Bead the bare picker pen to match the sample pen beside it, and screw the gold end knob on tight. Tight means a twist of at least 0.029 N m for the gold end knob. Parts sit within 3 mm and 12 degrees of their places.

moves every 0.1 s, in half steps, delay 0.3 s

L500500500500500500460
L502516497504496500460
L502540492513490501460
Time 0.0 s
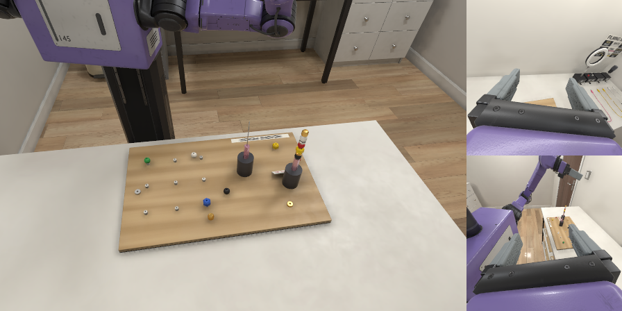C548 R385540408596526499505478403094e274559460 L501531355483531406401495516094e539580451

L507568485525482501472
L507588481534478502500
L509602477538474503500
L509608477538472503500
L510610476539472501500
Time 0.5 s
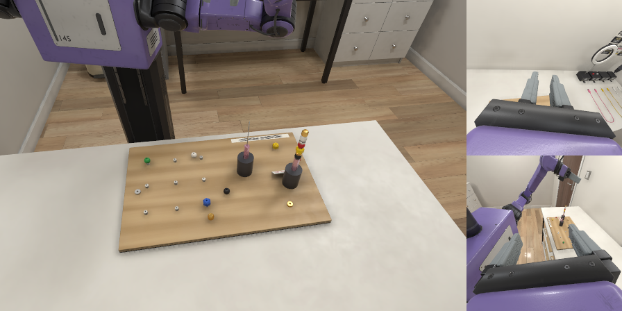C548 R385540408596526499505478403094e274559460 L502538354488539409401493510026e539580451

L511608479539472501500
L509610477541472502500
L510610480540470504500
L508610479540470504500
L509610482541470502500
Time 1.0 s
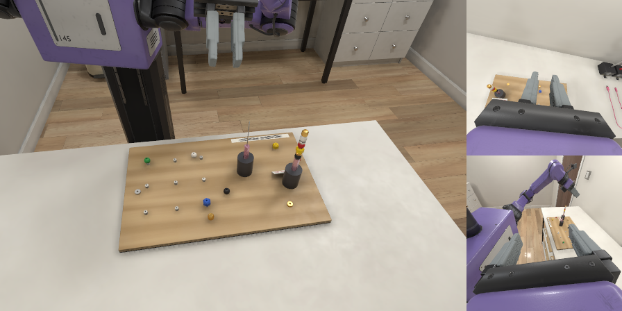C548 R385540408596526499505478403094e274559460 L504561349504563422401491488026e538578448

L509610482541472502500
L508610484539472501500
L506610487532478501500
L505606489521484501500
L504592493
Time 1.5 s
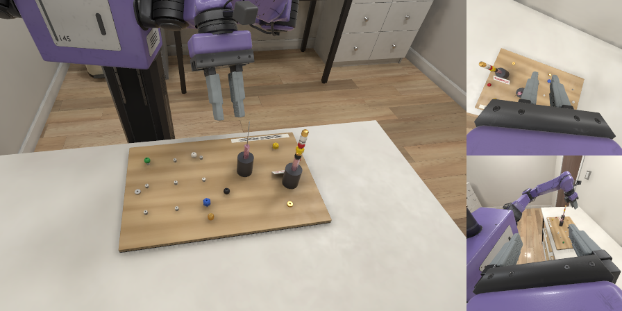C548 R385540408596526499505478403094e274559460 L506584345516583446406496466026e537573441

L502572497504496500500
L500546500
hold
L500508500
hold
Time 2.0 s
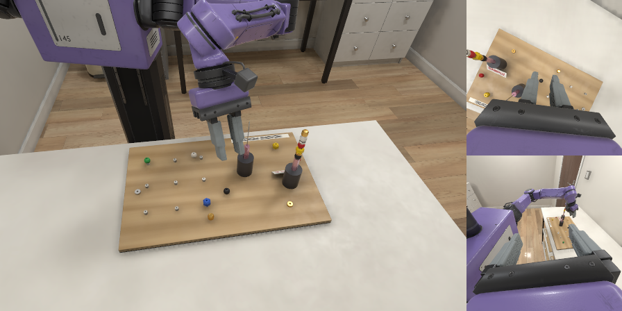C548 R385540408596526499505478403094e274559460 L507603343520589458410500457026e536573437

hold
L500500500
L500504500
L497518501
L497538501
L497562501
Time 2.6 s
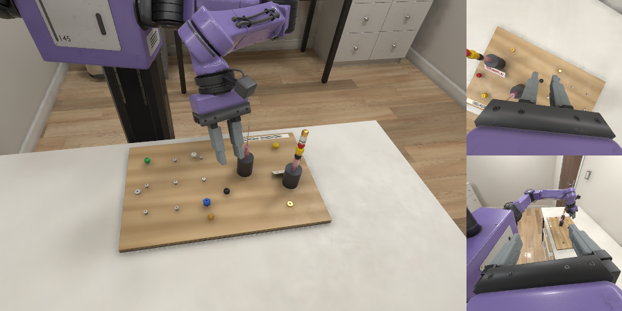C548 R385540408596526499505478403094e274559460 L507605343520589459410500457026e536574437

L497578501
L499580502500502500500
L499570502
L500550500
L500534500
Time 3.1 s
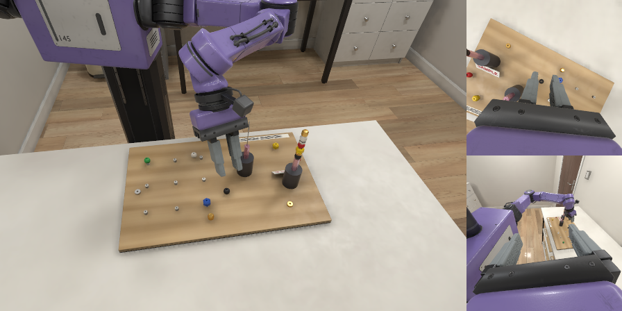C548 R385540408596526499505478403094e274559460 L506616343520589459410500457026e536575438

hold
hold
hold
hold
L499510502
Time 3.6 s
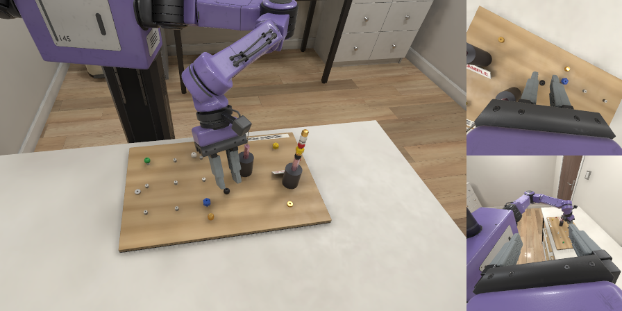C548 R385540408596526499505478403094e274559460 L507625343520589458410500457026e536577439

L499520502
L499530502
L500534500
L500536500
L500534500
L499528502
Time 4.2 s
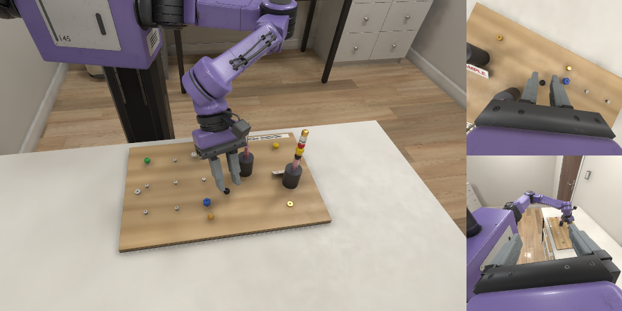C548 R385540408596526499505478403094e274559460 L506627343520589458410500457026e536577439

L499520502
L499512502
L500506500
hold
hold
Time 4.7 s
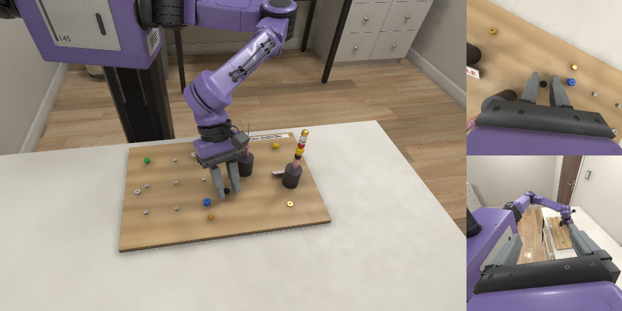C548 R385540408596526499505478403094e274559460 L506634343520589458410500457026e536578439

hold
L500500500500500500485
hold
hold
hold
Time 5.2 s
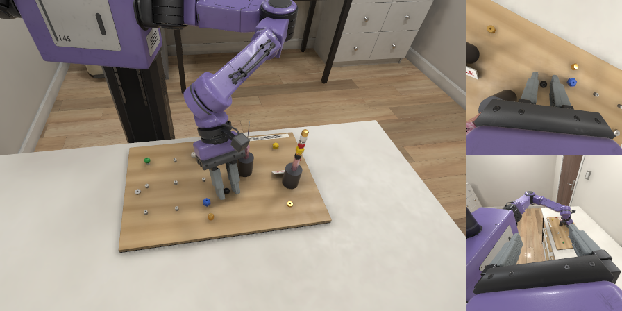C548 R385540408596526499505478403094e274559460 L506635343520589458410500457023e536578439

L500500500500500500496
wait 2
L500476500
L502446501
L502406504500498500500
L504380509
L507362516500496500500
L511358521
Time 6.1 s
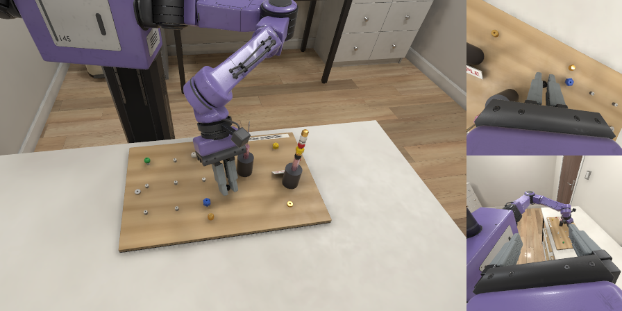C548 R385540408596526499505478403094e274559460 L507630343520589458410500457014e536578439

L513368525
L515384526
L511414523500498500500
L508440517
hold
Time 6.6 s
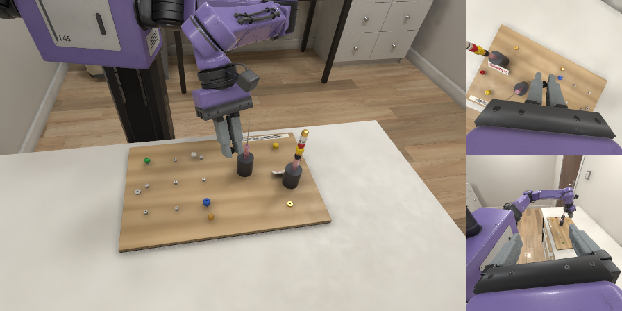C548 R385540408596526499505478403094e274559460 L508602346520589458410500456014e537575440

L502486504
hold
hold
hold
L512500515
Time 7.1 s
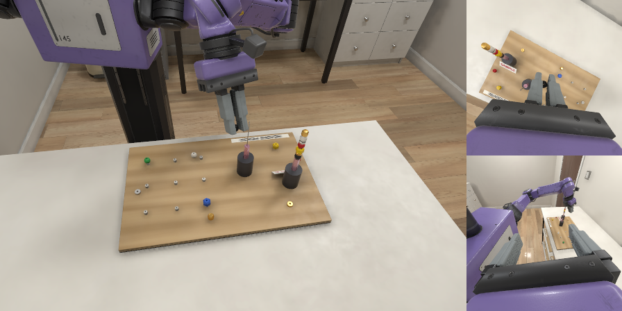C548 R385540408596526499505478403094e274559460 L510593349521589458411500455014e537574441

L523502528
L531504540
L534506544
L530506539
L523506531
L515506521
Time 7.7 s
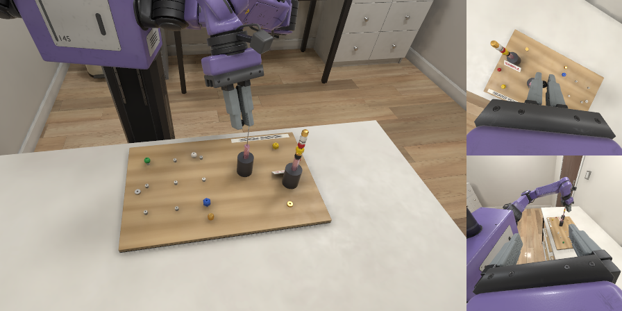C548 R385540408596526499505478403094e274559460 L513593354521588458411500455014e538577444

L509506512
L506508506
L503510502
L502512501
L500512500
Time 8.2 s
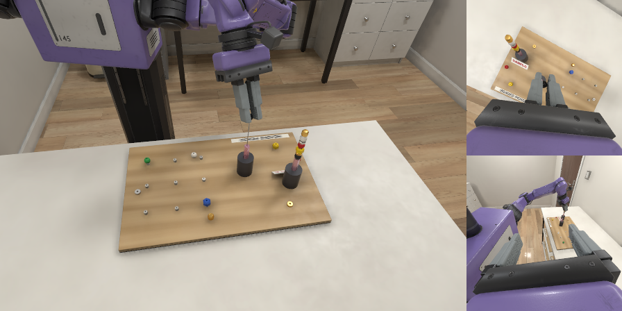C548 R385540408596526499505478403094e274559460 L517594359521588458411500455014e538582450

hold
hold
hold
hold
L499518502e502494508
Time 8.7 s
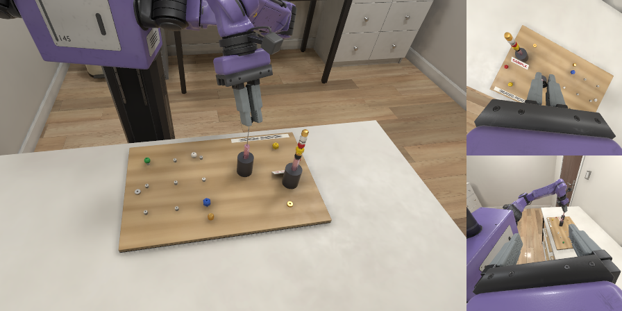C548 R385540408596526499505478403094e274559460 L517596359521589458411500455014e538583451

L499534502e501500514
L499552502e500508519
L498556499500500500500
L500558500
L500556500
L500546500
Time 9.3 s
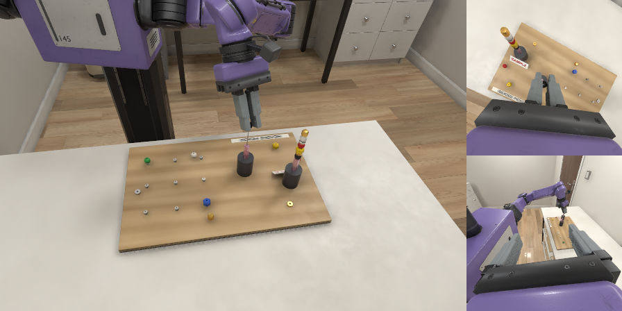C548 R385540408596526499505478403094e274559460 L517601359521589459411500455014e539583453

L500534500
L499520502
L499510502500500500514
L499504502500500500511
hold
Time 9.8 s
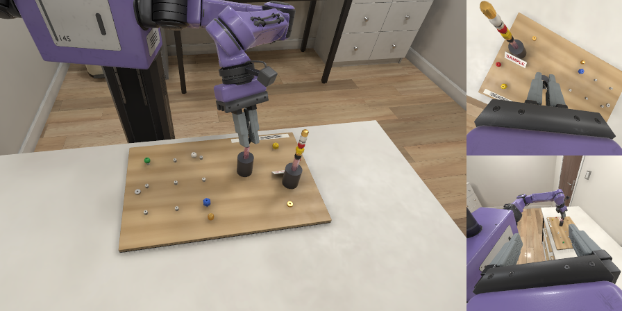C548 R385540408596526499505478403094e274559460 L517612359521589459411500455014e539585456

hold
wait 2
L506486487502492501500
L513474475502482501500
L523468458502470504500
L531474446502460504500
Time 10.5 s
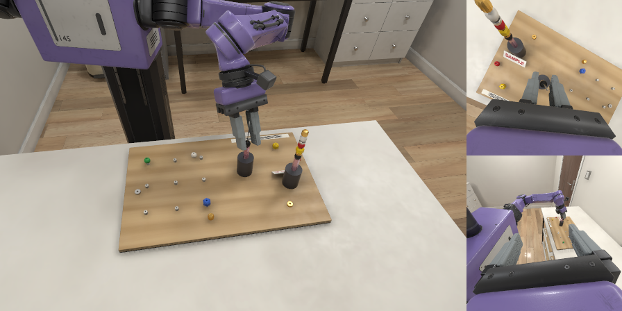C548 R385540408596526499505478403094e274559460 L517613359521589459411500455025e538586456

L538484439504454505500
L542496436504452505500
L546510441504452505500
L549524448502452504500
L551538456502452504500
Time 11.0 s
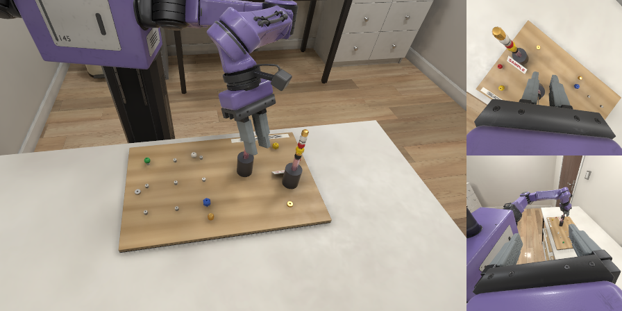C548 R385540408596526499505478403094e274559460 L522608351527590465422499437025e538579446

L552548466502452504500
L549556474502452504500
L548562480503454502500
L546562486503456502500
L542562488502460504500
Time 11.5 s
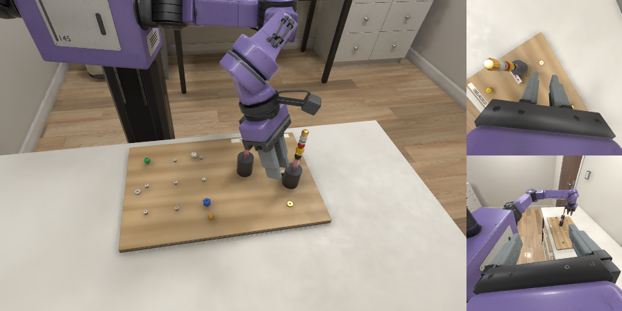C548 R385540408596526499505478403094e274559460 L532613341533592479448499414025e534572433

L535552493501470503500
L526538495
L515522498
hold
hold
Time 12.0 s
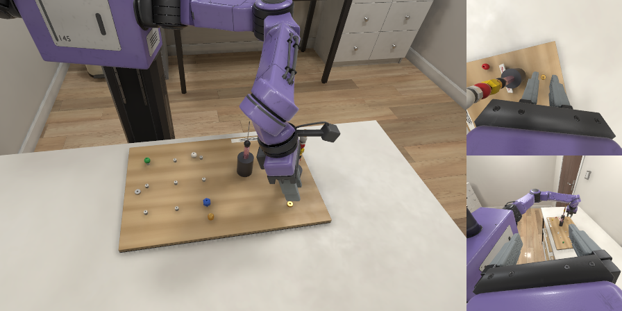C548 R385540408596526499505478403094e274559460 L541626337535593492477500403025e531572426

hold
L500512500
L499524502
L499532502
L497530501
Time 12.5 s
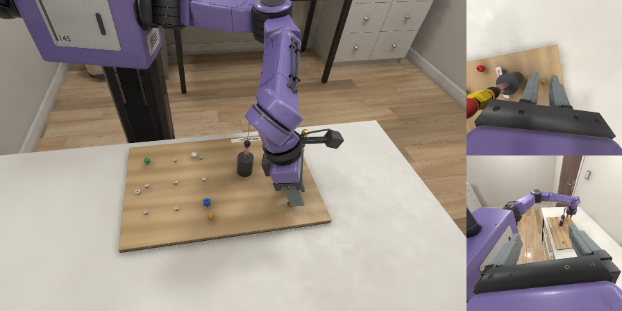C548 R385540408596526499505478403094e274559460 L543629337535593492479500402025e531573425

L498524499
L498518499
L500510500
L500506500
hold
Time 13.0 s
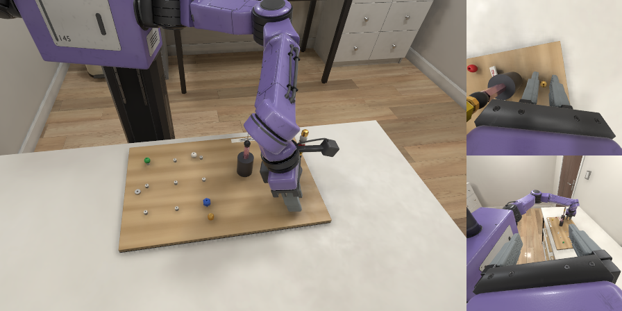C548 R385540408596526499505478403094e274559460 L543634337535593492479500402025e531574425

hold
L500502500500500500486
hold
hold
hold
hold
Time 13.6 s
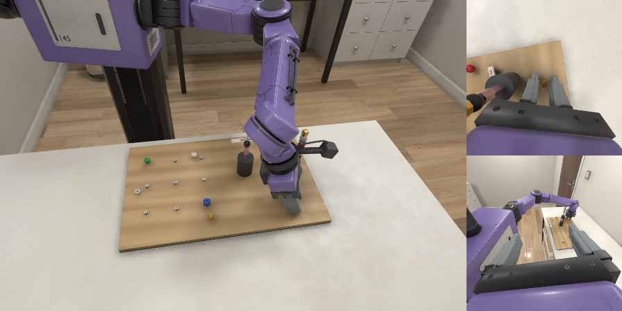C548 R385540408596526499505478403094e274559460 L543635337535593492479500402022e531574424

L500502500500500500497
L500502500500500500506
hold
hold
L492482502500506500500
L483462504500514500500
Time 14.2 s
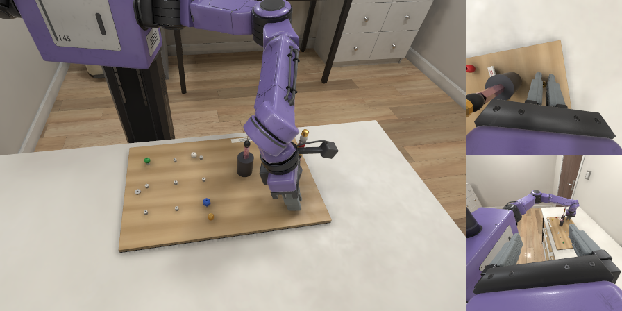C548 R385540408596526499505478403094e274559460 L543635337535593492479500402013e531574424

L469430509500526500500
L457412513502536501500
L446400519500542500500
L441400523502546501500
L436404528500546500500
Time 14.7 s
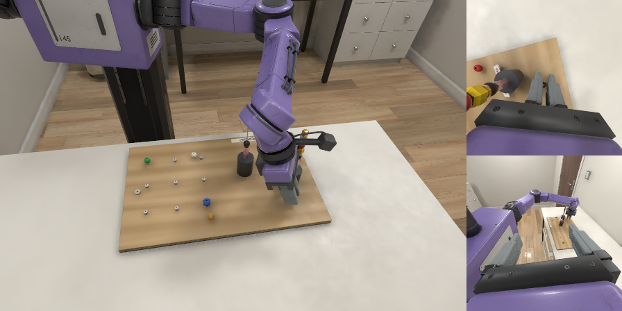C548 R385540408596526499505478403094e274559460 L540628338535593489470500405013e532573427

L431408532502546501500
L428412538500546500500
L424416540502546501500
L428426540502542501500
L435438537503534499500
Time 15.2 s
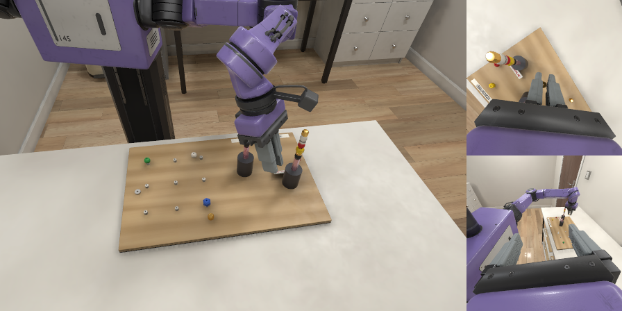C548 R385540408596526499505478403094e274559460 L527608343529593478441499419013e535572434

L450454528501522498500
L465468518500512500500
L481482512
hold
hold
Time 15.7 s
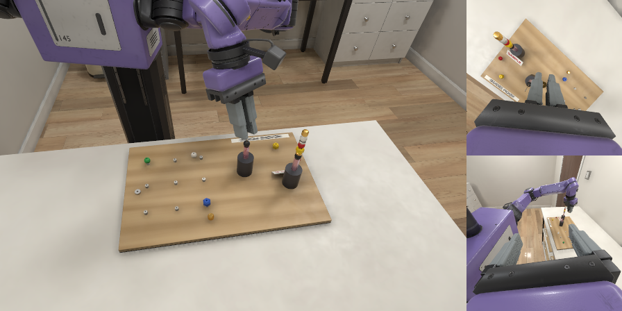C548 R385540408596526499505478403094e274559460 L514595350523593472423500436013e536571437

L500500500
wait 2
L507502511
L516502524
L524504534
L525504536
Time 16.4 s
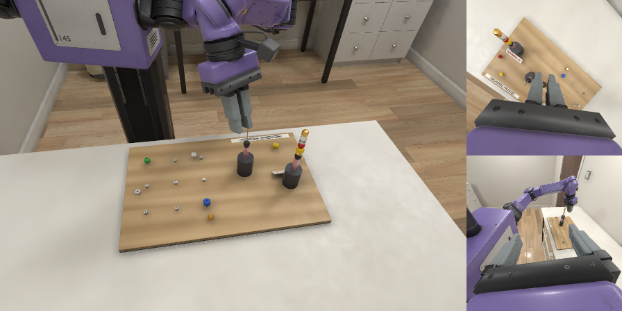C548 R385540408596526499505478403094e274559460 L512593351522593472422500437013e535570437

L521504531
L516504524
L511504516
L508506510
L504508505
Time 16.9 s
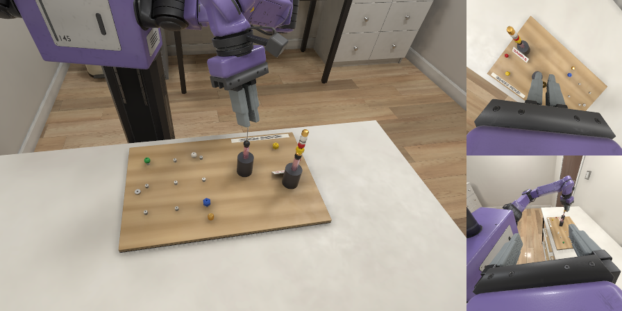C548 R385540408596526499505478403094e274559460 L516594357522593471422499437013e537575443

L501510503
L499512502
L500512500
hold
hold
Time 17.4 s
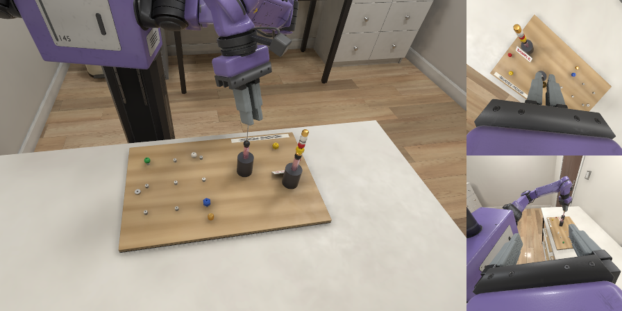C548 R385540408596526499505478403094e274559460 L517595359522593472422500437013e538577445

L500502500
hold
hold
L500520500
L500538500
L502554501
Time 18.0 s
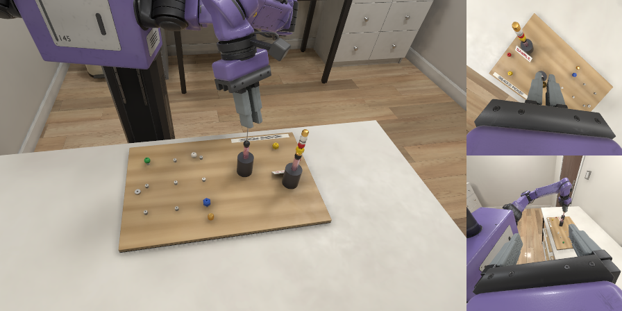C548 R385540408596526499505478403094e274559460 L517597359523593472422500437013e538578445

L502558501
L499552502
L499540502
L497524501
L500512500500500500515
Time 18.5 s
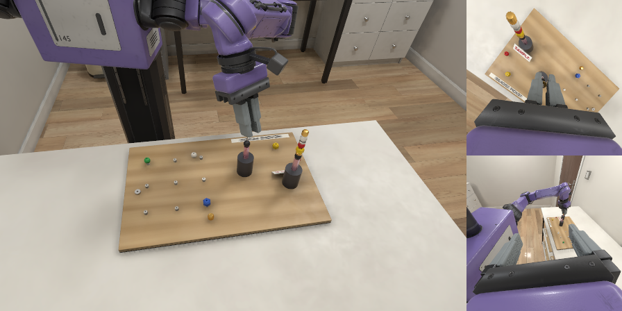C548 R385540408596526499505478403094e274559460 L518604359523593472422500437013e538580447

L500504500500500500511
hold
hold
hold
hold
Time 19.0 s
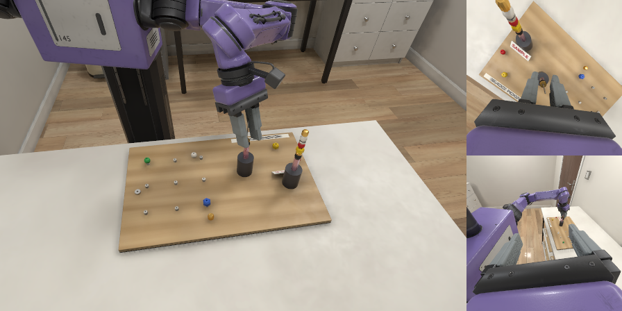C548 R385540408596526499505478403094e274559460 L517610359523593472422500437024e538582448

L488496519
L480494540500498500503
L481498566500496500500
L494508583498490499500e500536561
L525528586498478496500
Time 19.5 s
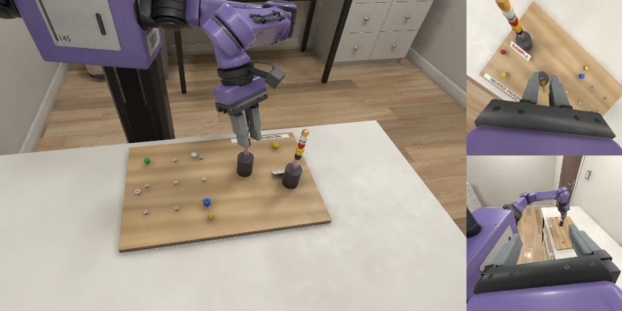C548 R385540408596526499505478403094e274559460 L517610360523593472422500437024e538582449

L558548578497464493500
L583562563495456492500
L596568547495454492500
L593566529495460492500
L584560512497468493500
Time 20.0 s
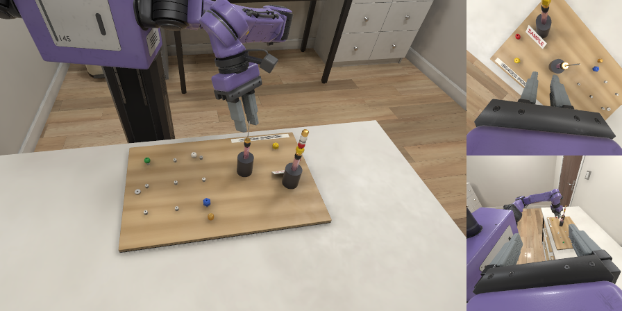C548 R385540408596526499505478403094e274559460 L518613375527592472429500430027e538590461

L564546502498480496500
L545532495
L524518496
hold
L503502499
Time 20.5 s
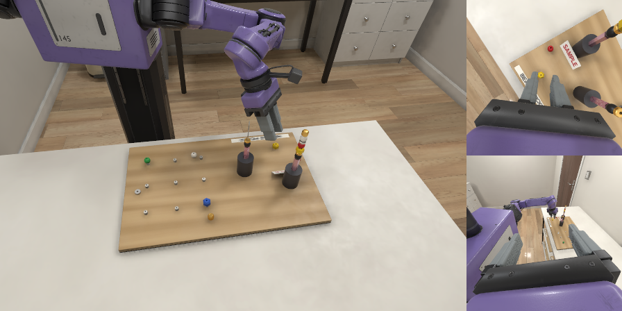C548 R385540408596526499505478403094e274559460 L536626381537590478450500414027e535596472

hold
hold
L500510500500498500500
L500522500500496500500
L500530500
L500530500500496500500
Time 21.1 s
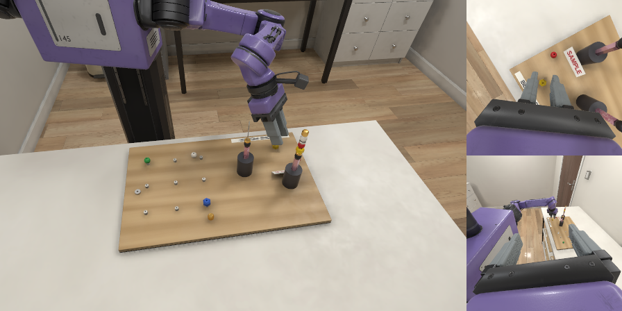C548 R385540408596526499505478403094e274559460 L539628380538590478451500413027e535597472

L500524500
L500518500
L500512500
hold
hold
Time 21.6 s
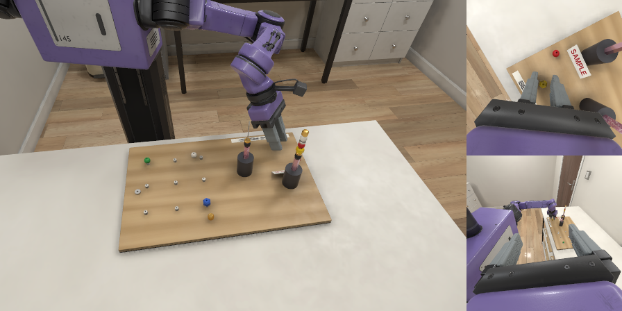C548 R385540408596526499505478403094e274559460 L539633380539590479453500412027e535598473

hold
L500500500500500500484
hold
hold
hold
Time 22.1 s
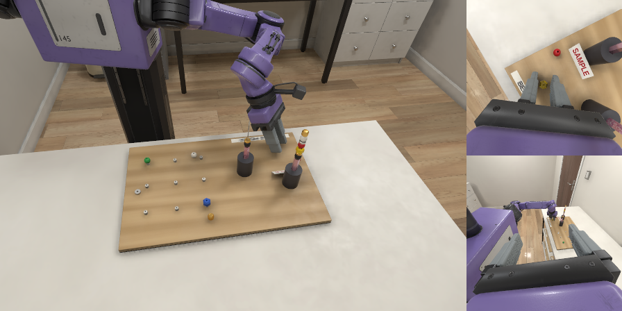C548 R385540408596526499505478403094e274559460 L539634380539590479454500411027e534598473

hold
L500500500500500500493
L500500500500500500504
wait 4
L495480497500508500500
L490460494500518500500
L483442490500532500500
L476432485500540500500
L473428483500546500500
L469426481500548500500
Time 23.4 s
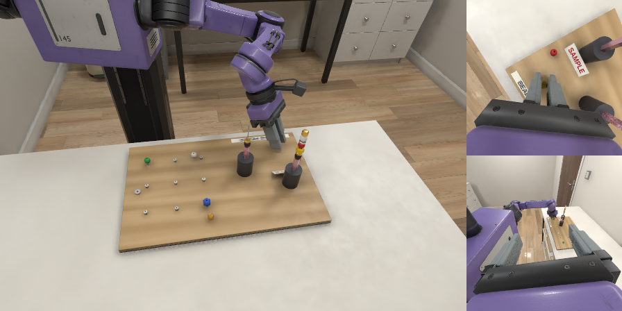C548 R385540408596526499505478403094e274559460 L538631380537590477448500414017e534598473

L468428480500550500500
L468428480500550500500
L468428480500550500500
L468428480500548500500
L466428479500548500500
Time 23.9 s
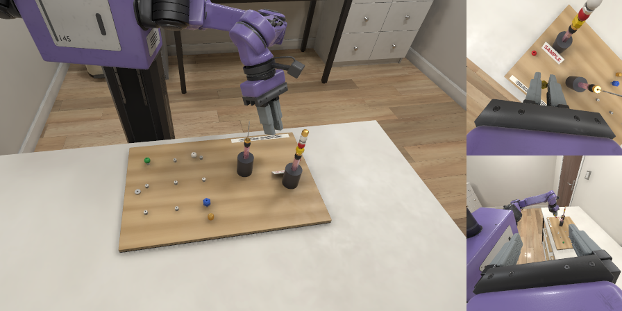C548 R385540408596526499505478403094e274559460 L532616376528590466423500436017e535596471

L466428479500548500500
L466430479500548500500
L466434479499544502500
L469450481499532502500
L474466484
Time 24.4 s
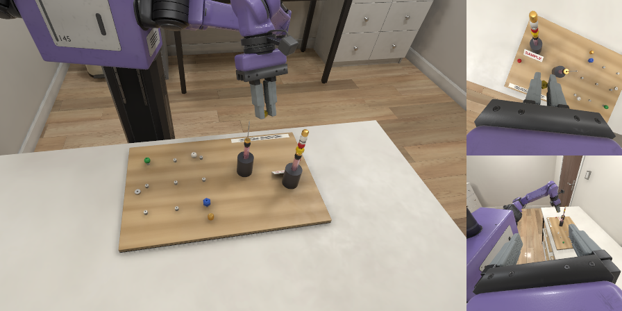C548 R385540408596526499505478403094e274559460 L525601372515590459406500467017e537592466

L483484490
hold
hold
hold
hold
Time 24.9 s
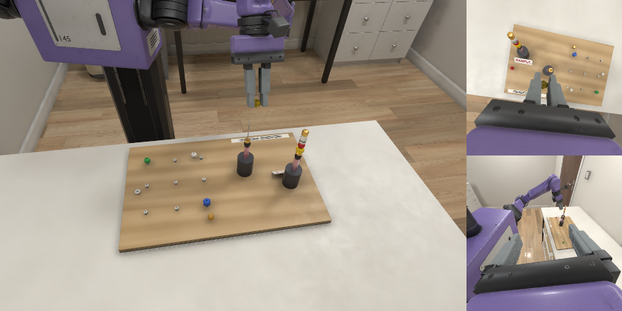C548 R385540408596526499505478403094e274559460 L520592368507590457401500484017e538588460

L494500487
L491502473
L485504463
L485506460
L487504464
L489504472
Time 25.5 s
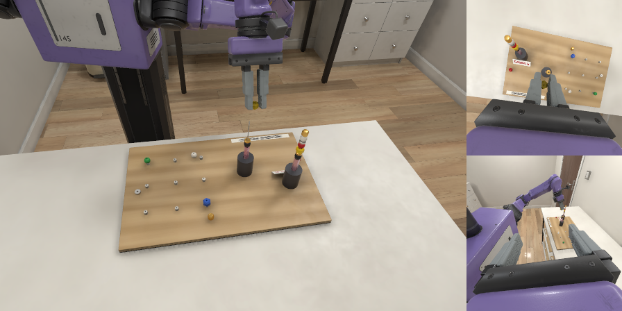C548 R385540408596526499505478403094e274559460 L519593366507590457401500484017e538587458

L493504481
L495506490
L499508494
L499510497
L500512500
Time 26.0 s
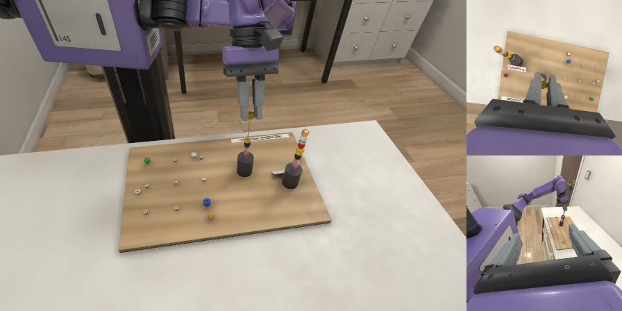C548 R385540408596526499505478403094e274559460 L517594359507590457401500483017e539583453

L500512500
hold
hold
L499502502
hold
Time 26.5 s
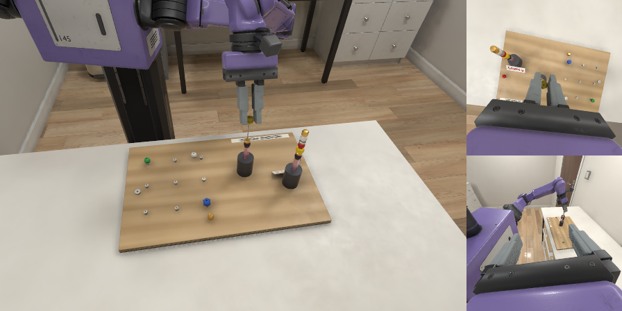C548 R385540408596526499505478403094e274559460 L517596359507590457401500484017e539584453

hold
L500500500
L500510500
L500526500
L500542500
L500550500
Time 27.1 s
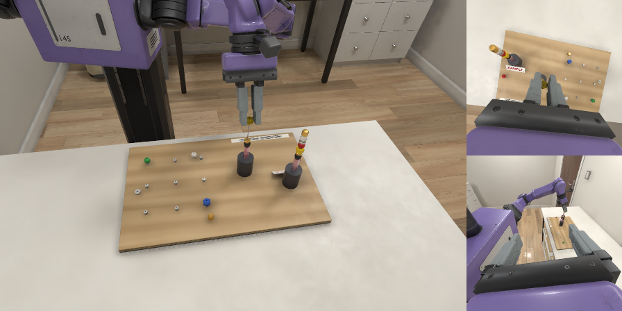C548 R385540408596526499505478403094e274559460 L517596359507590457401500484017e539584453

L500550500
L500542500
L500530500
hold
L499506502500500500515
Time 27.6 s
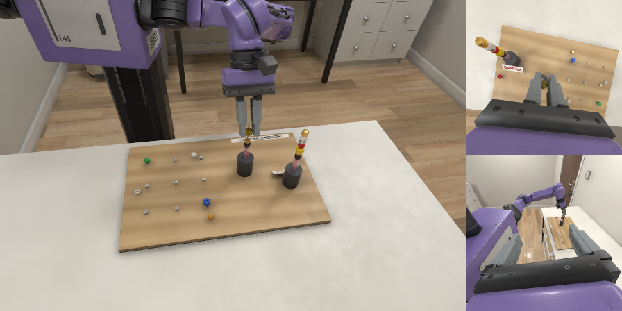C548 R385540408596526499505478403094e274559460 L517605359507590457401500484017e538586456

L500502500500500500507
L500500500
hold
hold
hold
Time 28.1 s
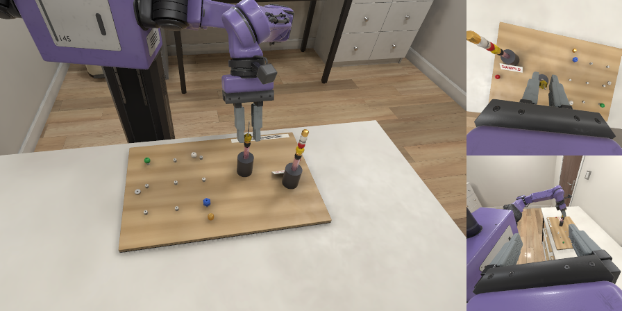C548 R385540408596526499505478403094e274559460 L517608359507590457401500483024e538587457

L498490518498502499500
L500482535498504499503
L510478556496508500500
L527482563496510500500
L554502554496512500500
L576526537496512500500
L595548514494514501500
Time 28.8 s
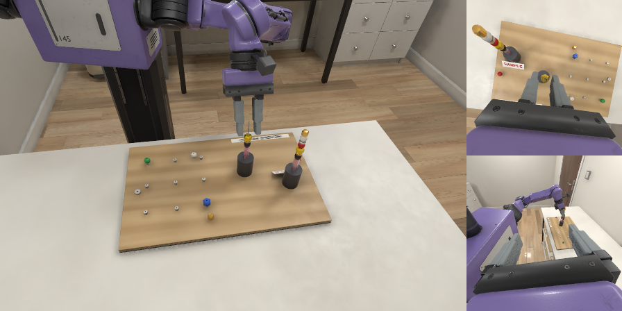C548 R385540408596526499505478403094e274559460 L517606363506589456401500486027e538590461

L603562497493514500500
L603568489491514499500
L598572485492514498500
L584570486494512499500
L567564490496510500500
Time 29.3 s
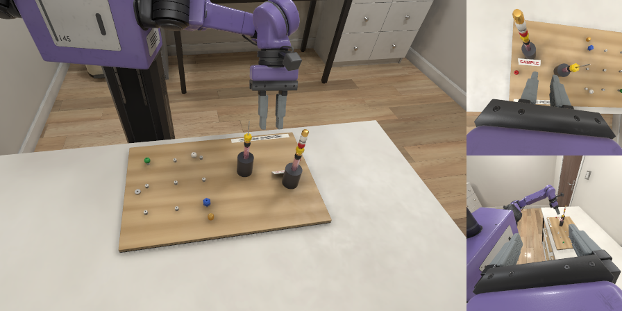C548 R385540408596526499505478403094e274559460 L532611370502587452400499495027e534598473

L544550494
L524536496
L511522497498500499500
hold
hold
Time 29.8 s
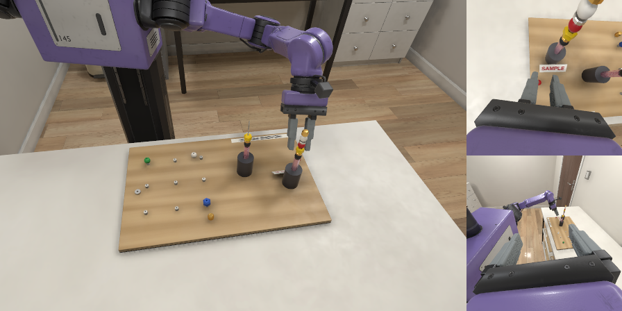C548 R385540408596526499505478403094e274559460 L548625368497586448400499504027e533602475

L500500500
hold
hold
L500510500
L500522500
L502532501
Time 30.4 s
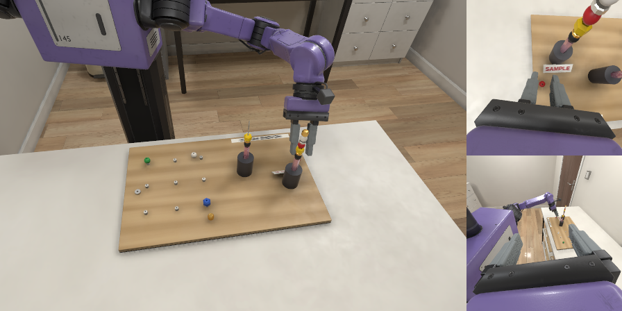C548 R385540408596526499505478403094e274559460 L550627368498585448400500504027e532603475

L502532501
L500526500
L499518502
L499512502
hold
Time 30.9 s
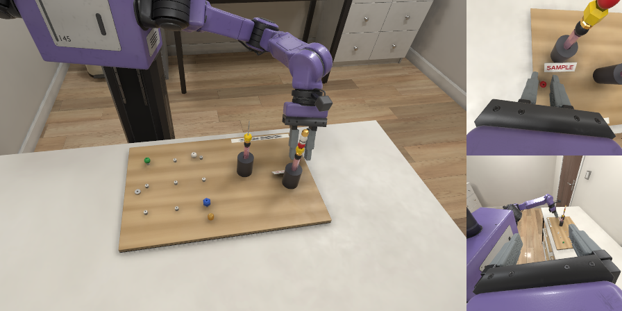C548 R385540408596526499505478403094e274559460 L550632368498585448400500504027e532604476

hold
hold
L500500500500500500484
hold
hold
hold
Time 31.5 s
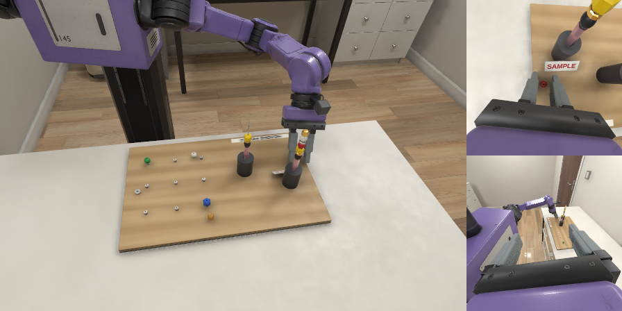C548 R385540408596526499505478403094e274559460 L550634368498585448400500504027e531605476

hold
L500500500500500500497
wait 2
L490478501500496500500
L477454502500492500500
L457424504500484500500
L436404508500478500500
L421392510500472500500
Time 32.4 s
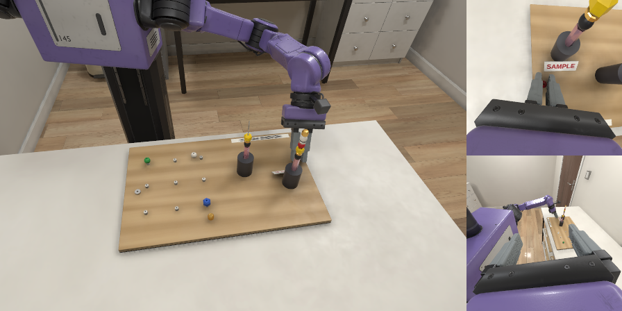C548 R385540408596526499505478403094e274559460 L549633368498585448400500503013e531605476

L411390511500470500500
L408390512500470500500
L408392512502470501500
L417400510502474501500
L428414507502478501500
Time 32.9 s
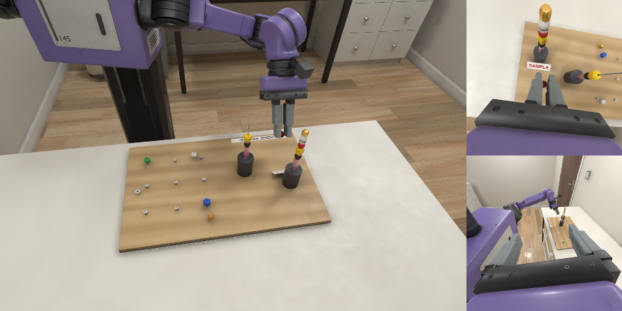C548 R385540408596526499505478403094e274559460 L535612370508585448401500485013e533601475

L446436507500486500500
L462456505
hold
L490490501
hold
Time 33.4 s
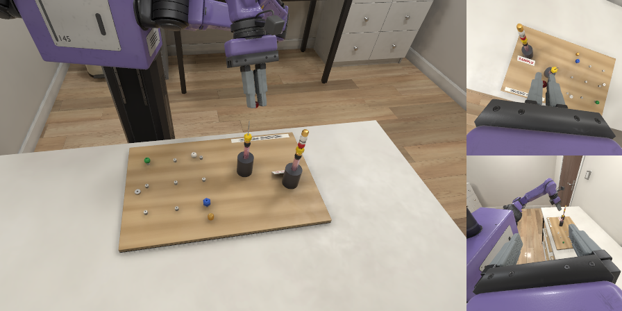C548 R385540408596526499505478403094e274559460 L520594371516585450405500470013e537592466

hold
hold
L499500483
L496502465
L495504450
L495506447
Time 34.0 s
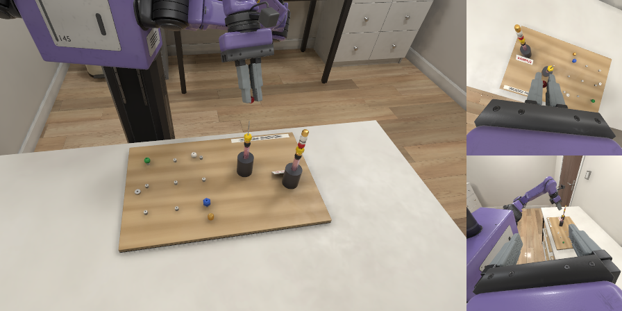C548 R385540408596526499505478403094e274559460 L518592371516585450405500469013e538591464

L495504455
L494504464
L497504475500500500500
L498506485
L500508493
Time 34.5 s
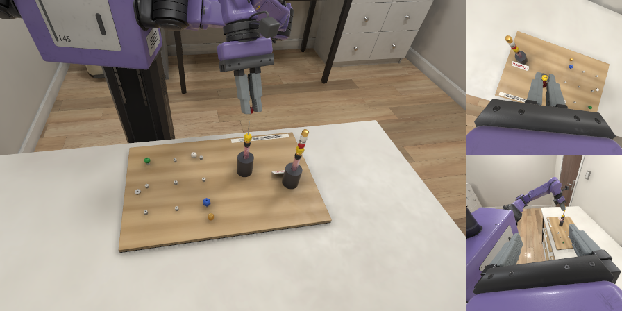C548 R385540408596526499505478403094e274559460 L517593363516585450405500469013e538586458

L499510497
L500512500
L500512500
hold
hold
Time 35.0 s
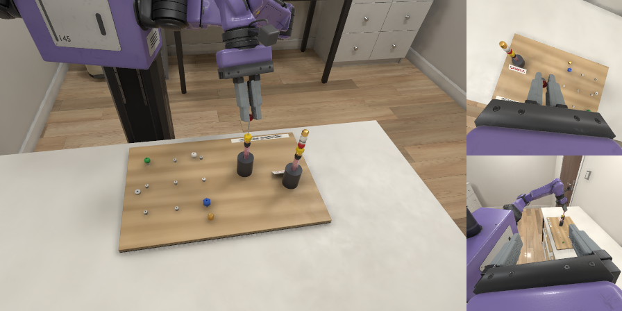C548 R385540408596526499505478403094e274559460 L517594359516585450405500469013e539585455

hold
hold
L499520502
L500538500
L500548500
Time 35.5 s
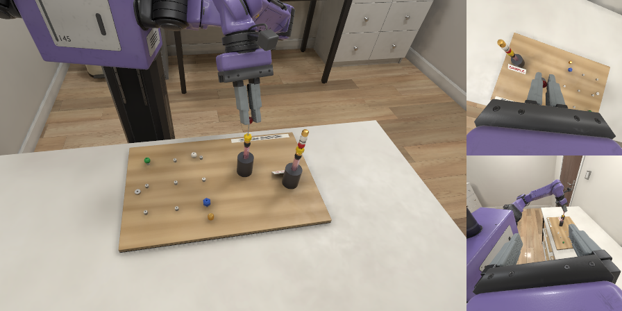C548 R385540408596526499505478403094e274559460 L517596359516585450405500469013e538586456

L500542500
L499526502
L499512502500500500511
hold
hold
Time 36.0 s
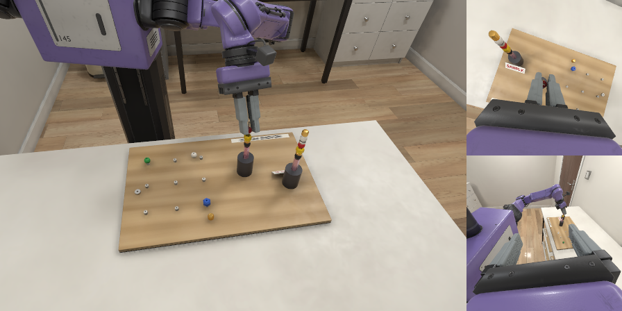C548 R385540408596526499505478403094e274559460 L517603359516585450405500469013e538588458

hold
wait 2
L492496516500502500500
L481492535500504500503
L456494548503510499500
L431498547503514499500
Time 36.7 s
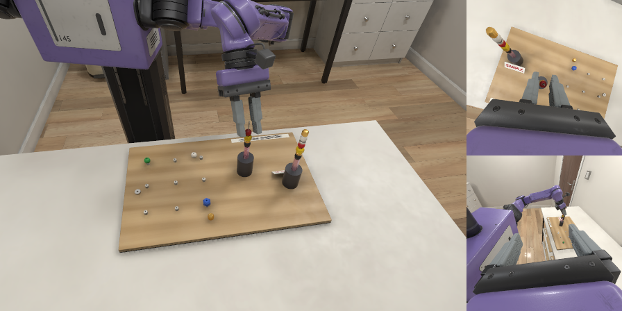C548 R385540408596526499505478403094e274559460 L517604359516585450405500469024e538588459

L408512523504518500500
L393524495504522500500
L386536467506524501500
L387540451504524500500
L386542444504524500500
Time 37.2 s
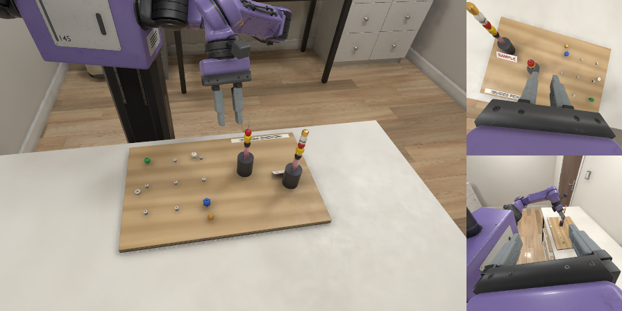C548 R385540409596526499505478403094e274559460 L505604367512586450403501478027e538590461

L387544442503524502500
L389544441503524502500
L389544441503524502500
L389546441503524502500e454450392
L392548443503524502500e450460399
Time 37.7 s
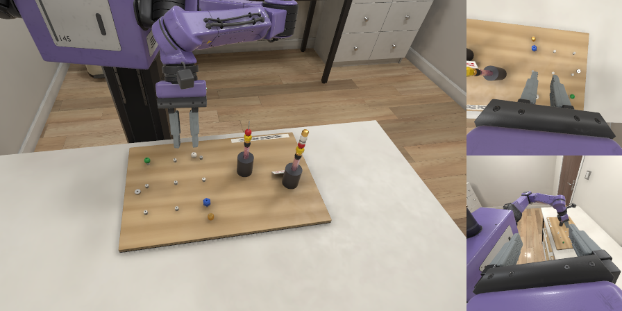C548 R385540408596526499505478403094e274559460 L481612356504588452400501495027e538578444

L406550451503520502500e450476410
L424550460503514502500
L449542473501508503500
L470534484
hold
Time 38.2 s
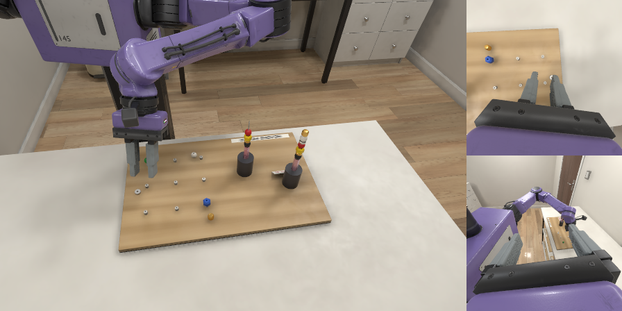C548 R385540408596526499505478403094e274559460 L460622344496589455401501510027e529567423

L498510496
hold
hold
L500500500
hold
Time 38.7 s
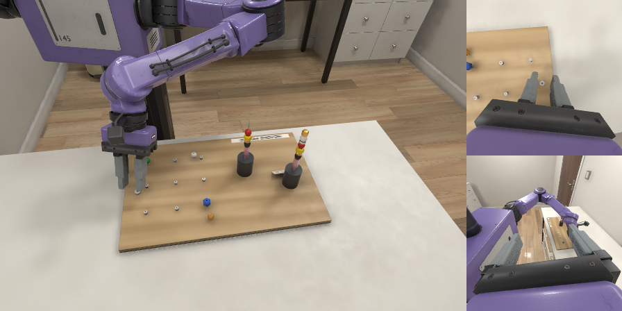C548 R385540408596526499505478403094e274559460 L455628342494589455401500513027e525567416

L499506502
L500518500
L500528500
L500534500
L499530502
L499522502
L500514500
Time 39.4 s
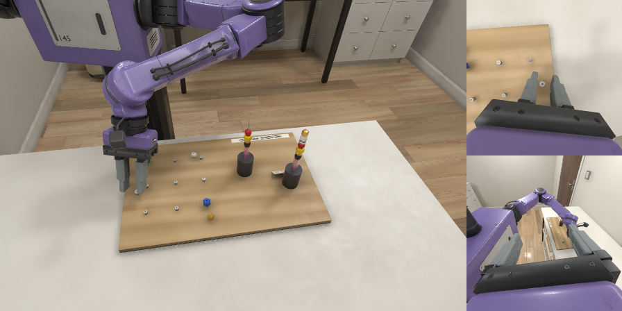C548 R385540408596526499505478403094e274559460 L455631341494589455401500513027e525568416

L500508500
hold
hold
L502500501500500500483
hold
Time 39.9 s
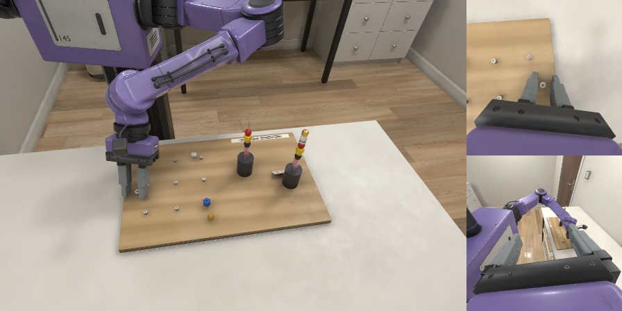C548 R385540408596526499505478403094e274559460 L455635342494589455401500513027e524569415

hold
L500500500
hold
L500500500500500500497
L500500500500500500506
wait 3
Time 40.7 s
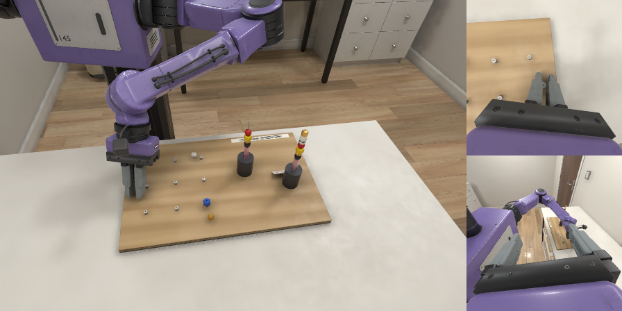C548 R385540408596526499505478403094e274559460 L455635342494589455401500513013e525569415

hold
L510484504500498500500
L522466506500496500500
L549442512500488500500
L572428516500480500500
L591422521500476500500
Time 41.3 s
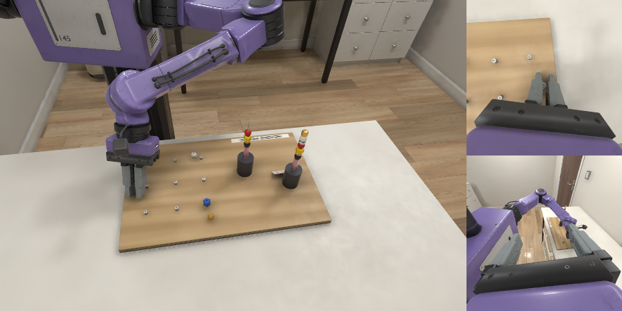C548 R385540408596526499505478403094e274559460 L455634342494589455401500512013e525569415

L600422524501474498500
L605422525501472498500
L605422525501472498500
L605422525501472498500
L605424525501472498500
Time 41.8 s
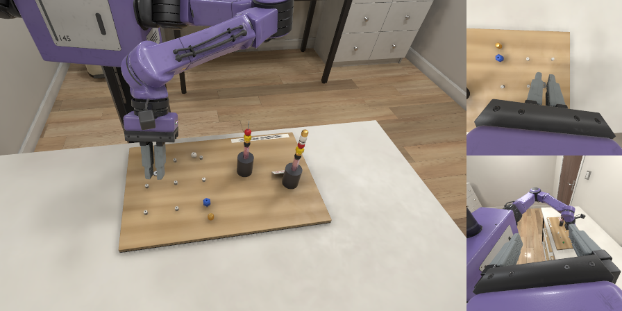C548 R385540408596526499505478403094e274559460 L470621345500589454400499500013e532569427

L605424525501472498500
L603426523500472500500
L592432522500478500500
L579444520503484499500
L559458515503490499500
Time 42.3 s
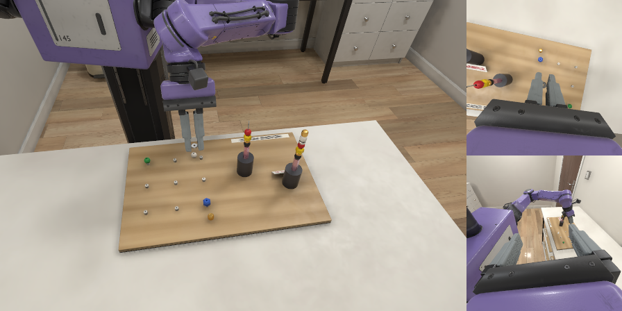C548 R385540408596526499505478403094e274559460 L491604350509589455402500481013e537574440

L540472508
L521484504
hold
hold
hold
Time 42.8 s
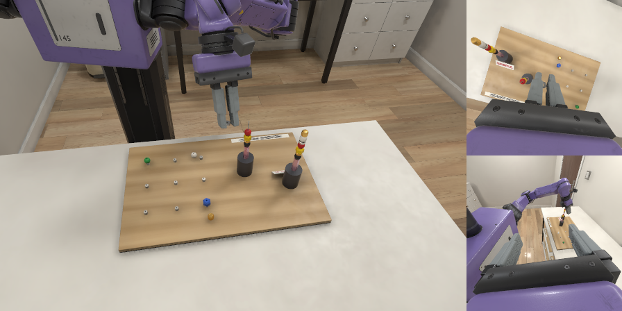C548 R385540408596526499505478403094e274559460 L506593354513589457405500470013e538577445

L515500507
L528502512
L539504517
L541506518
L536506518
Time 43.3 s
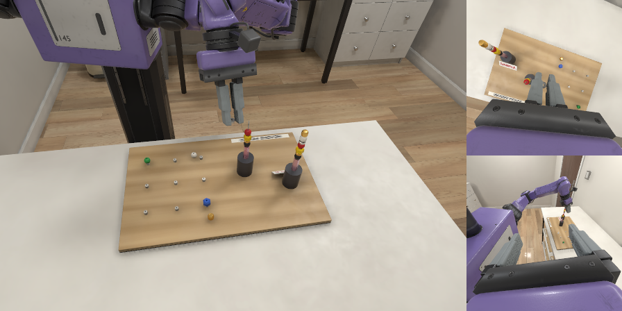C548 R385540408596526499505478403094e274559460 L509593355514589457405500470013e538578445

L529504513
L518504509
L510506506
L505508503
L502510501
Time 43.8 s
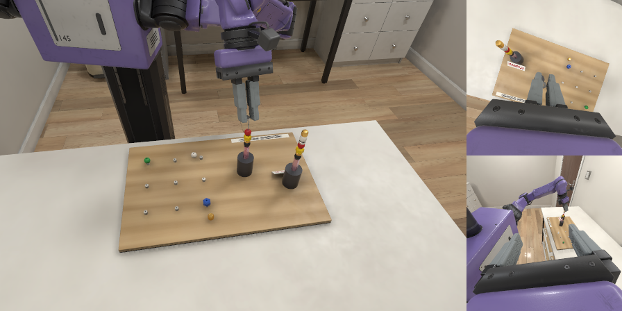C548 R385540408596526499505478403094e274559460 L516594358513589457405500470013e538582450

L500512500
L500512500
L500510500
hold
hold
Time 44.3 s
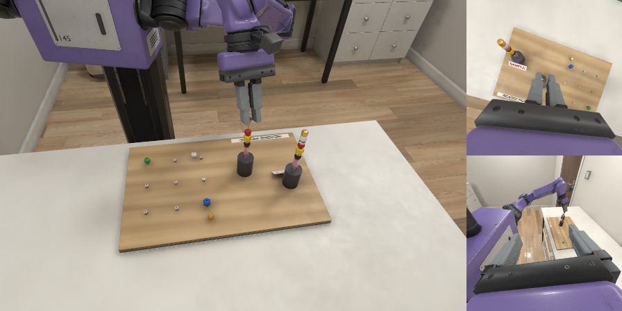C548 R385540408596526499505478403094e274559460 L517596359514589457405500470013e538584452

hold
hold
L500510500
L500520500
L500526500
L500524500
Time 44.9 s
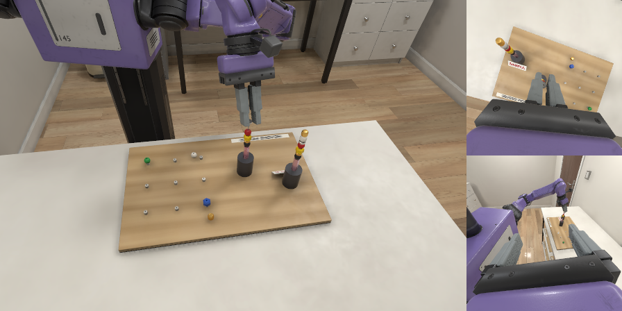C548 R385540408596526499505478403094e274559460 L517597359514589457405500470013e538584452

hold
L500506500498500499514
L500502500498500499511
hold
hold
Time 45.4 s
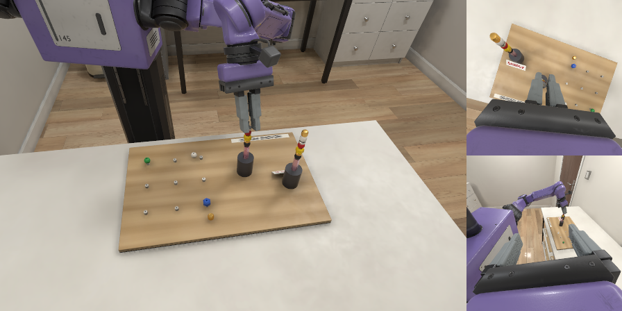C548 R385540408596526499505478403094e274559460 L517601359514589457405500470014e538586453

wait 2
L492502516500492500500
L484504530498482499503
L472510542498470499500
L464516543497462498500
L458524538498456496500
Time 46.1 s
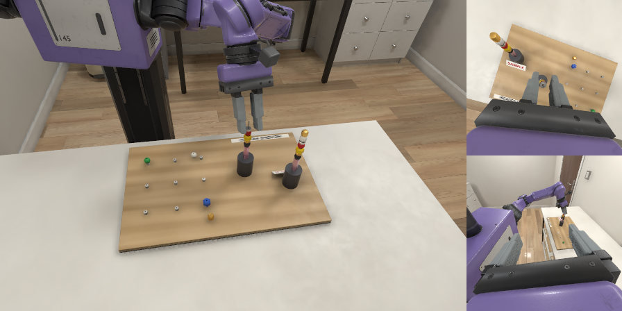C548 R385540408596526499505478403094e274559460 L517601359514589457405500469024e538586454

L455532531498454496500
L452536524498454496500
L449536518498454496500
L448538515498454496500
L449538511498454496500
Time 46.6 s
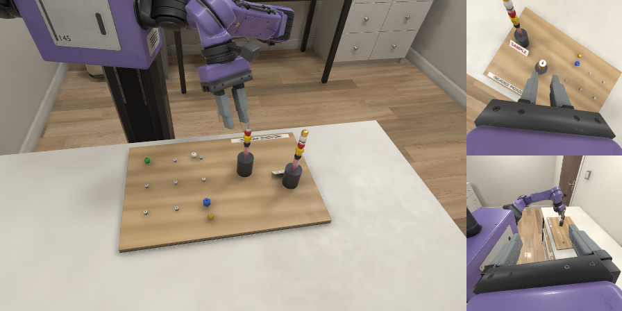C548 R385540408596526499505478403094e274559460 L509605367527588461417501445027e538586454

L450540509496454495500
L451542507496454495500
L451542507495454497500
L452546506497454498500
L456548506497456498500e466472422
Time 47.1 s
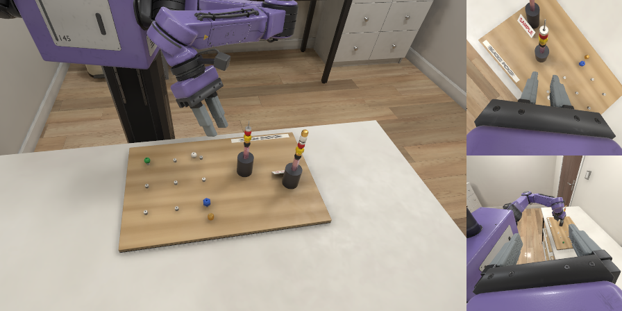C548 R385540408596526499505478403094e274559460 L499613370541586470439502420027e537577443

L461548506497460498500
L471544505498472499500
L482534503
L492522502
hold
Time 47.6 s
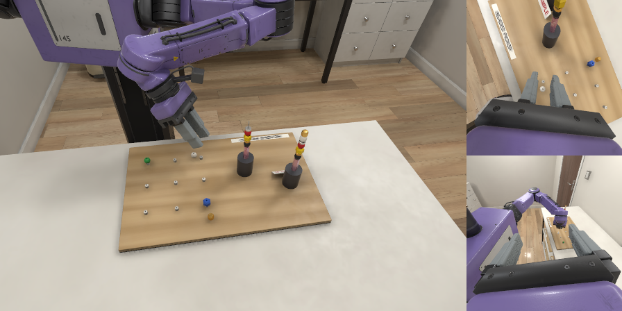C548 R385540408596526499505478403094e274559460 L489623371552584483468500405027e531569426

hold
hold
hold
L498512499
L498524499
L498532499
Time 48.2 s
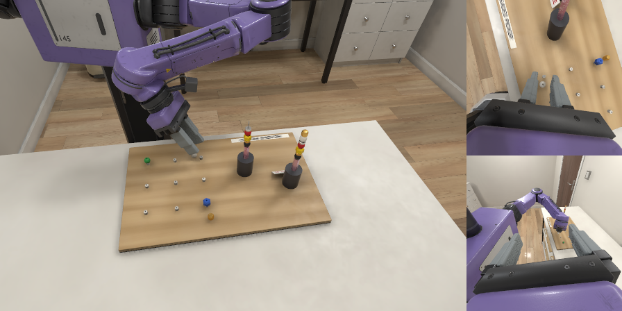C548 R385540408596526499505478403094e274559460 L487627372553584486474500403027e529569422

L500530500
L500524500
L500518500
L500512500
hold
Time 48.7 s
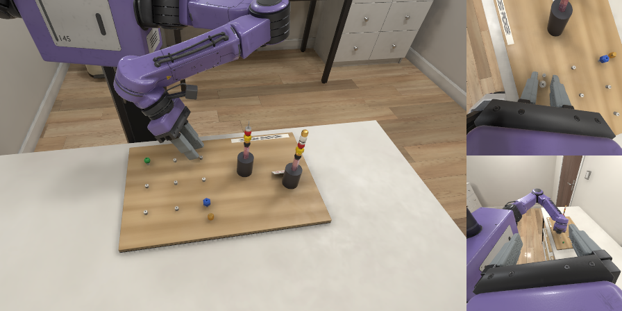C548 R385540408596526499505478403094e274559460 L487632371553584486474500403027e529571421

hold
hold
L500500500500500500484
hold
hold
hold
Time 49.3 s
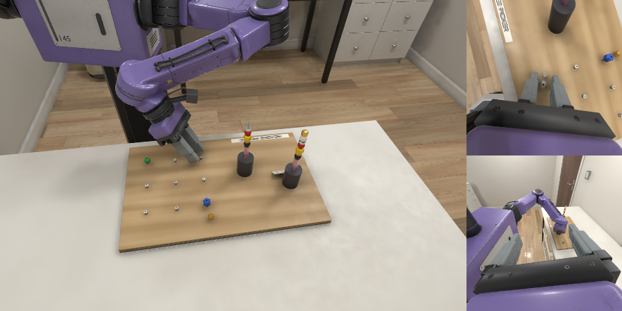C548 R385540408596526499505478403094e274559460 L487634371553584486474500403027e529572421

hold
L500500500500500500497
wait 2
L507480500500508500500
L513458498500516500500
L525434497500528500500
L535422493500538500500
L543414491500544500500
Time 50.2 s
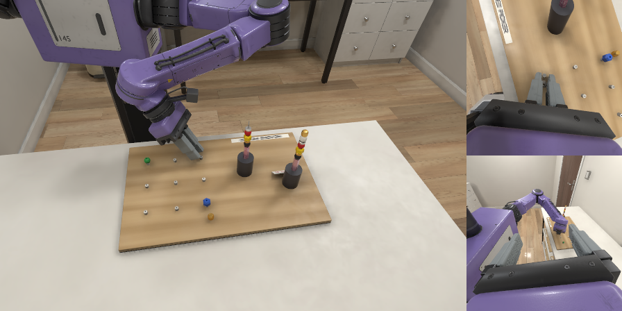C548 R385540408596526499505478403094e274559460 L487633371552584485472500404013e529571422

L547412492500546500500
L550412491498548499500
L550412491498548499500
L551412489499548497500
L551412489501546498500
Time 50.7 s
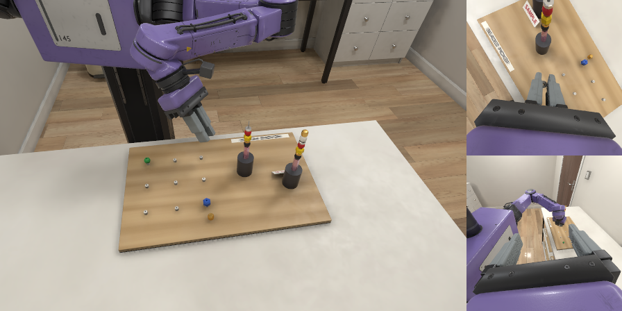C548 R385540408596526499505478403094e274559460 L495616370545584471446500416013e535573436

L551416489501544498500
L551424489500540500500
L543444491498528499500
L534466495
hold
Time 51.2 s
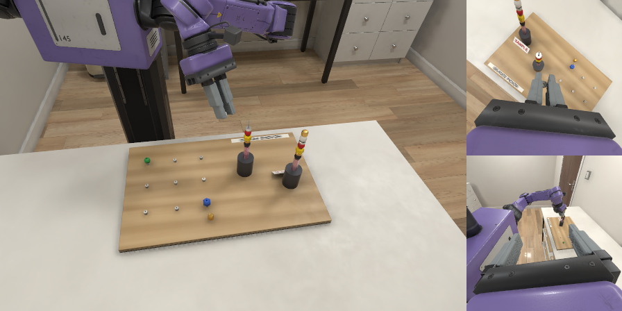C548 R385540408596526499505478403094e274559460 L506598368533584458422500438013e538582449

L508494498
hold
hold
hold
L509502489
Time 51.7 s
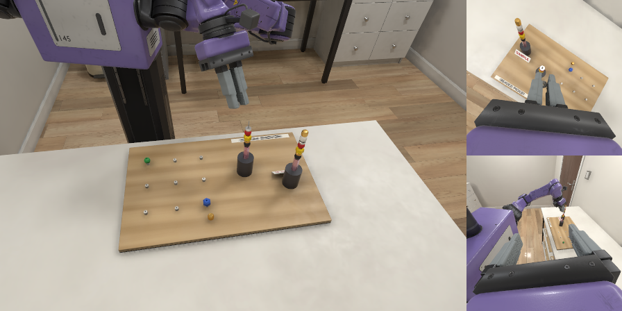C548 R385540408596526499505478403094e274559460 L511592367530584454416500446013e538585453

L518504478
L526504469
L527504467
L525504471
L519504477
L512506484
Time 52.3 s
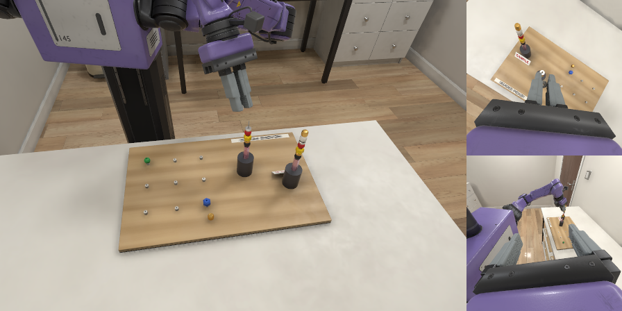C548 R385540408596526499505478403094e274559460 L513592364530584454416500445013e538584452

L508506491
L503508495
L501510498
L500512500
L500512500
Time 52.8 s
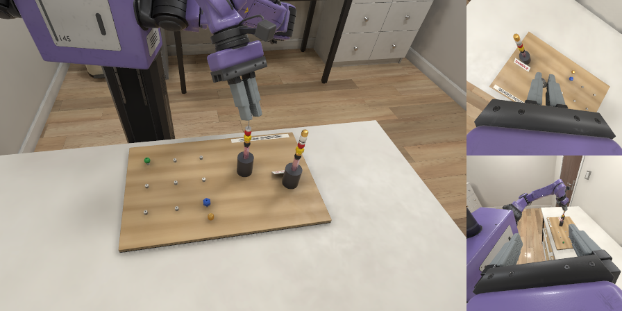C548 R385540408596526499505478403094e274559460 L517593360530584454416500445013e538583451

hold
hold
hold
hold
L499514502
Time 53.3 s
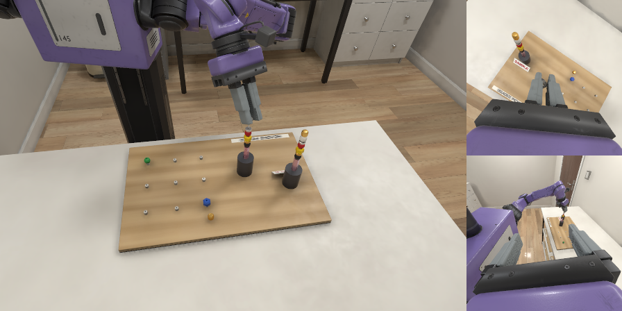C548 R385540408596526499505478403094e274559460 L517596359530584454416500445013e538584451

L499524502
L500524500
L500514500500500500511
hold
hold
hold
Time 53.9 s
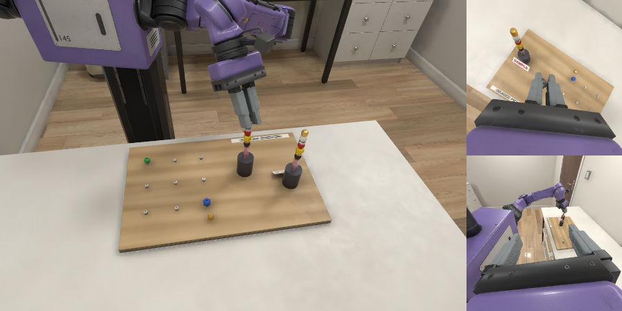C548 R385540408596526499505478403094e274559460 L517599359530584454416500445013e538585452

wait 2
L498480499503502502500
L496464495507502504503
L489456484510502506500
L480464471515502509500
L470496453520502513500
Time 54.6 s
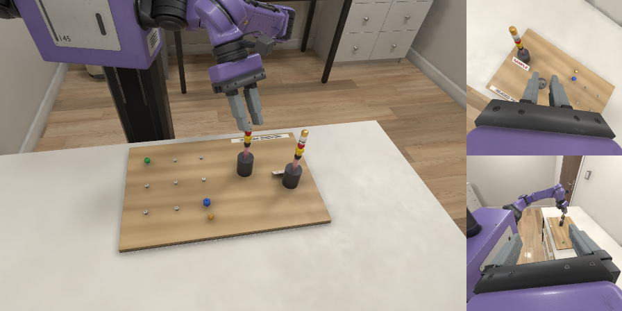C548 R385540408596526499505478403094e274559460 L517599359530584454416500446024e538585452

L460530440527504514500
L454562429530504516500
L451580427531504519500
L451590427532504520500e462462413
L452596428532504520500
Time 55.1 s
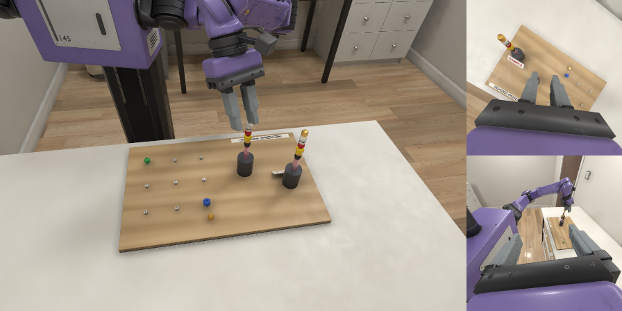C548 R385540409596526499505478403094e274559460 L513595353523591465415500447027e537575442

L451598430532506520500
L454596434530506521500
L461588445524504517500
L470578458518502513500
L482560472
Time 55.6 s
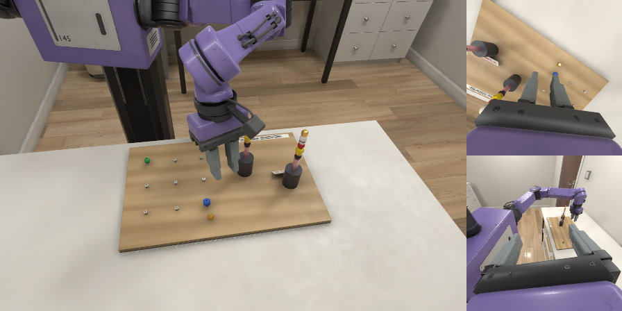C548 R385540408596526499505478403094e274559460 L503613338509599487413502450027e529566422

L491542485
L497524493
hold
L500504500500500500500
hold
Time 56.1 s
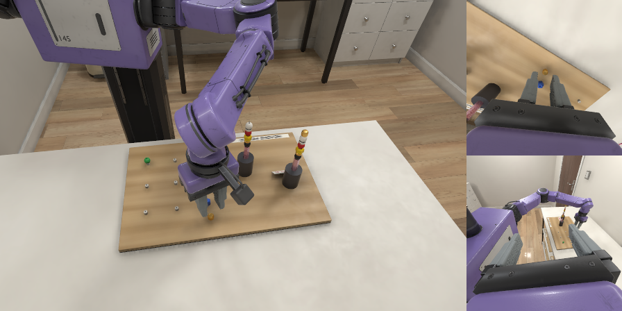C548 R385540408596526499505478403094e274559460 L497628329500600500412500452027e520567410

hold
hold
L500512500
L499524502
L499532502
L500530500
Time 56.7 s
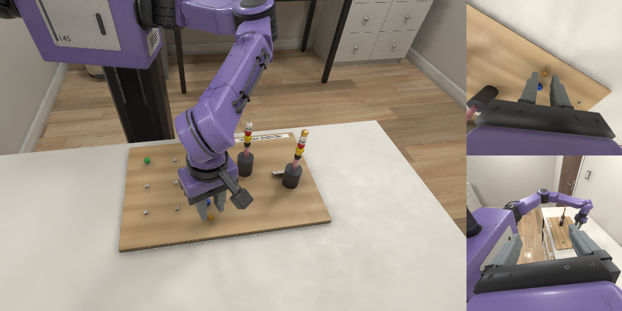C548 R385540408596526499505478403094e274559460 L497629329500600500412500452027e520568409

L500524500
L500518500
L500512500
hold
hold
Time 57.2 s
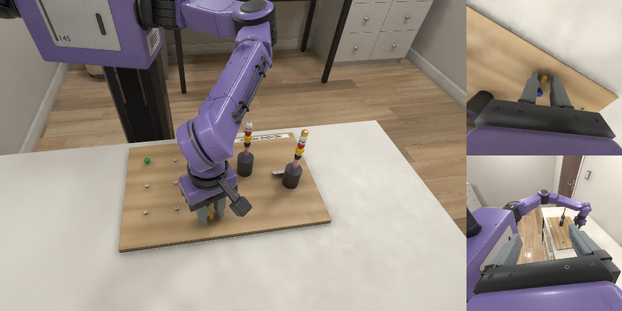C548 R385540408596526499505478403094e274559460 L497635329500600500412500452027e520570409

hold
L499500502500500500482
hold
hold
L500500500
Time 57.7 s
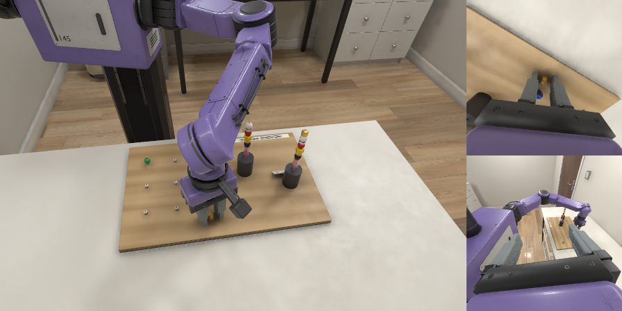C548 R385540408596526499505478403094e274559460 L497636329500600500412500452022e520570409

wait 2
L502480501500492500500
L502458504500482500500
L505436510500470500500
L508426517500460500500
L512424522500454500500
L515424528500450500500
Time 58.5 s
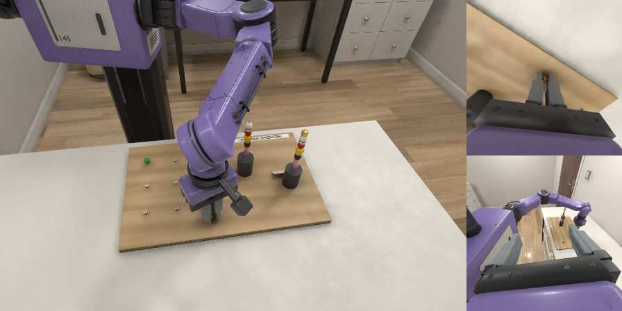C548 R385540408596526499505478403094e274559460 L497633329500600500414500448012e520569409

L521428534500450500500
L523430540502450501500
L527434545502450501500
L526438549502450501500
L528440550501450498500
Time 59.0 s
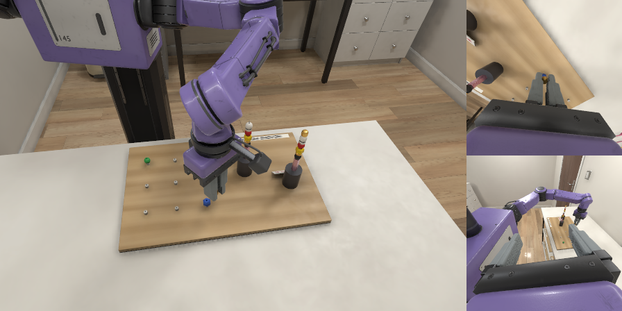C548 R385540408596526499505478403094e274559460 L500618334500600499435500424012e523565415

L530442551501450498500
L529442553503450499500
L530444554502452501500
L532446555502452501500
L532452555502458501500
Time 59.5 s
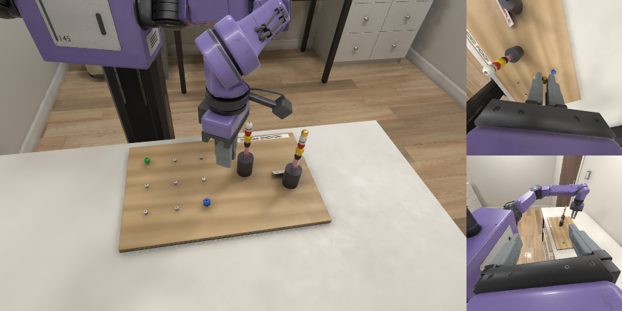C548 R385540408596526499505478403094e274559460 L505605344500600499466499406012e529564424

L526468546503470499500
L518484535
L511496521
hold
L502500504500500500500
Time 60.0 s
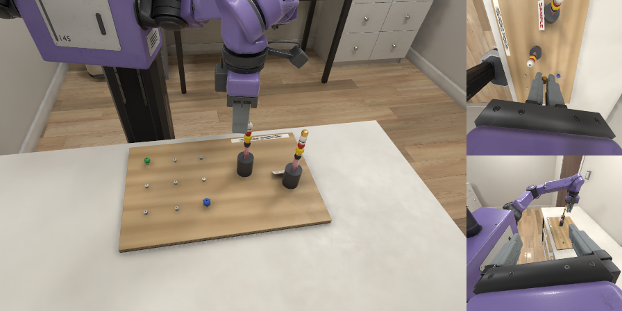C548 R385540408596526499505478403094e274559460 L512594355499600499498499400012e533565432

hold
hold
hold
L506502509
L513504517
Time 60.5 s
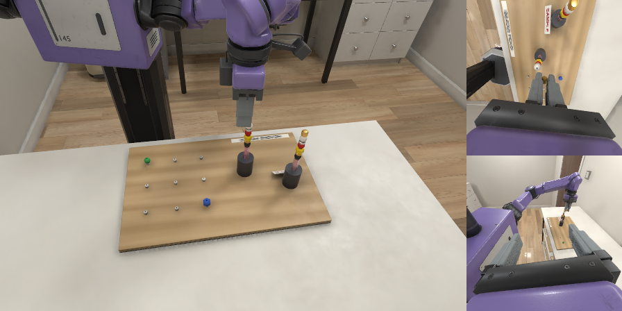C548 R385540408596526499505478403094e274559460 L513594357500600500500500400012e534566434

L517506522
L515506521
L511506516
L505508510
L502510504
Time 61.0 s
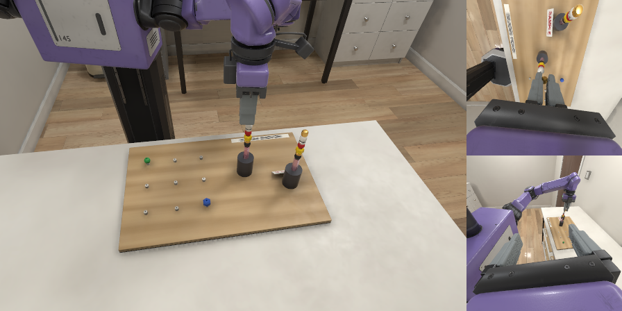C548 R385540408596526499505478403094e274559460 L515594360500600500500500400012e535568436

L501510503
L502512501
L500514500
hold
hold
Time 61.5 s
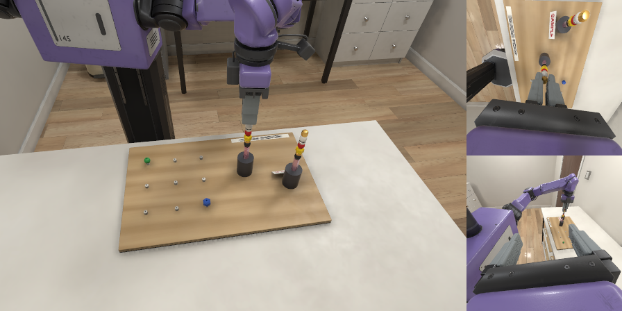C548 R385540408596526499505478403094e274559460 L516596362500600500500500400012e536570438

hold
hold
L500504500500548500500
L500504500500596500500
L500502500500632500500
L500502500500646500500
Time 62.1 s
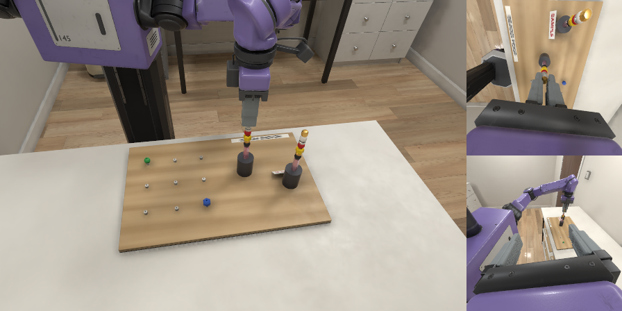C548 R385540408596526499505478403094e274559460 L516597362500600500500500400012e536571438

L501502498500650500500
L501502498500650500500
L501502498500650500500
L500502500500650500500
L500502500500650500500
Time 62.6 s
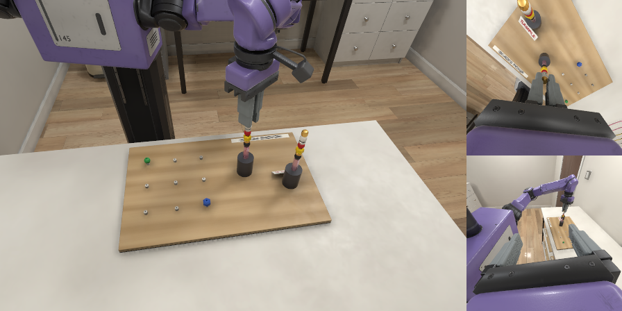C548 R385540408596526499505478403094e274559460 L516597362500600500426500433012e536570438

L500502500500648500500
L500502500500648500500
L500502500500650500500
L500502500500650500500
L501502498502650501500
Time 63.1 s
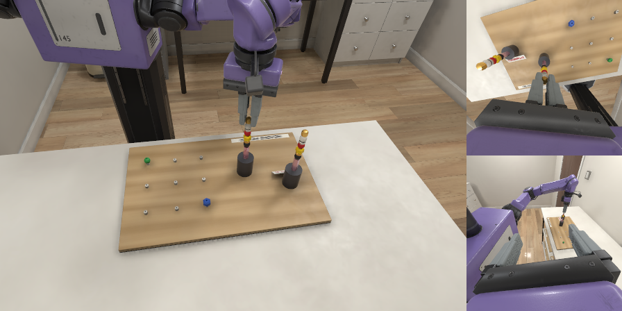C548 R385540408596526499505478403094e274559460 L516597361500600500406500534012e536569438

L501502498502648501500
L501502498502648501500e500502500
L500502500499650502500
L500502500499642502500
L500502500500602500500
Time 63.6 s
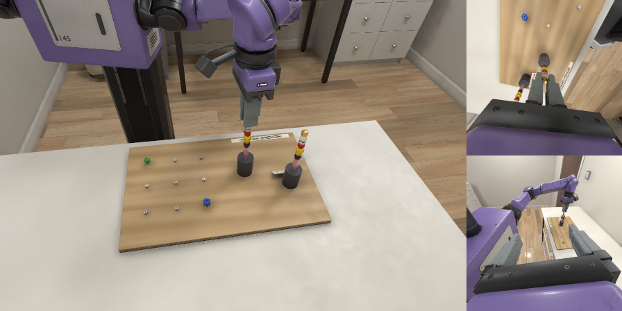C548 R385540408596526499505478403094e274559460 L516597361500600500485500599012e536568439

L500502500500548500507
L500502500500472500500
L500500500500408500500
L500498500500368500500
L500498500500352500500
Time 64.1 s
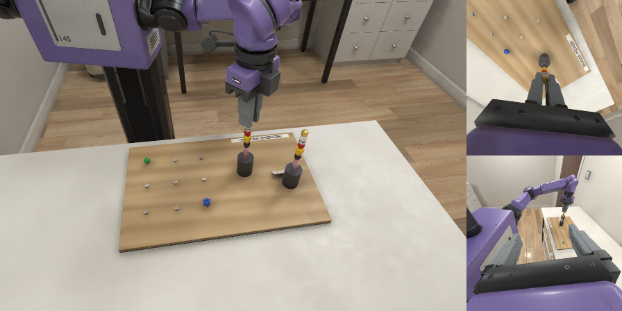C548 R385540409596526499505478403094e274559460 L516598361500600500564500577019e536569439

L500500500500346500500
L500500500500344500500
L500500500500344500500
L500500500500346500500
L500500500500346500500
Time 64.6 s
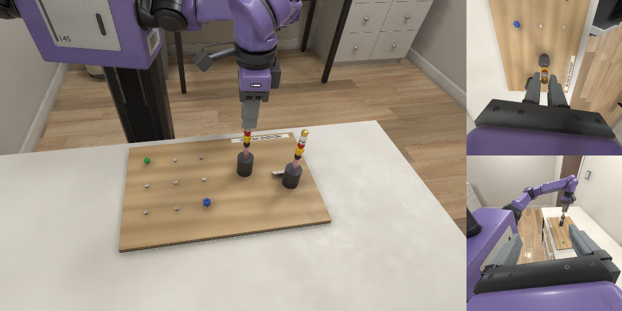C548 R385540408596526499505478403094e274559460 L516598361500600500486500599019e536569438

L500500500500346500500
L500500500500346500500
L499500502500346500500
L499500502500346500500
L499500502500344500500
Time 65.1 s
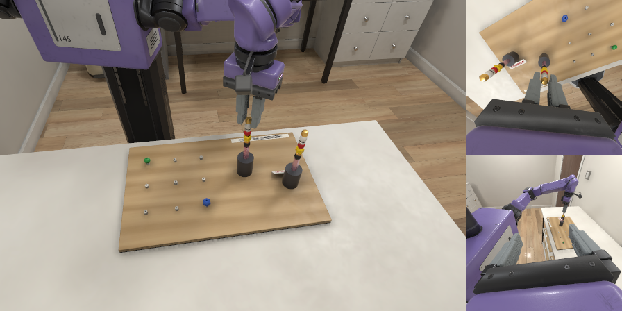C548 R385540408596526499505478403094e274559460 L516598361500600500405500531019e536570438

L500500500500344500500
L500500500500344500500
L500500500502346501500
L500500500502346501500
L500498500500346500500
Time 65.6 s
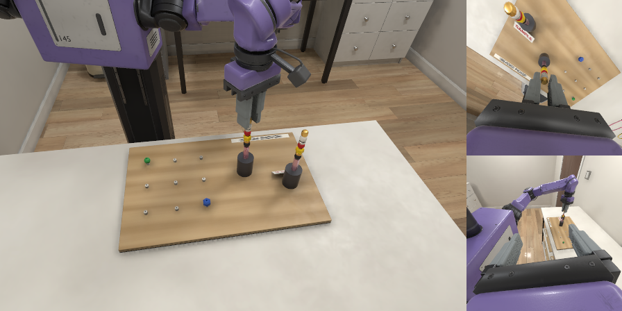C548 R385540408596526499505478403094e274559460 L516598361500600500430500428019e536570438

L500500500501346498500
L500500500501346498500
L500500500500346500500
L500500500500346500500
L500500500500344500500
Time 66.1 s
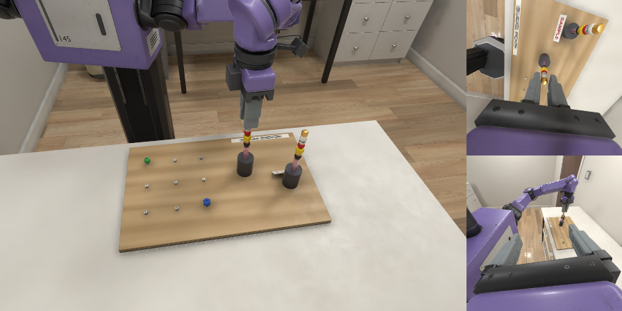C548 R385540408596526499505478403094e274559460 L516598361500600500533500406019e536571438

L500500500500344500500
L500500500500354500500
L500500500500396500500
L500500500499442502500
L500500500
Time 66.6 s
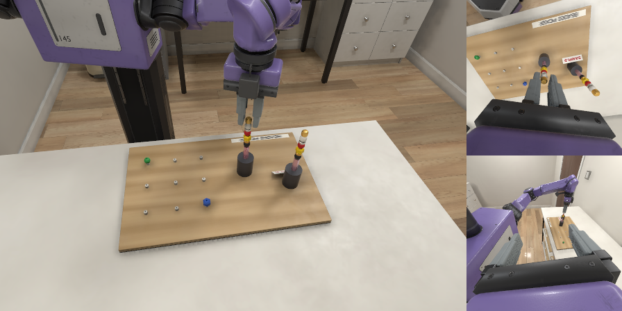C548 R385540408596526499505478403094e274559460 L516598361500600500599500489019e536571438

hold
hold
hold
L500500500500550500491
L500500500500600500500
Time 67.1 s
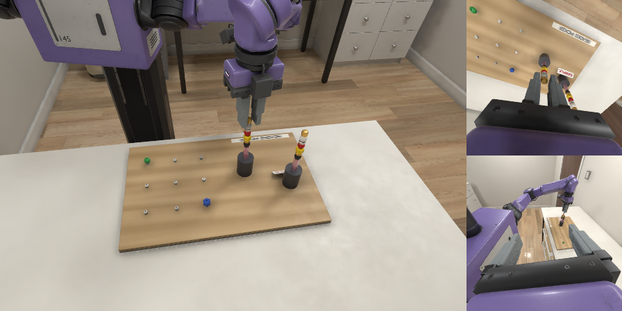C548 R385540408596526499505478403094e274559460 L516598361500600500594500535019e536571438

L500500500500638500500
L500500500500650500497
L500500500500654500500
L499500502500654500500
L499500502500654500500
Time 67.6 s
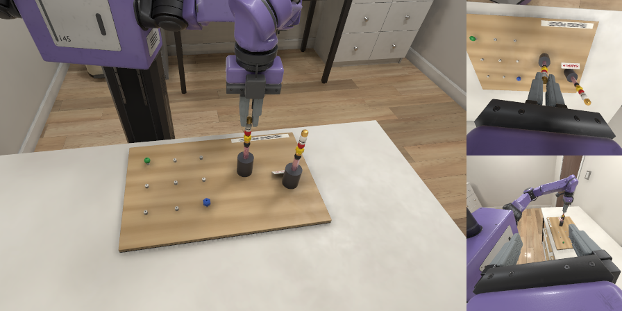C548 R385540408596526499505478403094e274559460 L516598361500600500600500492012e536571438

L500500500500654500500
L500500500500654500500
L500500500500654500500
L500500500497654501500
L500500500499656502500
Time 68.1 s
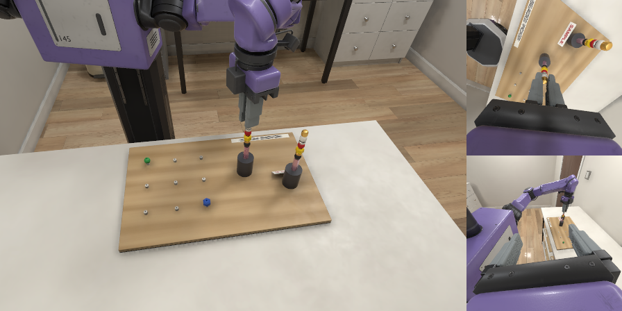C548 R385540408596526499505478403094e274559460 L516598361500600500537500407012e536570438

L500500500499656502500e502506501
L500500500500654500500
L500500500500654500500
L500500500498654499500
L500500500499654502500
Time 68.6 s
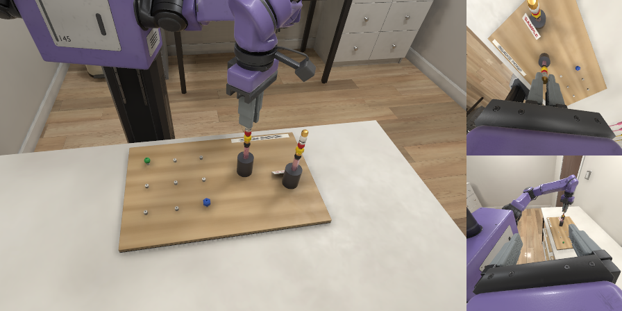C548 R385540408596526499505478403094e274559460 L516598361500600500433500426012e536570438

L500500500499654502500
L500500500499656502500
L500500500500656500500
L500500500500656500500
L500498500500654500500
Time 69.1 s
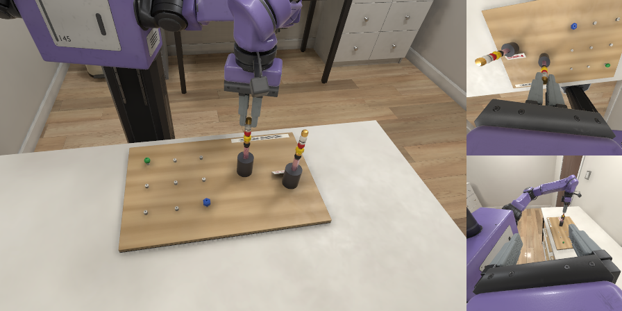C548 R385540408596526499505478403094e274559460 L516598361500600500404500527012e536570438

L500498500500654500500
L500498500500654500500
L500500500500654500500
L500500500500646500500
L500500500500606500500
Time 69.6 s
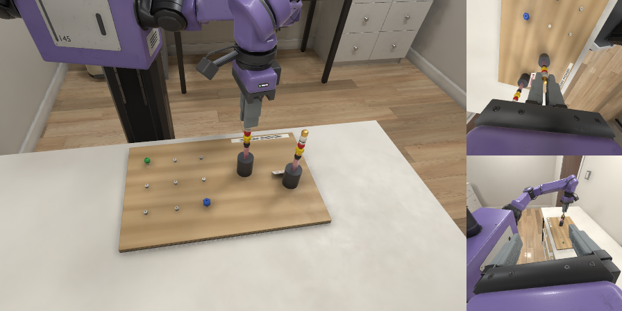C548 R385540408596526499505478403094e274559460 L516598361500600500482500598012e536569439

L500500500500550500515
L500498500500472500507
L499498502500408500500
L499500502500368500500
L500500500500352500500
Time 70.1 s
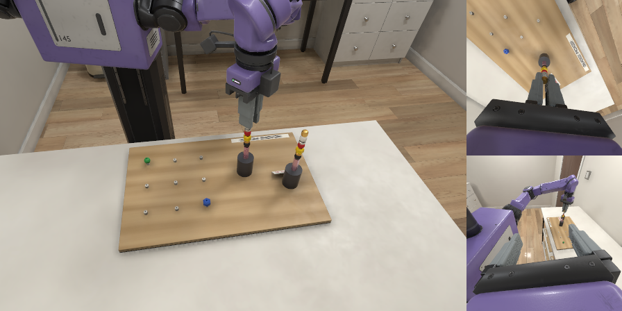C548 R385540408596526499505478403094e274559460 L516598361500600500564500577018e536568439

L500500500500348500500
L500500500500346500500
L500500500500344500500
L500500500500344500500
L500500500500346500500
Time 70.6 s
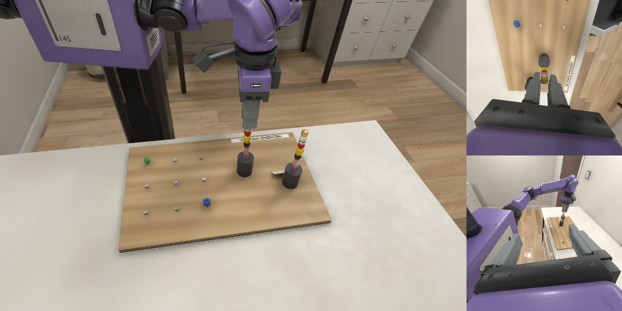C548 R385540408596526499505478403094e274559460 L516598361500600500486500599019e536569439

L500500500500346500500
L500500500500346500500
L500500500500344500500
L500500500500346500500
L500500500500346500500
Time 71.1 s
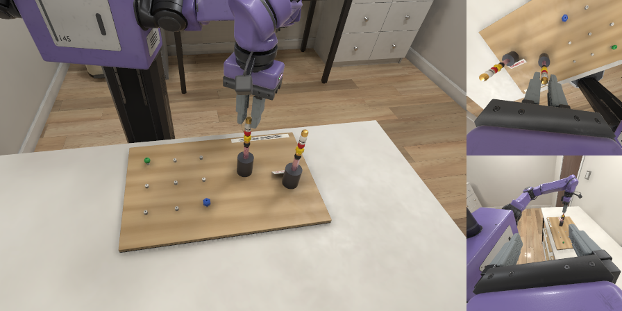C548 R385540408596526499505478403094e274559460 L516598361500600500405500531019e536569438

L500500500500346500500
L499500502500344500500
L499500502503344499500
L500500500502346501500
L500498500500346500500
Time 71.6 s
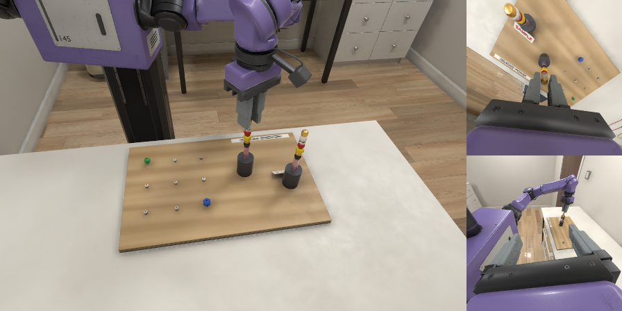C548 R385540408596526499505478403094e274559460 L516598361500600500430500428019e536570438

L500500500500346500500
L500500500501346498500
L500500500500346500500
L500500500500346500500
L500500500500344500500
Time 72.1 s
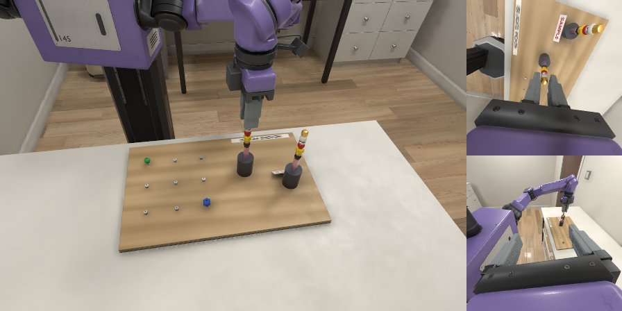C548 R385540408596526499505478403094e274559460 L516598361500600500534500406019e536571438

L500500500502344501500
L500500500502354501500
L500498500500396500500
L500500500500442500500
hold
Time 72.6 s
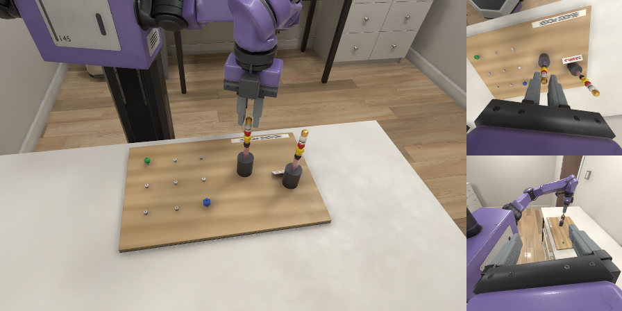C548 R385540408596526499505478403094e274559460 L516598361500600500599500489019e536571438

hold
hold
hold
L499500502500550500491
L499500502500600500500
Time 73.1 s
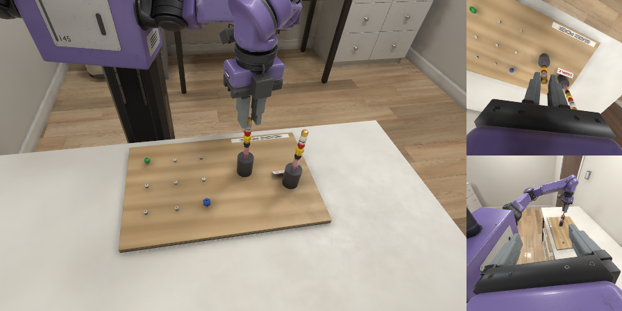C548 R385540408596526499505478403094e274559460 L516598361500600500594500535019e536571438

L500500500500638500500
L500500500500650500497
L500500500500654500500
L500500500500654500497
L500498500500654500500
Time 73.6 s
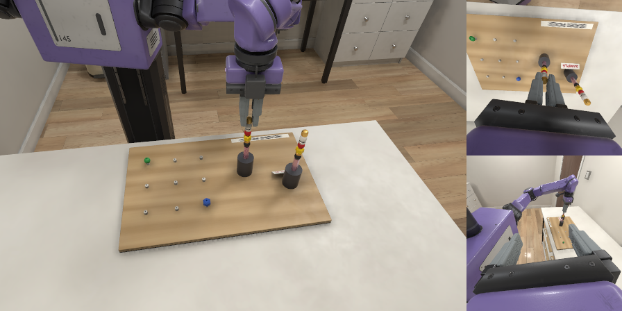C548 R385540408596526499505478403094e274559460 L516598361500600500600500492013e536571438

L500498500500654500500
L500500500500654500500
L500500500500656500500
L500500500500656500500
L500500500499654502500
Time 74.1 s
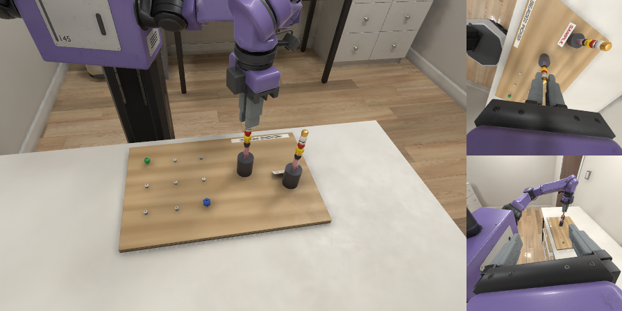C548 R385540408596526499505478403094e274559460 L516598361500600500538500407012e536570438

L499500502499654502500
L499500502500654500500
L500500500500656500500
L500498500500654500500
L500498500500654500500
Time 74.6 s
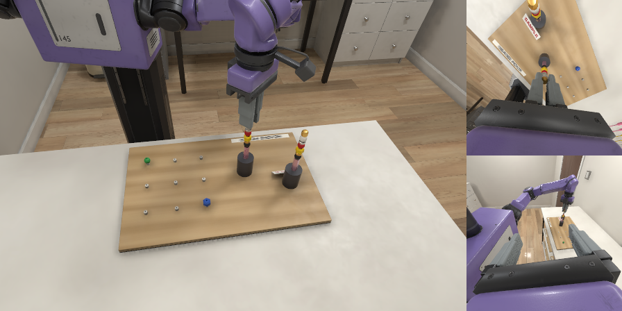C548 R385540408596526499505478403094e274559460 L516598361500600500433500425012e536569439

L500498500499654502500
L500498500499656502500
L500500500500656500500
L500500500500654500500
L500500500500654500500
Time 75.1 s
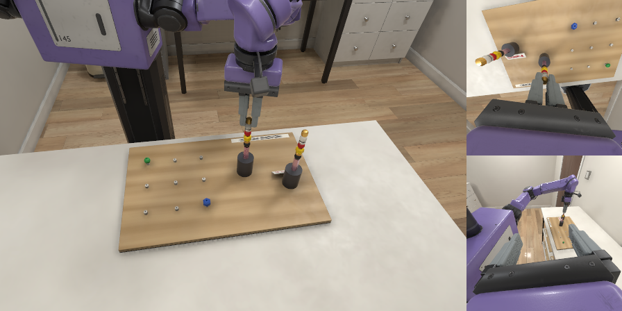C548 R385540408596526499505478403094e274559460 L516598361500600500404500527012e536569439

L500500500500654500500e500502500
L500500500499654502500
L500500500500654500500
L500498500500646500500
L500498500500606500500
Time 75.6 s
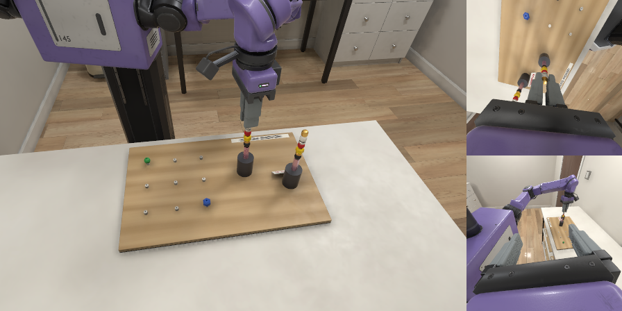C548 R385540408596526499505478403094e274559460 L516598361500600500482500598012e536568439

L499498502500550500507
L499500502500472500500
L499500502500408500500
L500500500500368500500
L500500500500352500500
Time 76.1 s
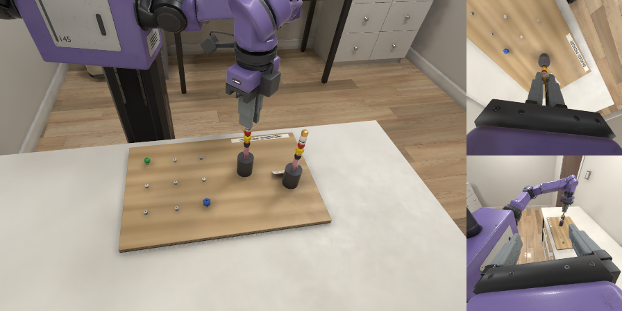C548 R385540408596526499505478403094e274560460 L516598361500600500564500577019e536568439

L500500500500348500500
L500500500500346500500
L500500500500346500500
L500500500500344500500
L500500500500346500500
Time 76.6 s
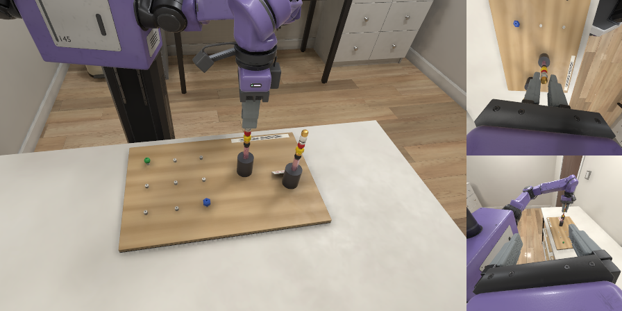C548 R385540408596526499505478403094e274560460 L516598361500600500486500599019e536568439

L500500500500346500500
L500500500500346500500
L500500500500344500500
L500500500500344500500
L500500500500346500500
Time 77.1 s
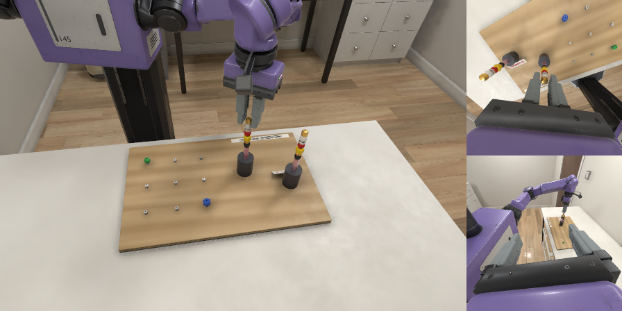C548 R385540408596526499505478403094e274560460 L516598361500600500405500531019e536569439

L500500500500346500500
L500500500501346498500
L500500500501346498500
L500500500500346500500
L500498500500346500500
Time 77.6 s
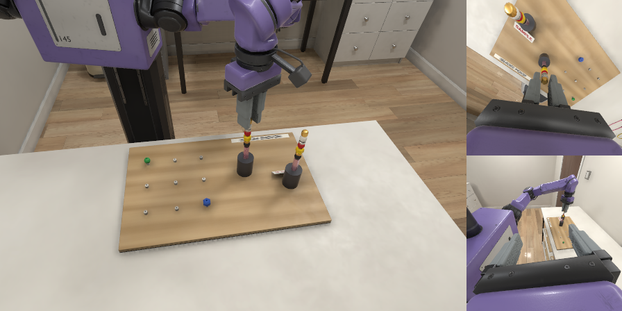C548 R385540408596526499505478403094e274560460 L516598361500600500430500428019e536570439

L499500502500344500500
L500500500500344500500
L500500500500346500500
L500500500500346500500
L500498500500346500500
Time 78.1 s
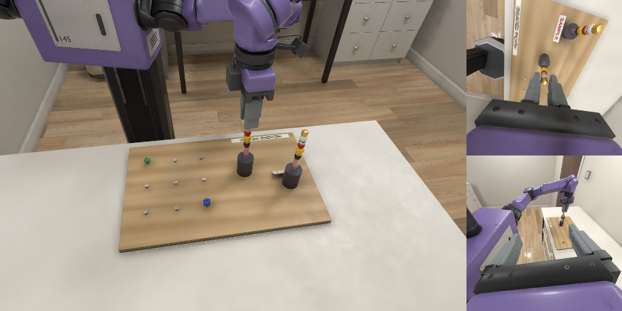C548 R385540408596526499505478403094e274560460 L516598361500600500534500406019e536570438

L500500500500344500500
L500500500500354500500
L500500500500394500500
hold
L499500502499478502500
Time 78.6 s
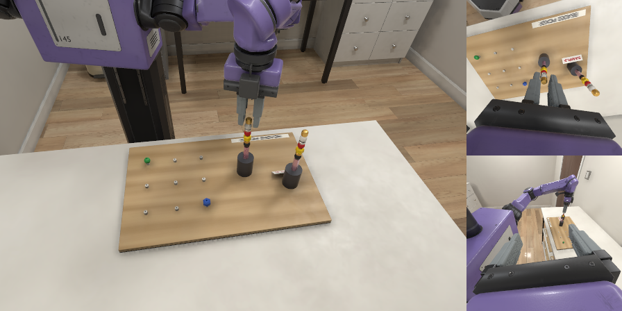C548 R385540408596526499505478403094e274560460 L516598361501600500599499489019e536570438

hold
hold
hold
hold
L500498500500550500490
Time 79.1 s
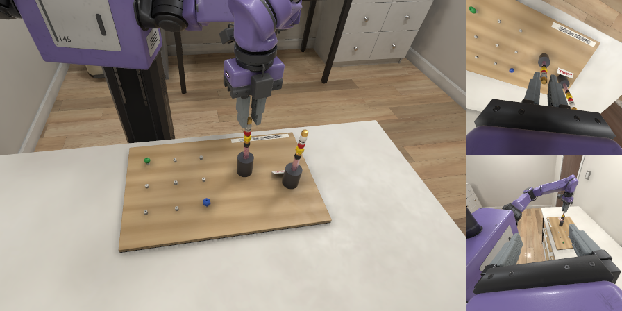C548 R385540408596526499505478403094e274560460 L516598361500600500594500535019e536571438

L500498500500600500500
L500498500500638500500
L500500500500650500500
L500500500500654500500
L500500500500654500500
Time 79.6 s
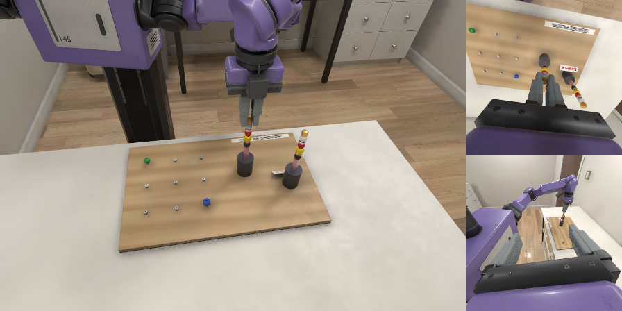C548 R385540408596526499505478403094e274560460 L516598362500600500600500503012e536571438

L500500500500654500500
L500500500500654500500
L500500500500656500500
L500500500500656500500
L500500500500656500500e501504498
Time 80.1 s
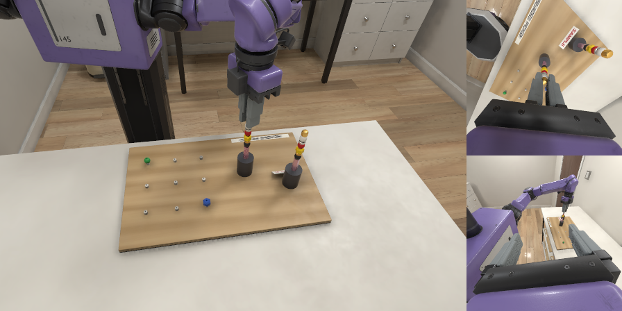C548 R385540408596526499505478403094e274560460 L516598361500600500548500412012e536570438

L500500500499654502500
L499500502499654502500
L500500500499654502500
L500498500500654500500
L500498500500656500500
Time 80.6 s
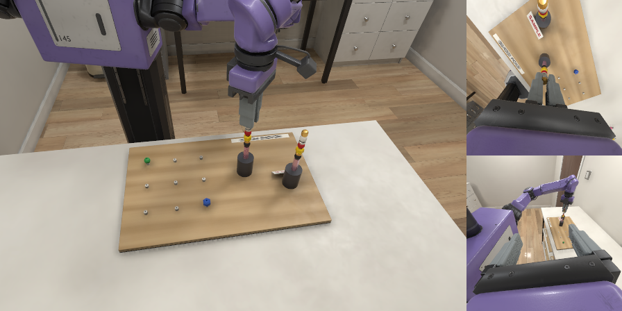C548 R385540408596526499505478403094e274559460 L516598361500600500442500419012e536570438

L500498500500656500500
L499498502499656502500
L499500502499654502500
L499500502499654502500
L500500500500654500500
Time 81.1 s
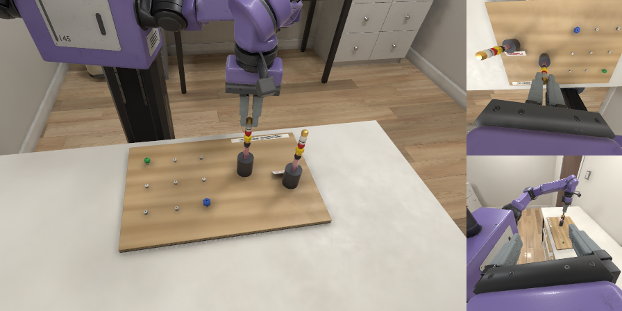C548 R385540408596526499505478403094e274559460 L516598361500600501401500517012e536569438

L500500500500654500500
L500500500500656500500
L500498500499656502500
L500498500500656500500
L500498500500646500500
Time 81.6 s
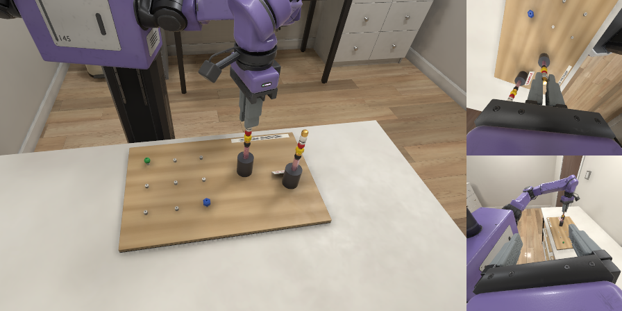C548 R385540408596526499505478403094e274559460 L516598361500600500471500596012e536569439

L500500500500604500500
L500500500500550500507
L500500500500472500500
L500500500500410500500
L500500500500368500500
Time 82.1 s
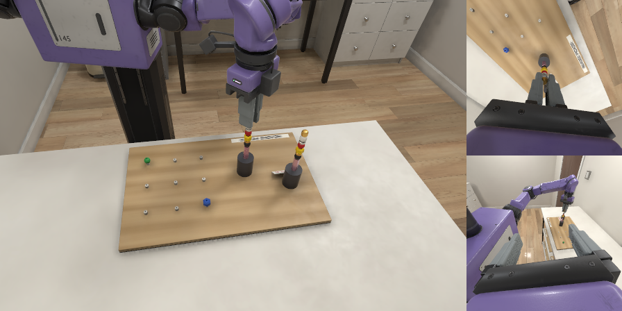C548 R385540408596526499505478403094e274559460 L516598361500600500563500578012e536568439

L500500500500352500500
L500500500500346500500
L500498500500344500500
L500500500500344500500
L500500500500346500500
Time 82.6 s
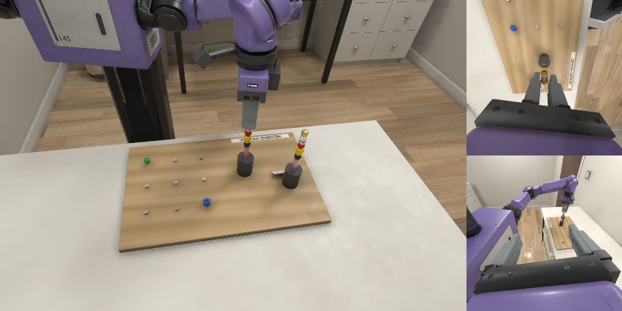C548 R385540408596526499505478403094e274559460 L516598361500600500498500600019e536568439

L499500502500346500500
L499500502500346500500
L500500500500346500500
L500500500500346500500
L500500500500344500500
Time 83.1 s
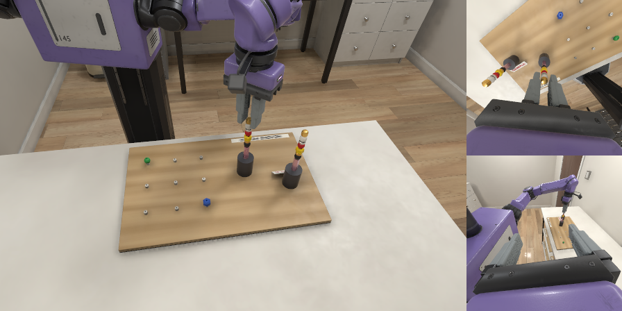C548 R385540408596526499505478403094e274559460 L516598361500600500409500542019e536569439

L500500500500344500500
L500500500500346500500
L500500500500346500500
L500500500502346501500
L500500500502346501500
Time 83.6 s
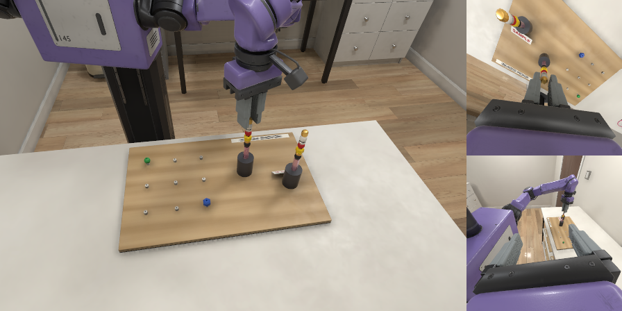C548 R385540408596526499505478403094e274559460 L516598361500600500422500437019e536570439

L500500500502346501500
L500500500501346498500
L500500500501344498500
L500498500500344500500
L500498500500346500500
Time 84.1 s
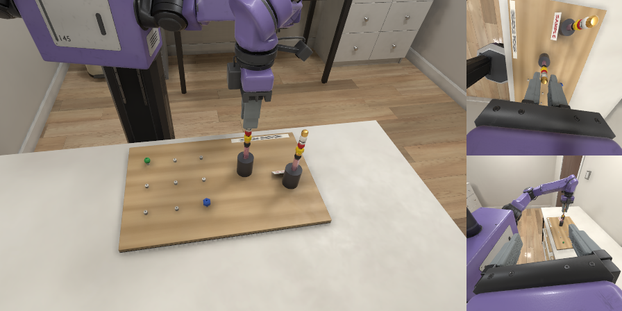C548 R385540408596526499505478403094e274559460 L516598361500600500522500402019e536570438

L500500500500346500500
L500500500500346500500
L500500500500354500500
L499500502500394500500
hold
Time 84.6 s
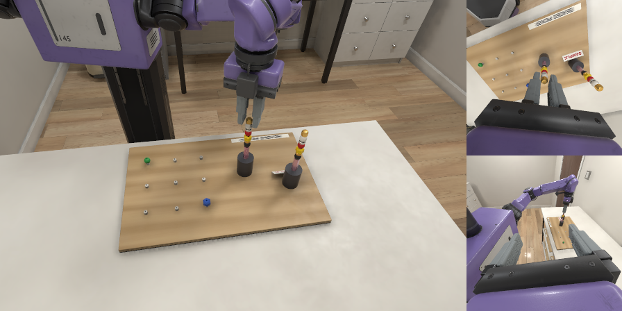C548 R385540408596526499505478403094e274559460 L516597361500600500597500477019e536570438

hold
hold
hold
hold
L500500500500548500490
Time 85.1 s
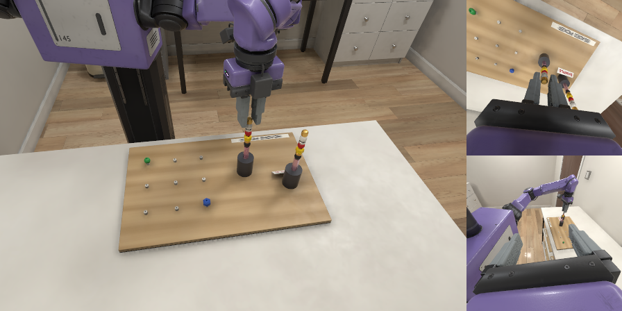C548 R385540408596526499505478403094e274559460 L516598361500600500594500534019e536571438

L500500500500596500500
L500500500500634500500
L500500500500648500500
L500500500500652500500
L500500500500654500497
L500500500500654500497
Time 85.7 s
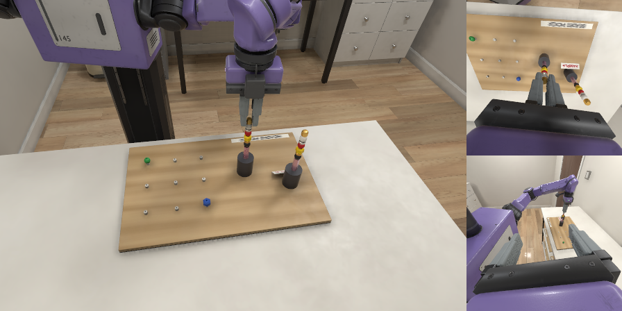C548 R385540408596526499505478403094e274559460 L516598362500600500600500492012e536570438

L500500500500652500497
L500500500500652500497
L500500500500652500497e500506496
L500500500500654500497
L500500500500654500497
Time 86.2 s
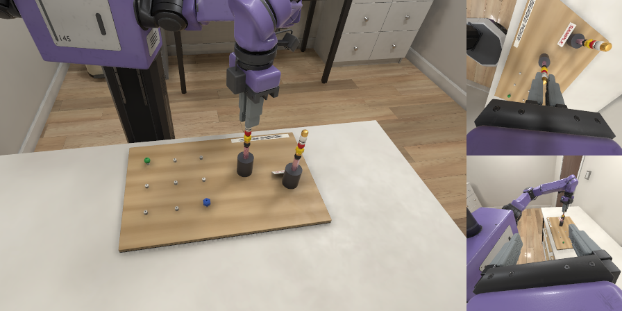C548 R385540408596526499505478403094e274559460 L516598361500600500538500408012e536570438

L500500500500652500505
L500500500500652500500
L500500500500652500500
L500500500500654500500
L500500500500654500500
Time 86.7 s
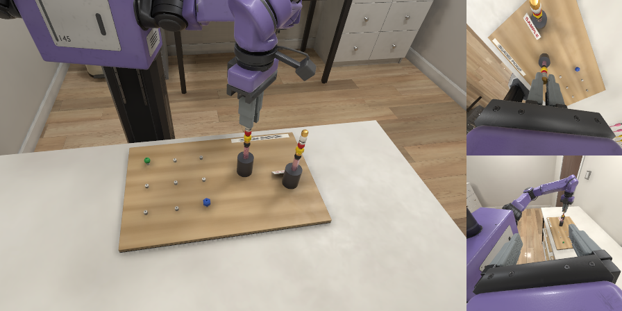C548 R385540408596526499505478403094e274559460 L516598361500600500435500424012e536570438

L499500502499654502500
L499500502499652502500
L499500502500652500500
L500500500500652500500
L500500500500650500500
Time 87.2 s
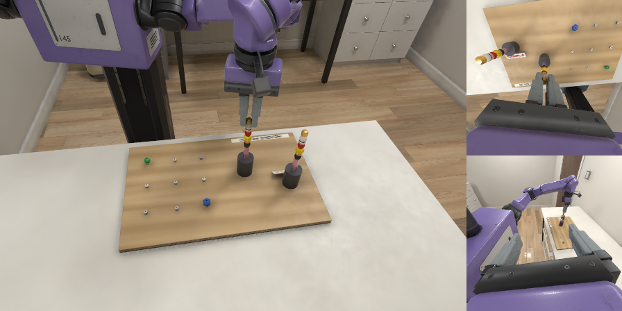C548 R385540408596526499505478403094e274559460 L516598361500600500403500524012e536570438

L500500500502638501500
L500500500500626500500
L500500500500616500500
L500500500500612500500
L500500500500610500500
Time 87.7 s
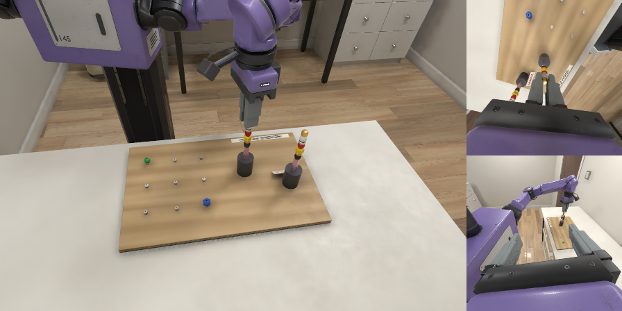C548 R385540408596526499505478403094e274559460 L516598361500600500474500597012e536569439

L500500500500604500500
L500500500500574500500
L500498500500540500500
hold
hold
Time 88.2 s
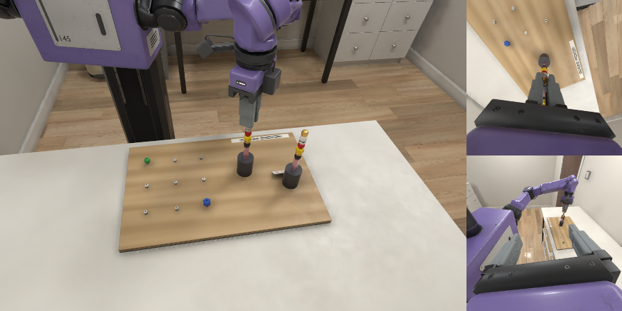C548 R385540408596526499505478403094e274559460 L516598361500600500552500585012e536568439

hold
hold
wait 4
L500498500500500500516
hold
hold
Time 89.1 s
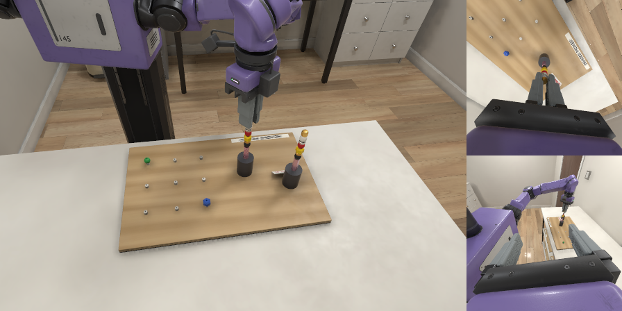C548 R385540408596526499505478403094e274559460 L516598361500600500566500575012e536568439

hold
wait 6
L500474500497498498522
L500448500492494498500
L497418505483484494500
L492404514474476493500
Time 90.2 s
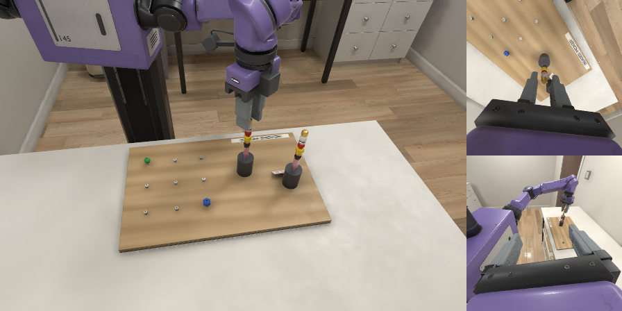C548 R385540408596526499505478403094e274559460 L516597361500600500566500575028e536568439

L481408535469470490500e508524517
L474424554466468491500
L475450553474474493500
L482470541482482496500
L486486527490490496500
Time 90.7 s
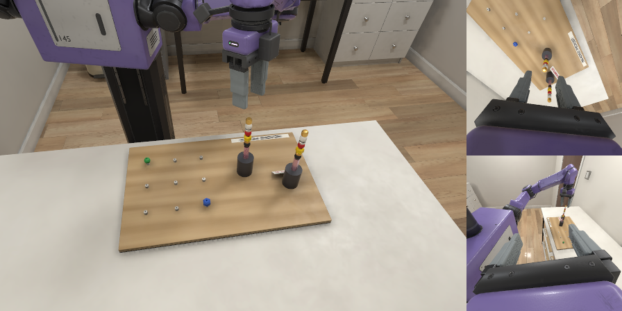C548 R385540408596526499505478403094e274559460 L515582363505599487558508581050e536567441

L489492521492492498500
L488492519494492499500
L490492520494492499500
L490492520494494499500
L490492520493494496500
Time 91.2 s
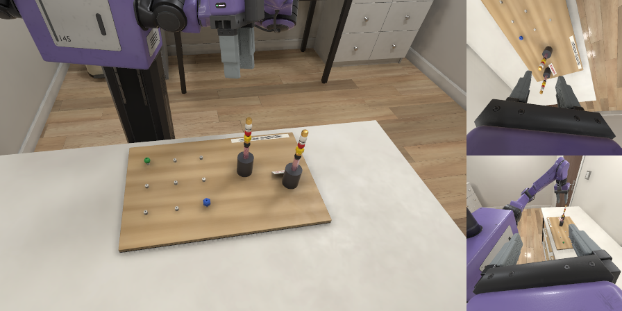C548 R385540408596526499505478403094e274559460 L511575372512596474547518587050e537573444

Re502500501 L489490521490492496500
L489488526490490496500
Re503508499 L489488526490490496500
L491486518
hold
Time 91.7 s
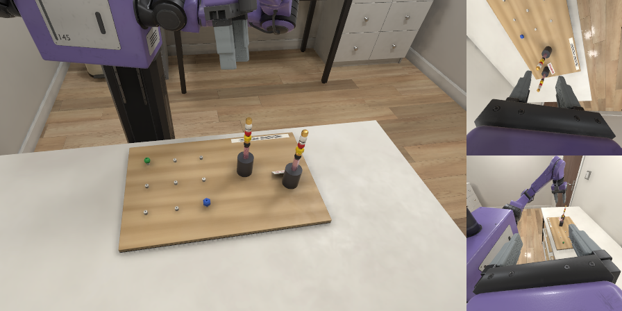C548 R385540408596526499505478403094e274559460 L509574376515594470543521588050e538575445

hold
hold
hold
hold
hold
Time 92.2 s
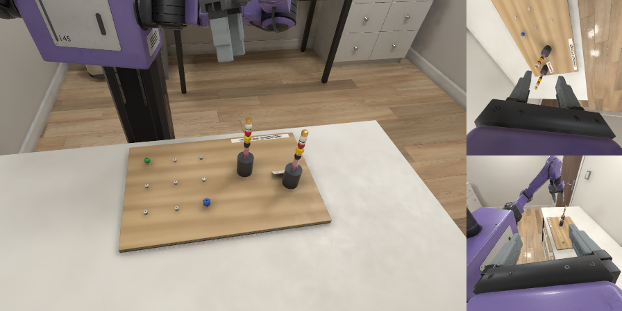C548 R385540408596526499505478403094e274559460 L507572379518593467539525589050e538575447

hold
hold
hold
hold
hold
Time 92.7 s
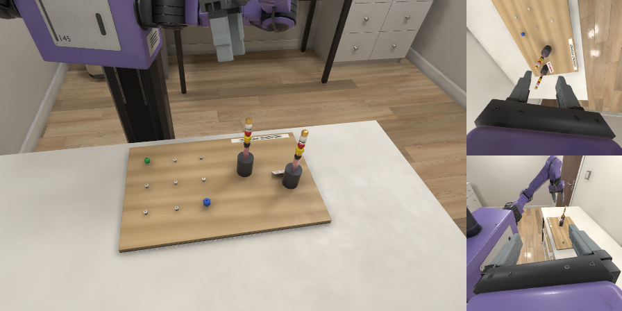C548 R385540408596526499505478403094e274559460 L507572379517593467539525589050e538575447

hold
hold
hold
hold
hold
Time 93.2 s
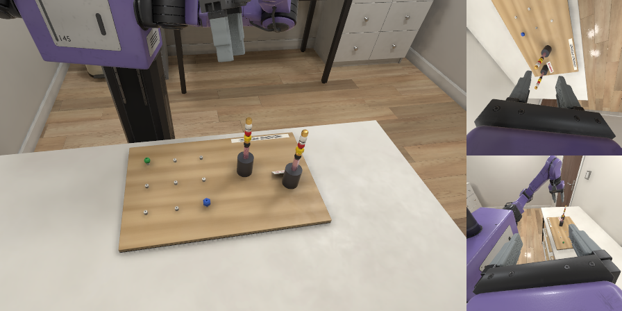C548 R385540408596526499505478403094e274559460 L507572379517593467539525589050e538575447

done
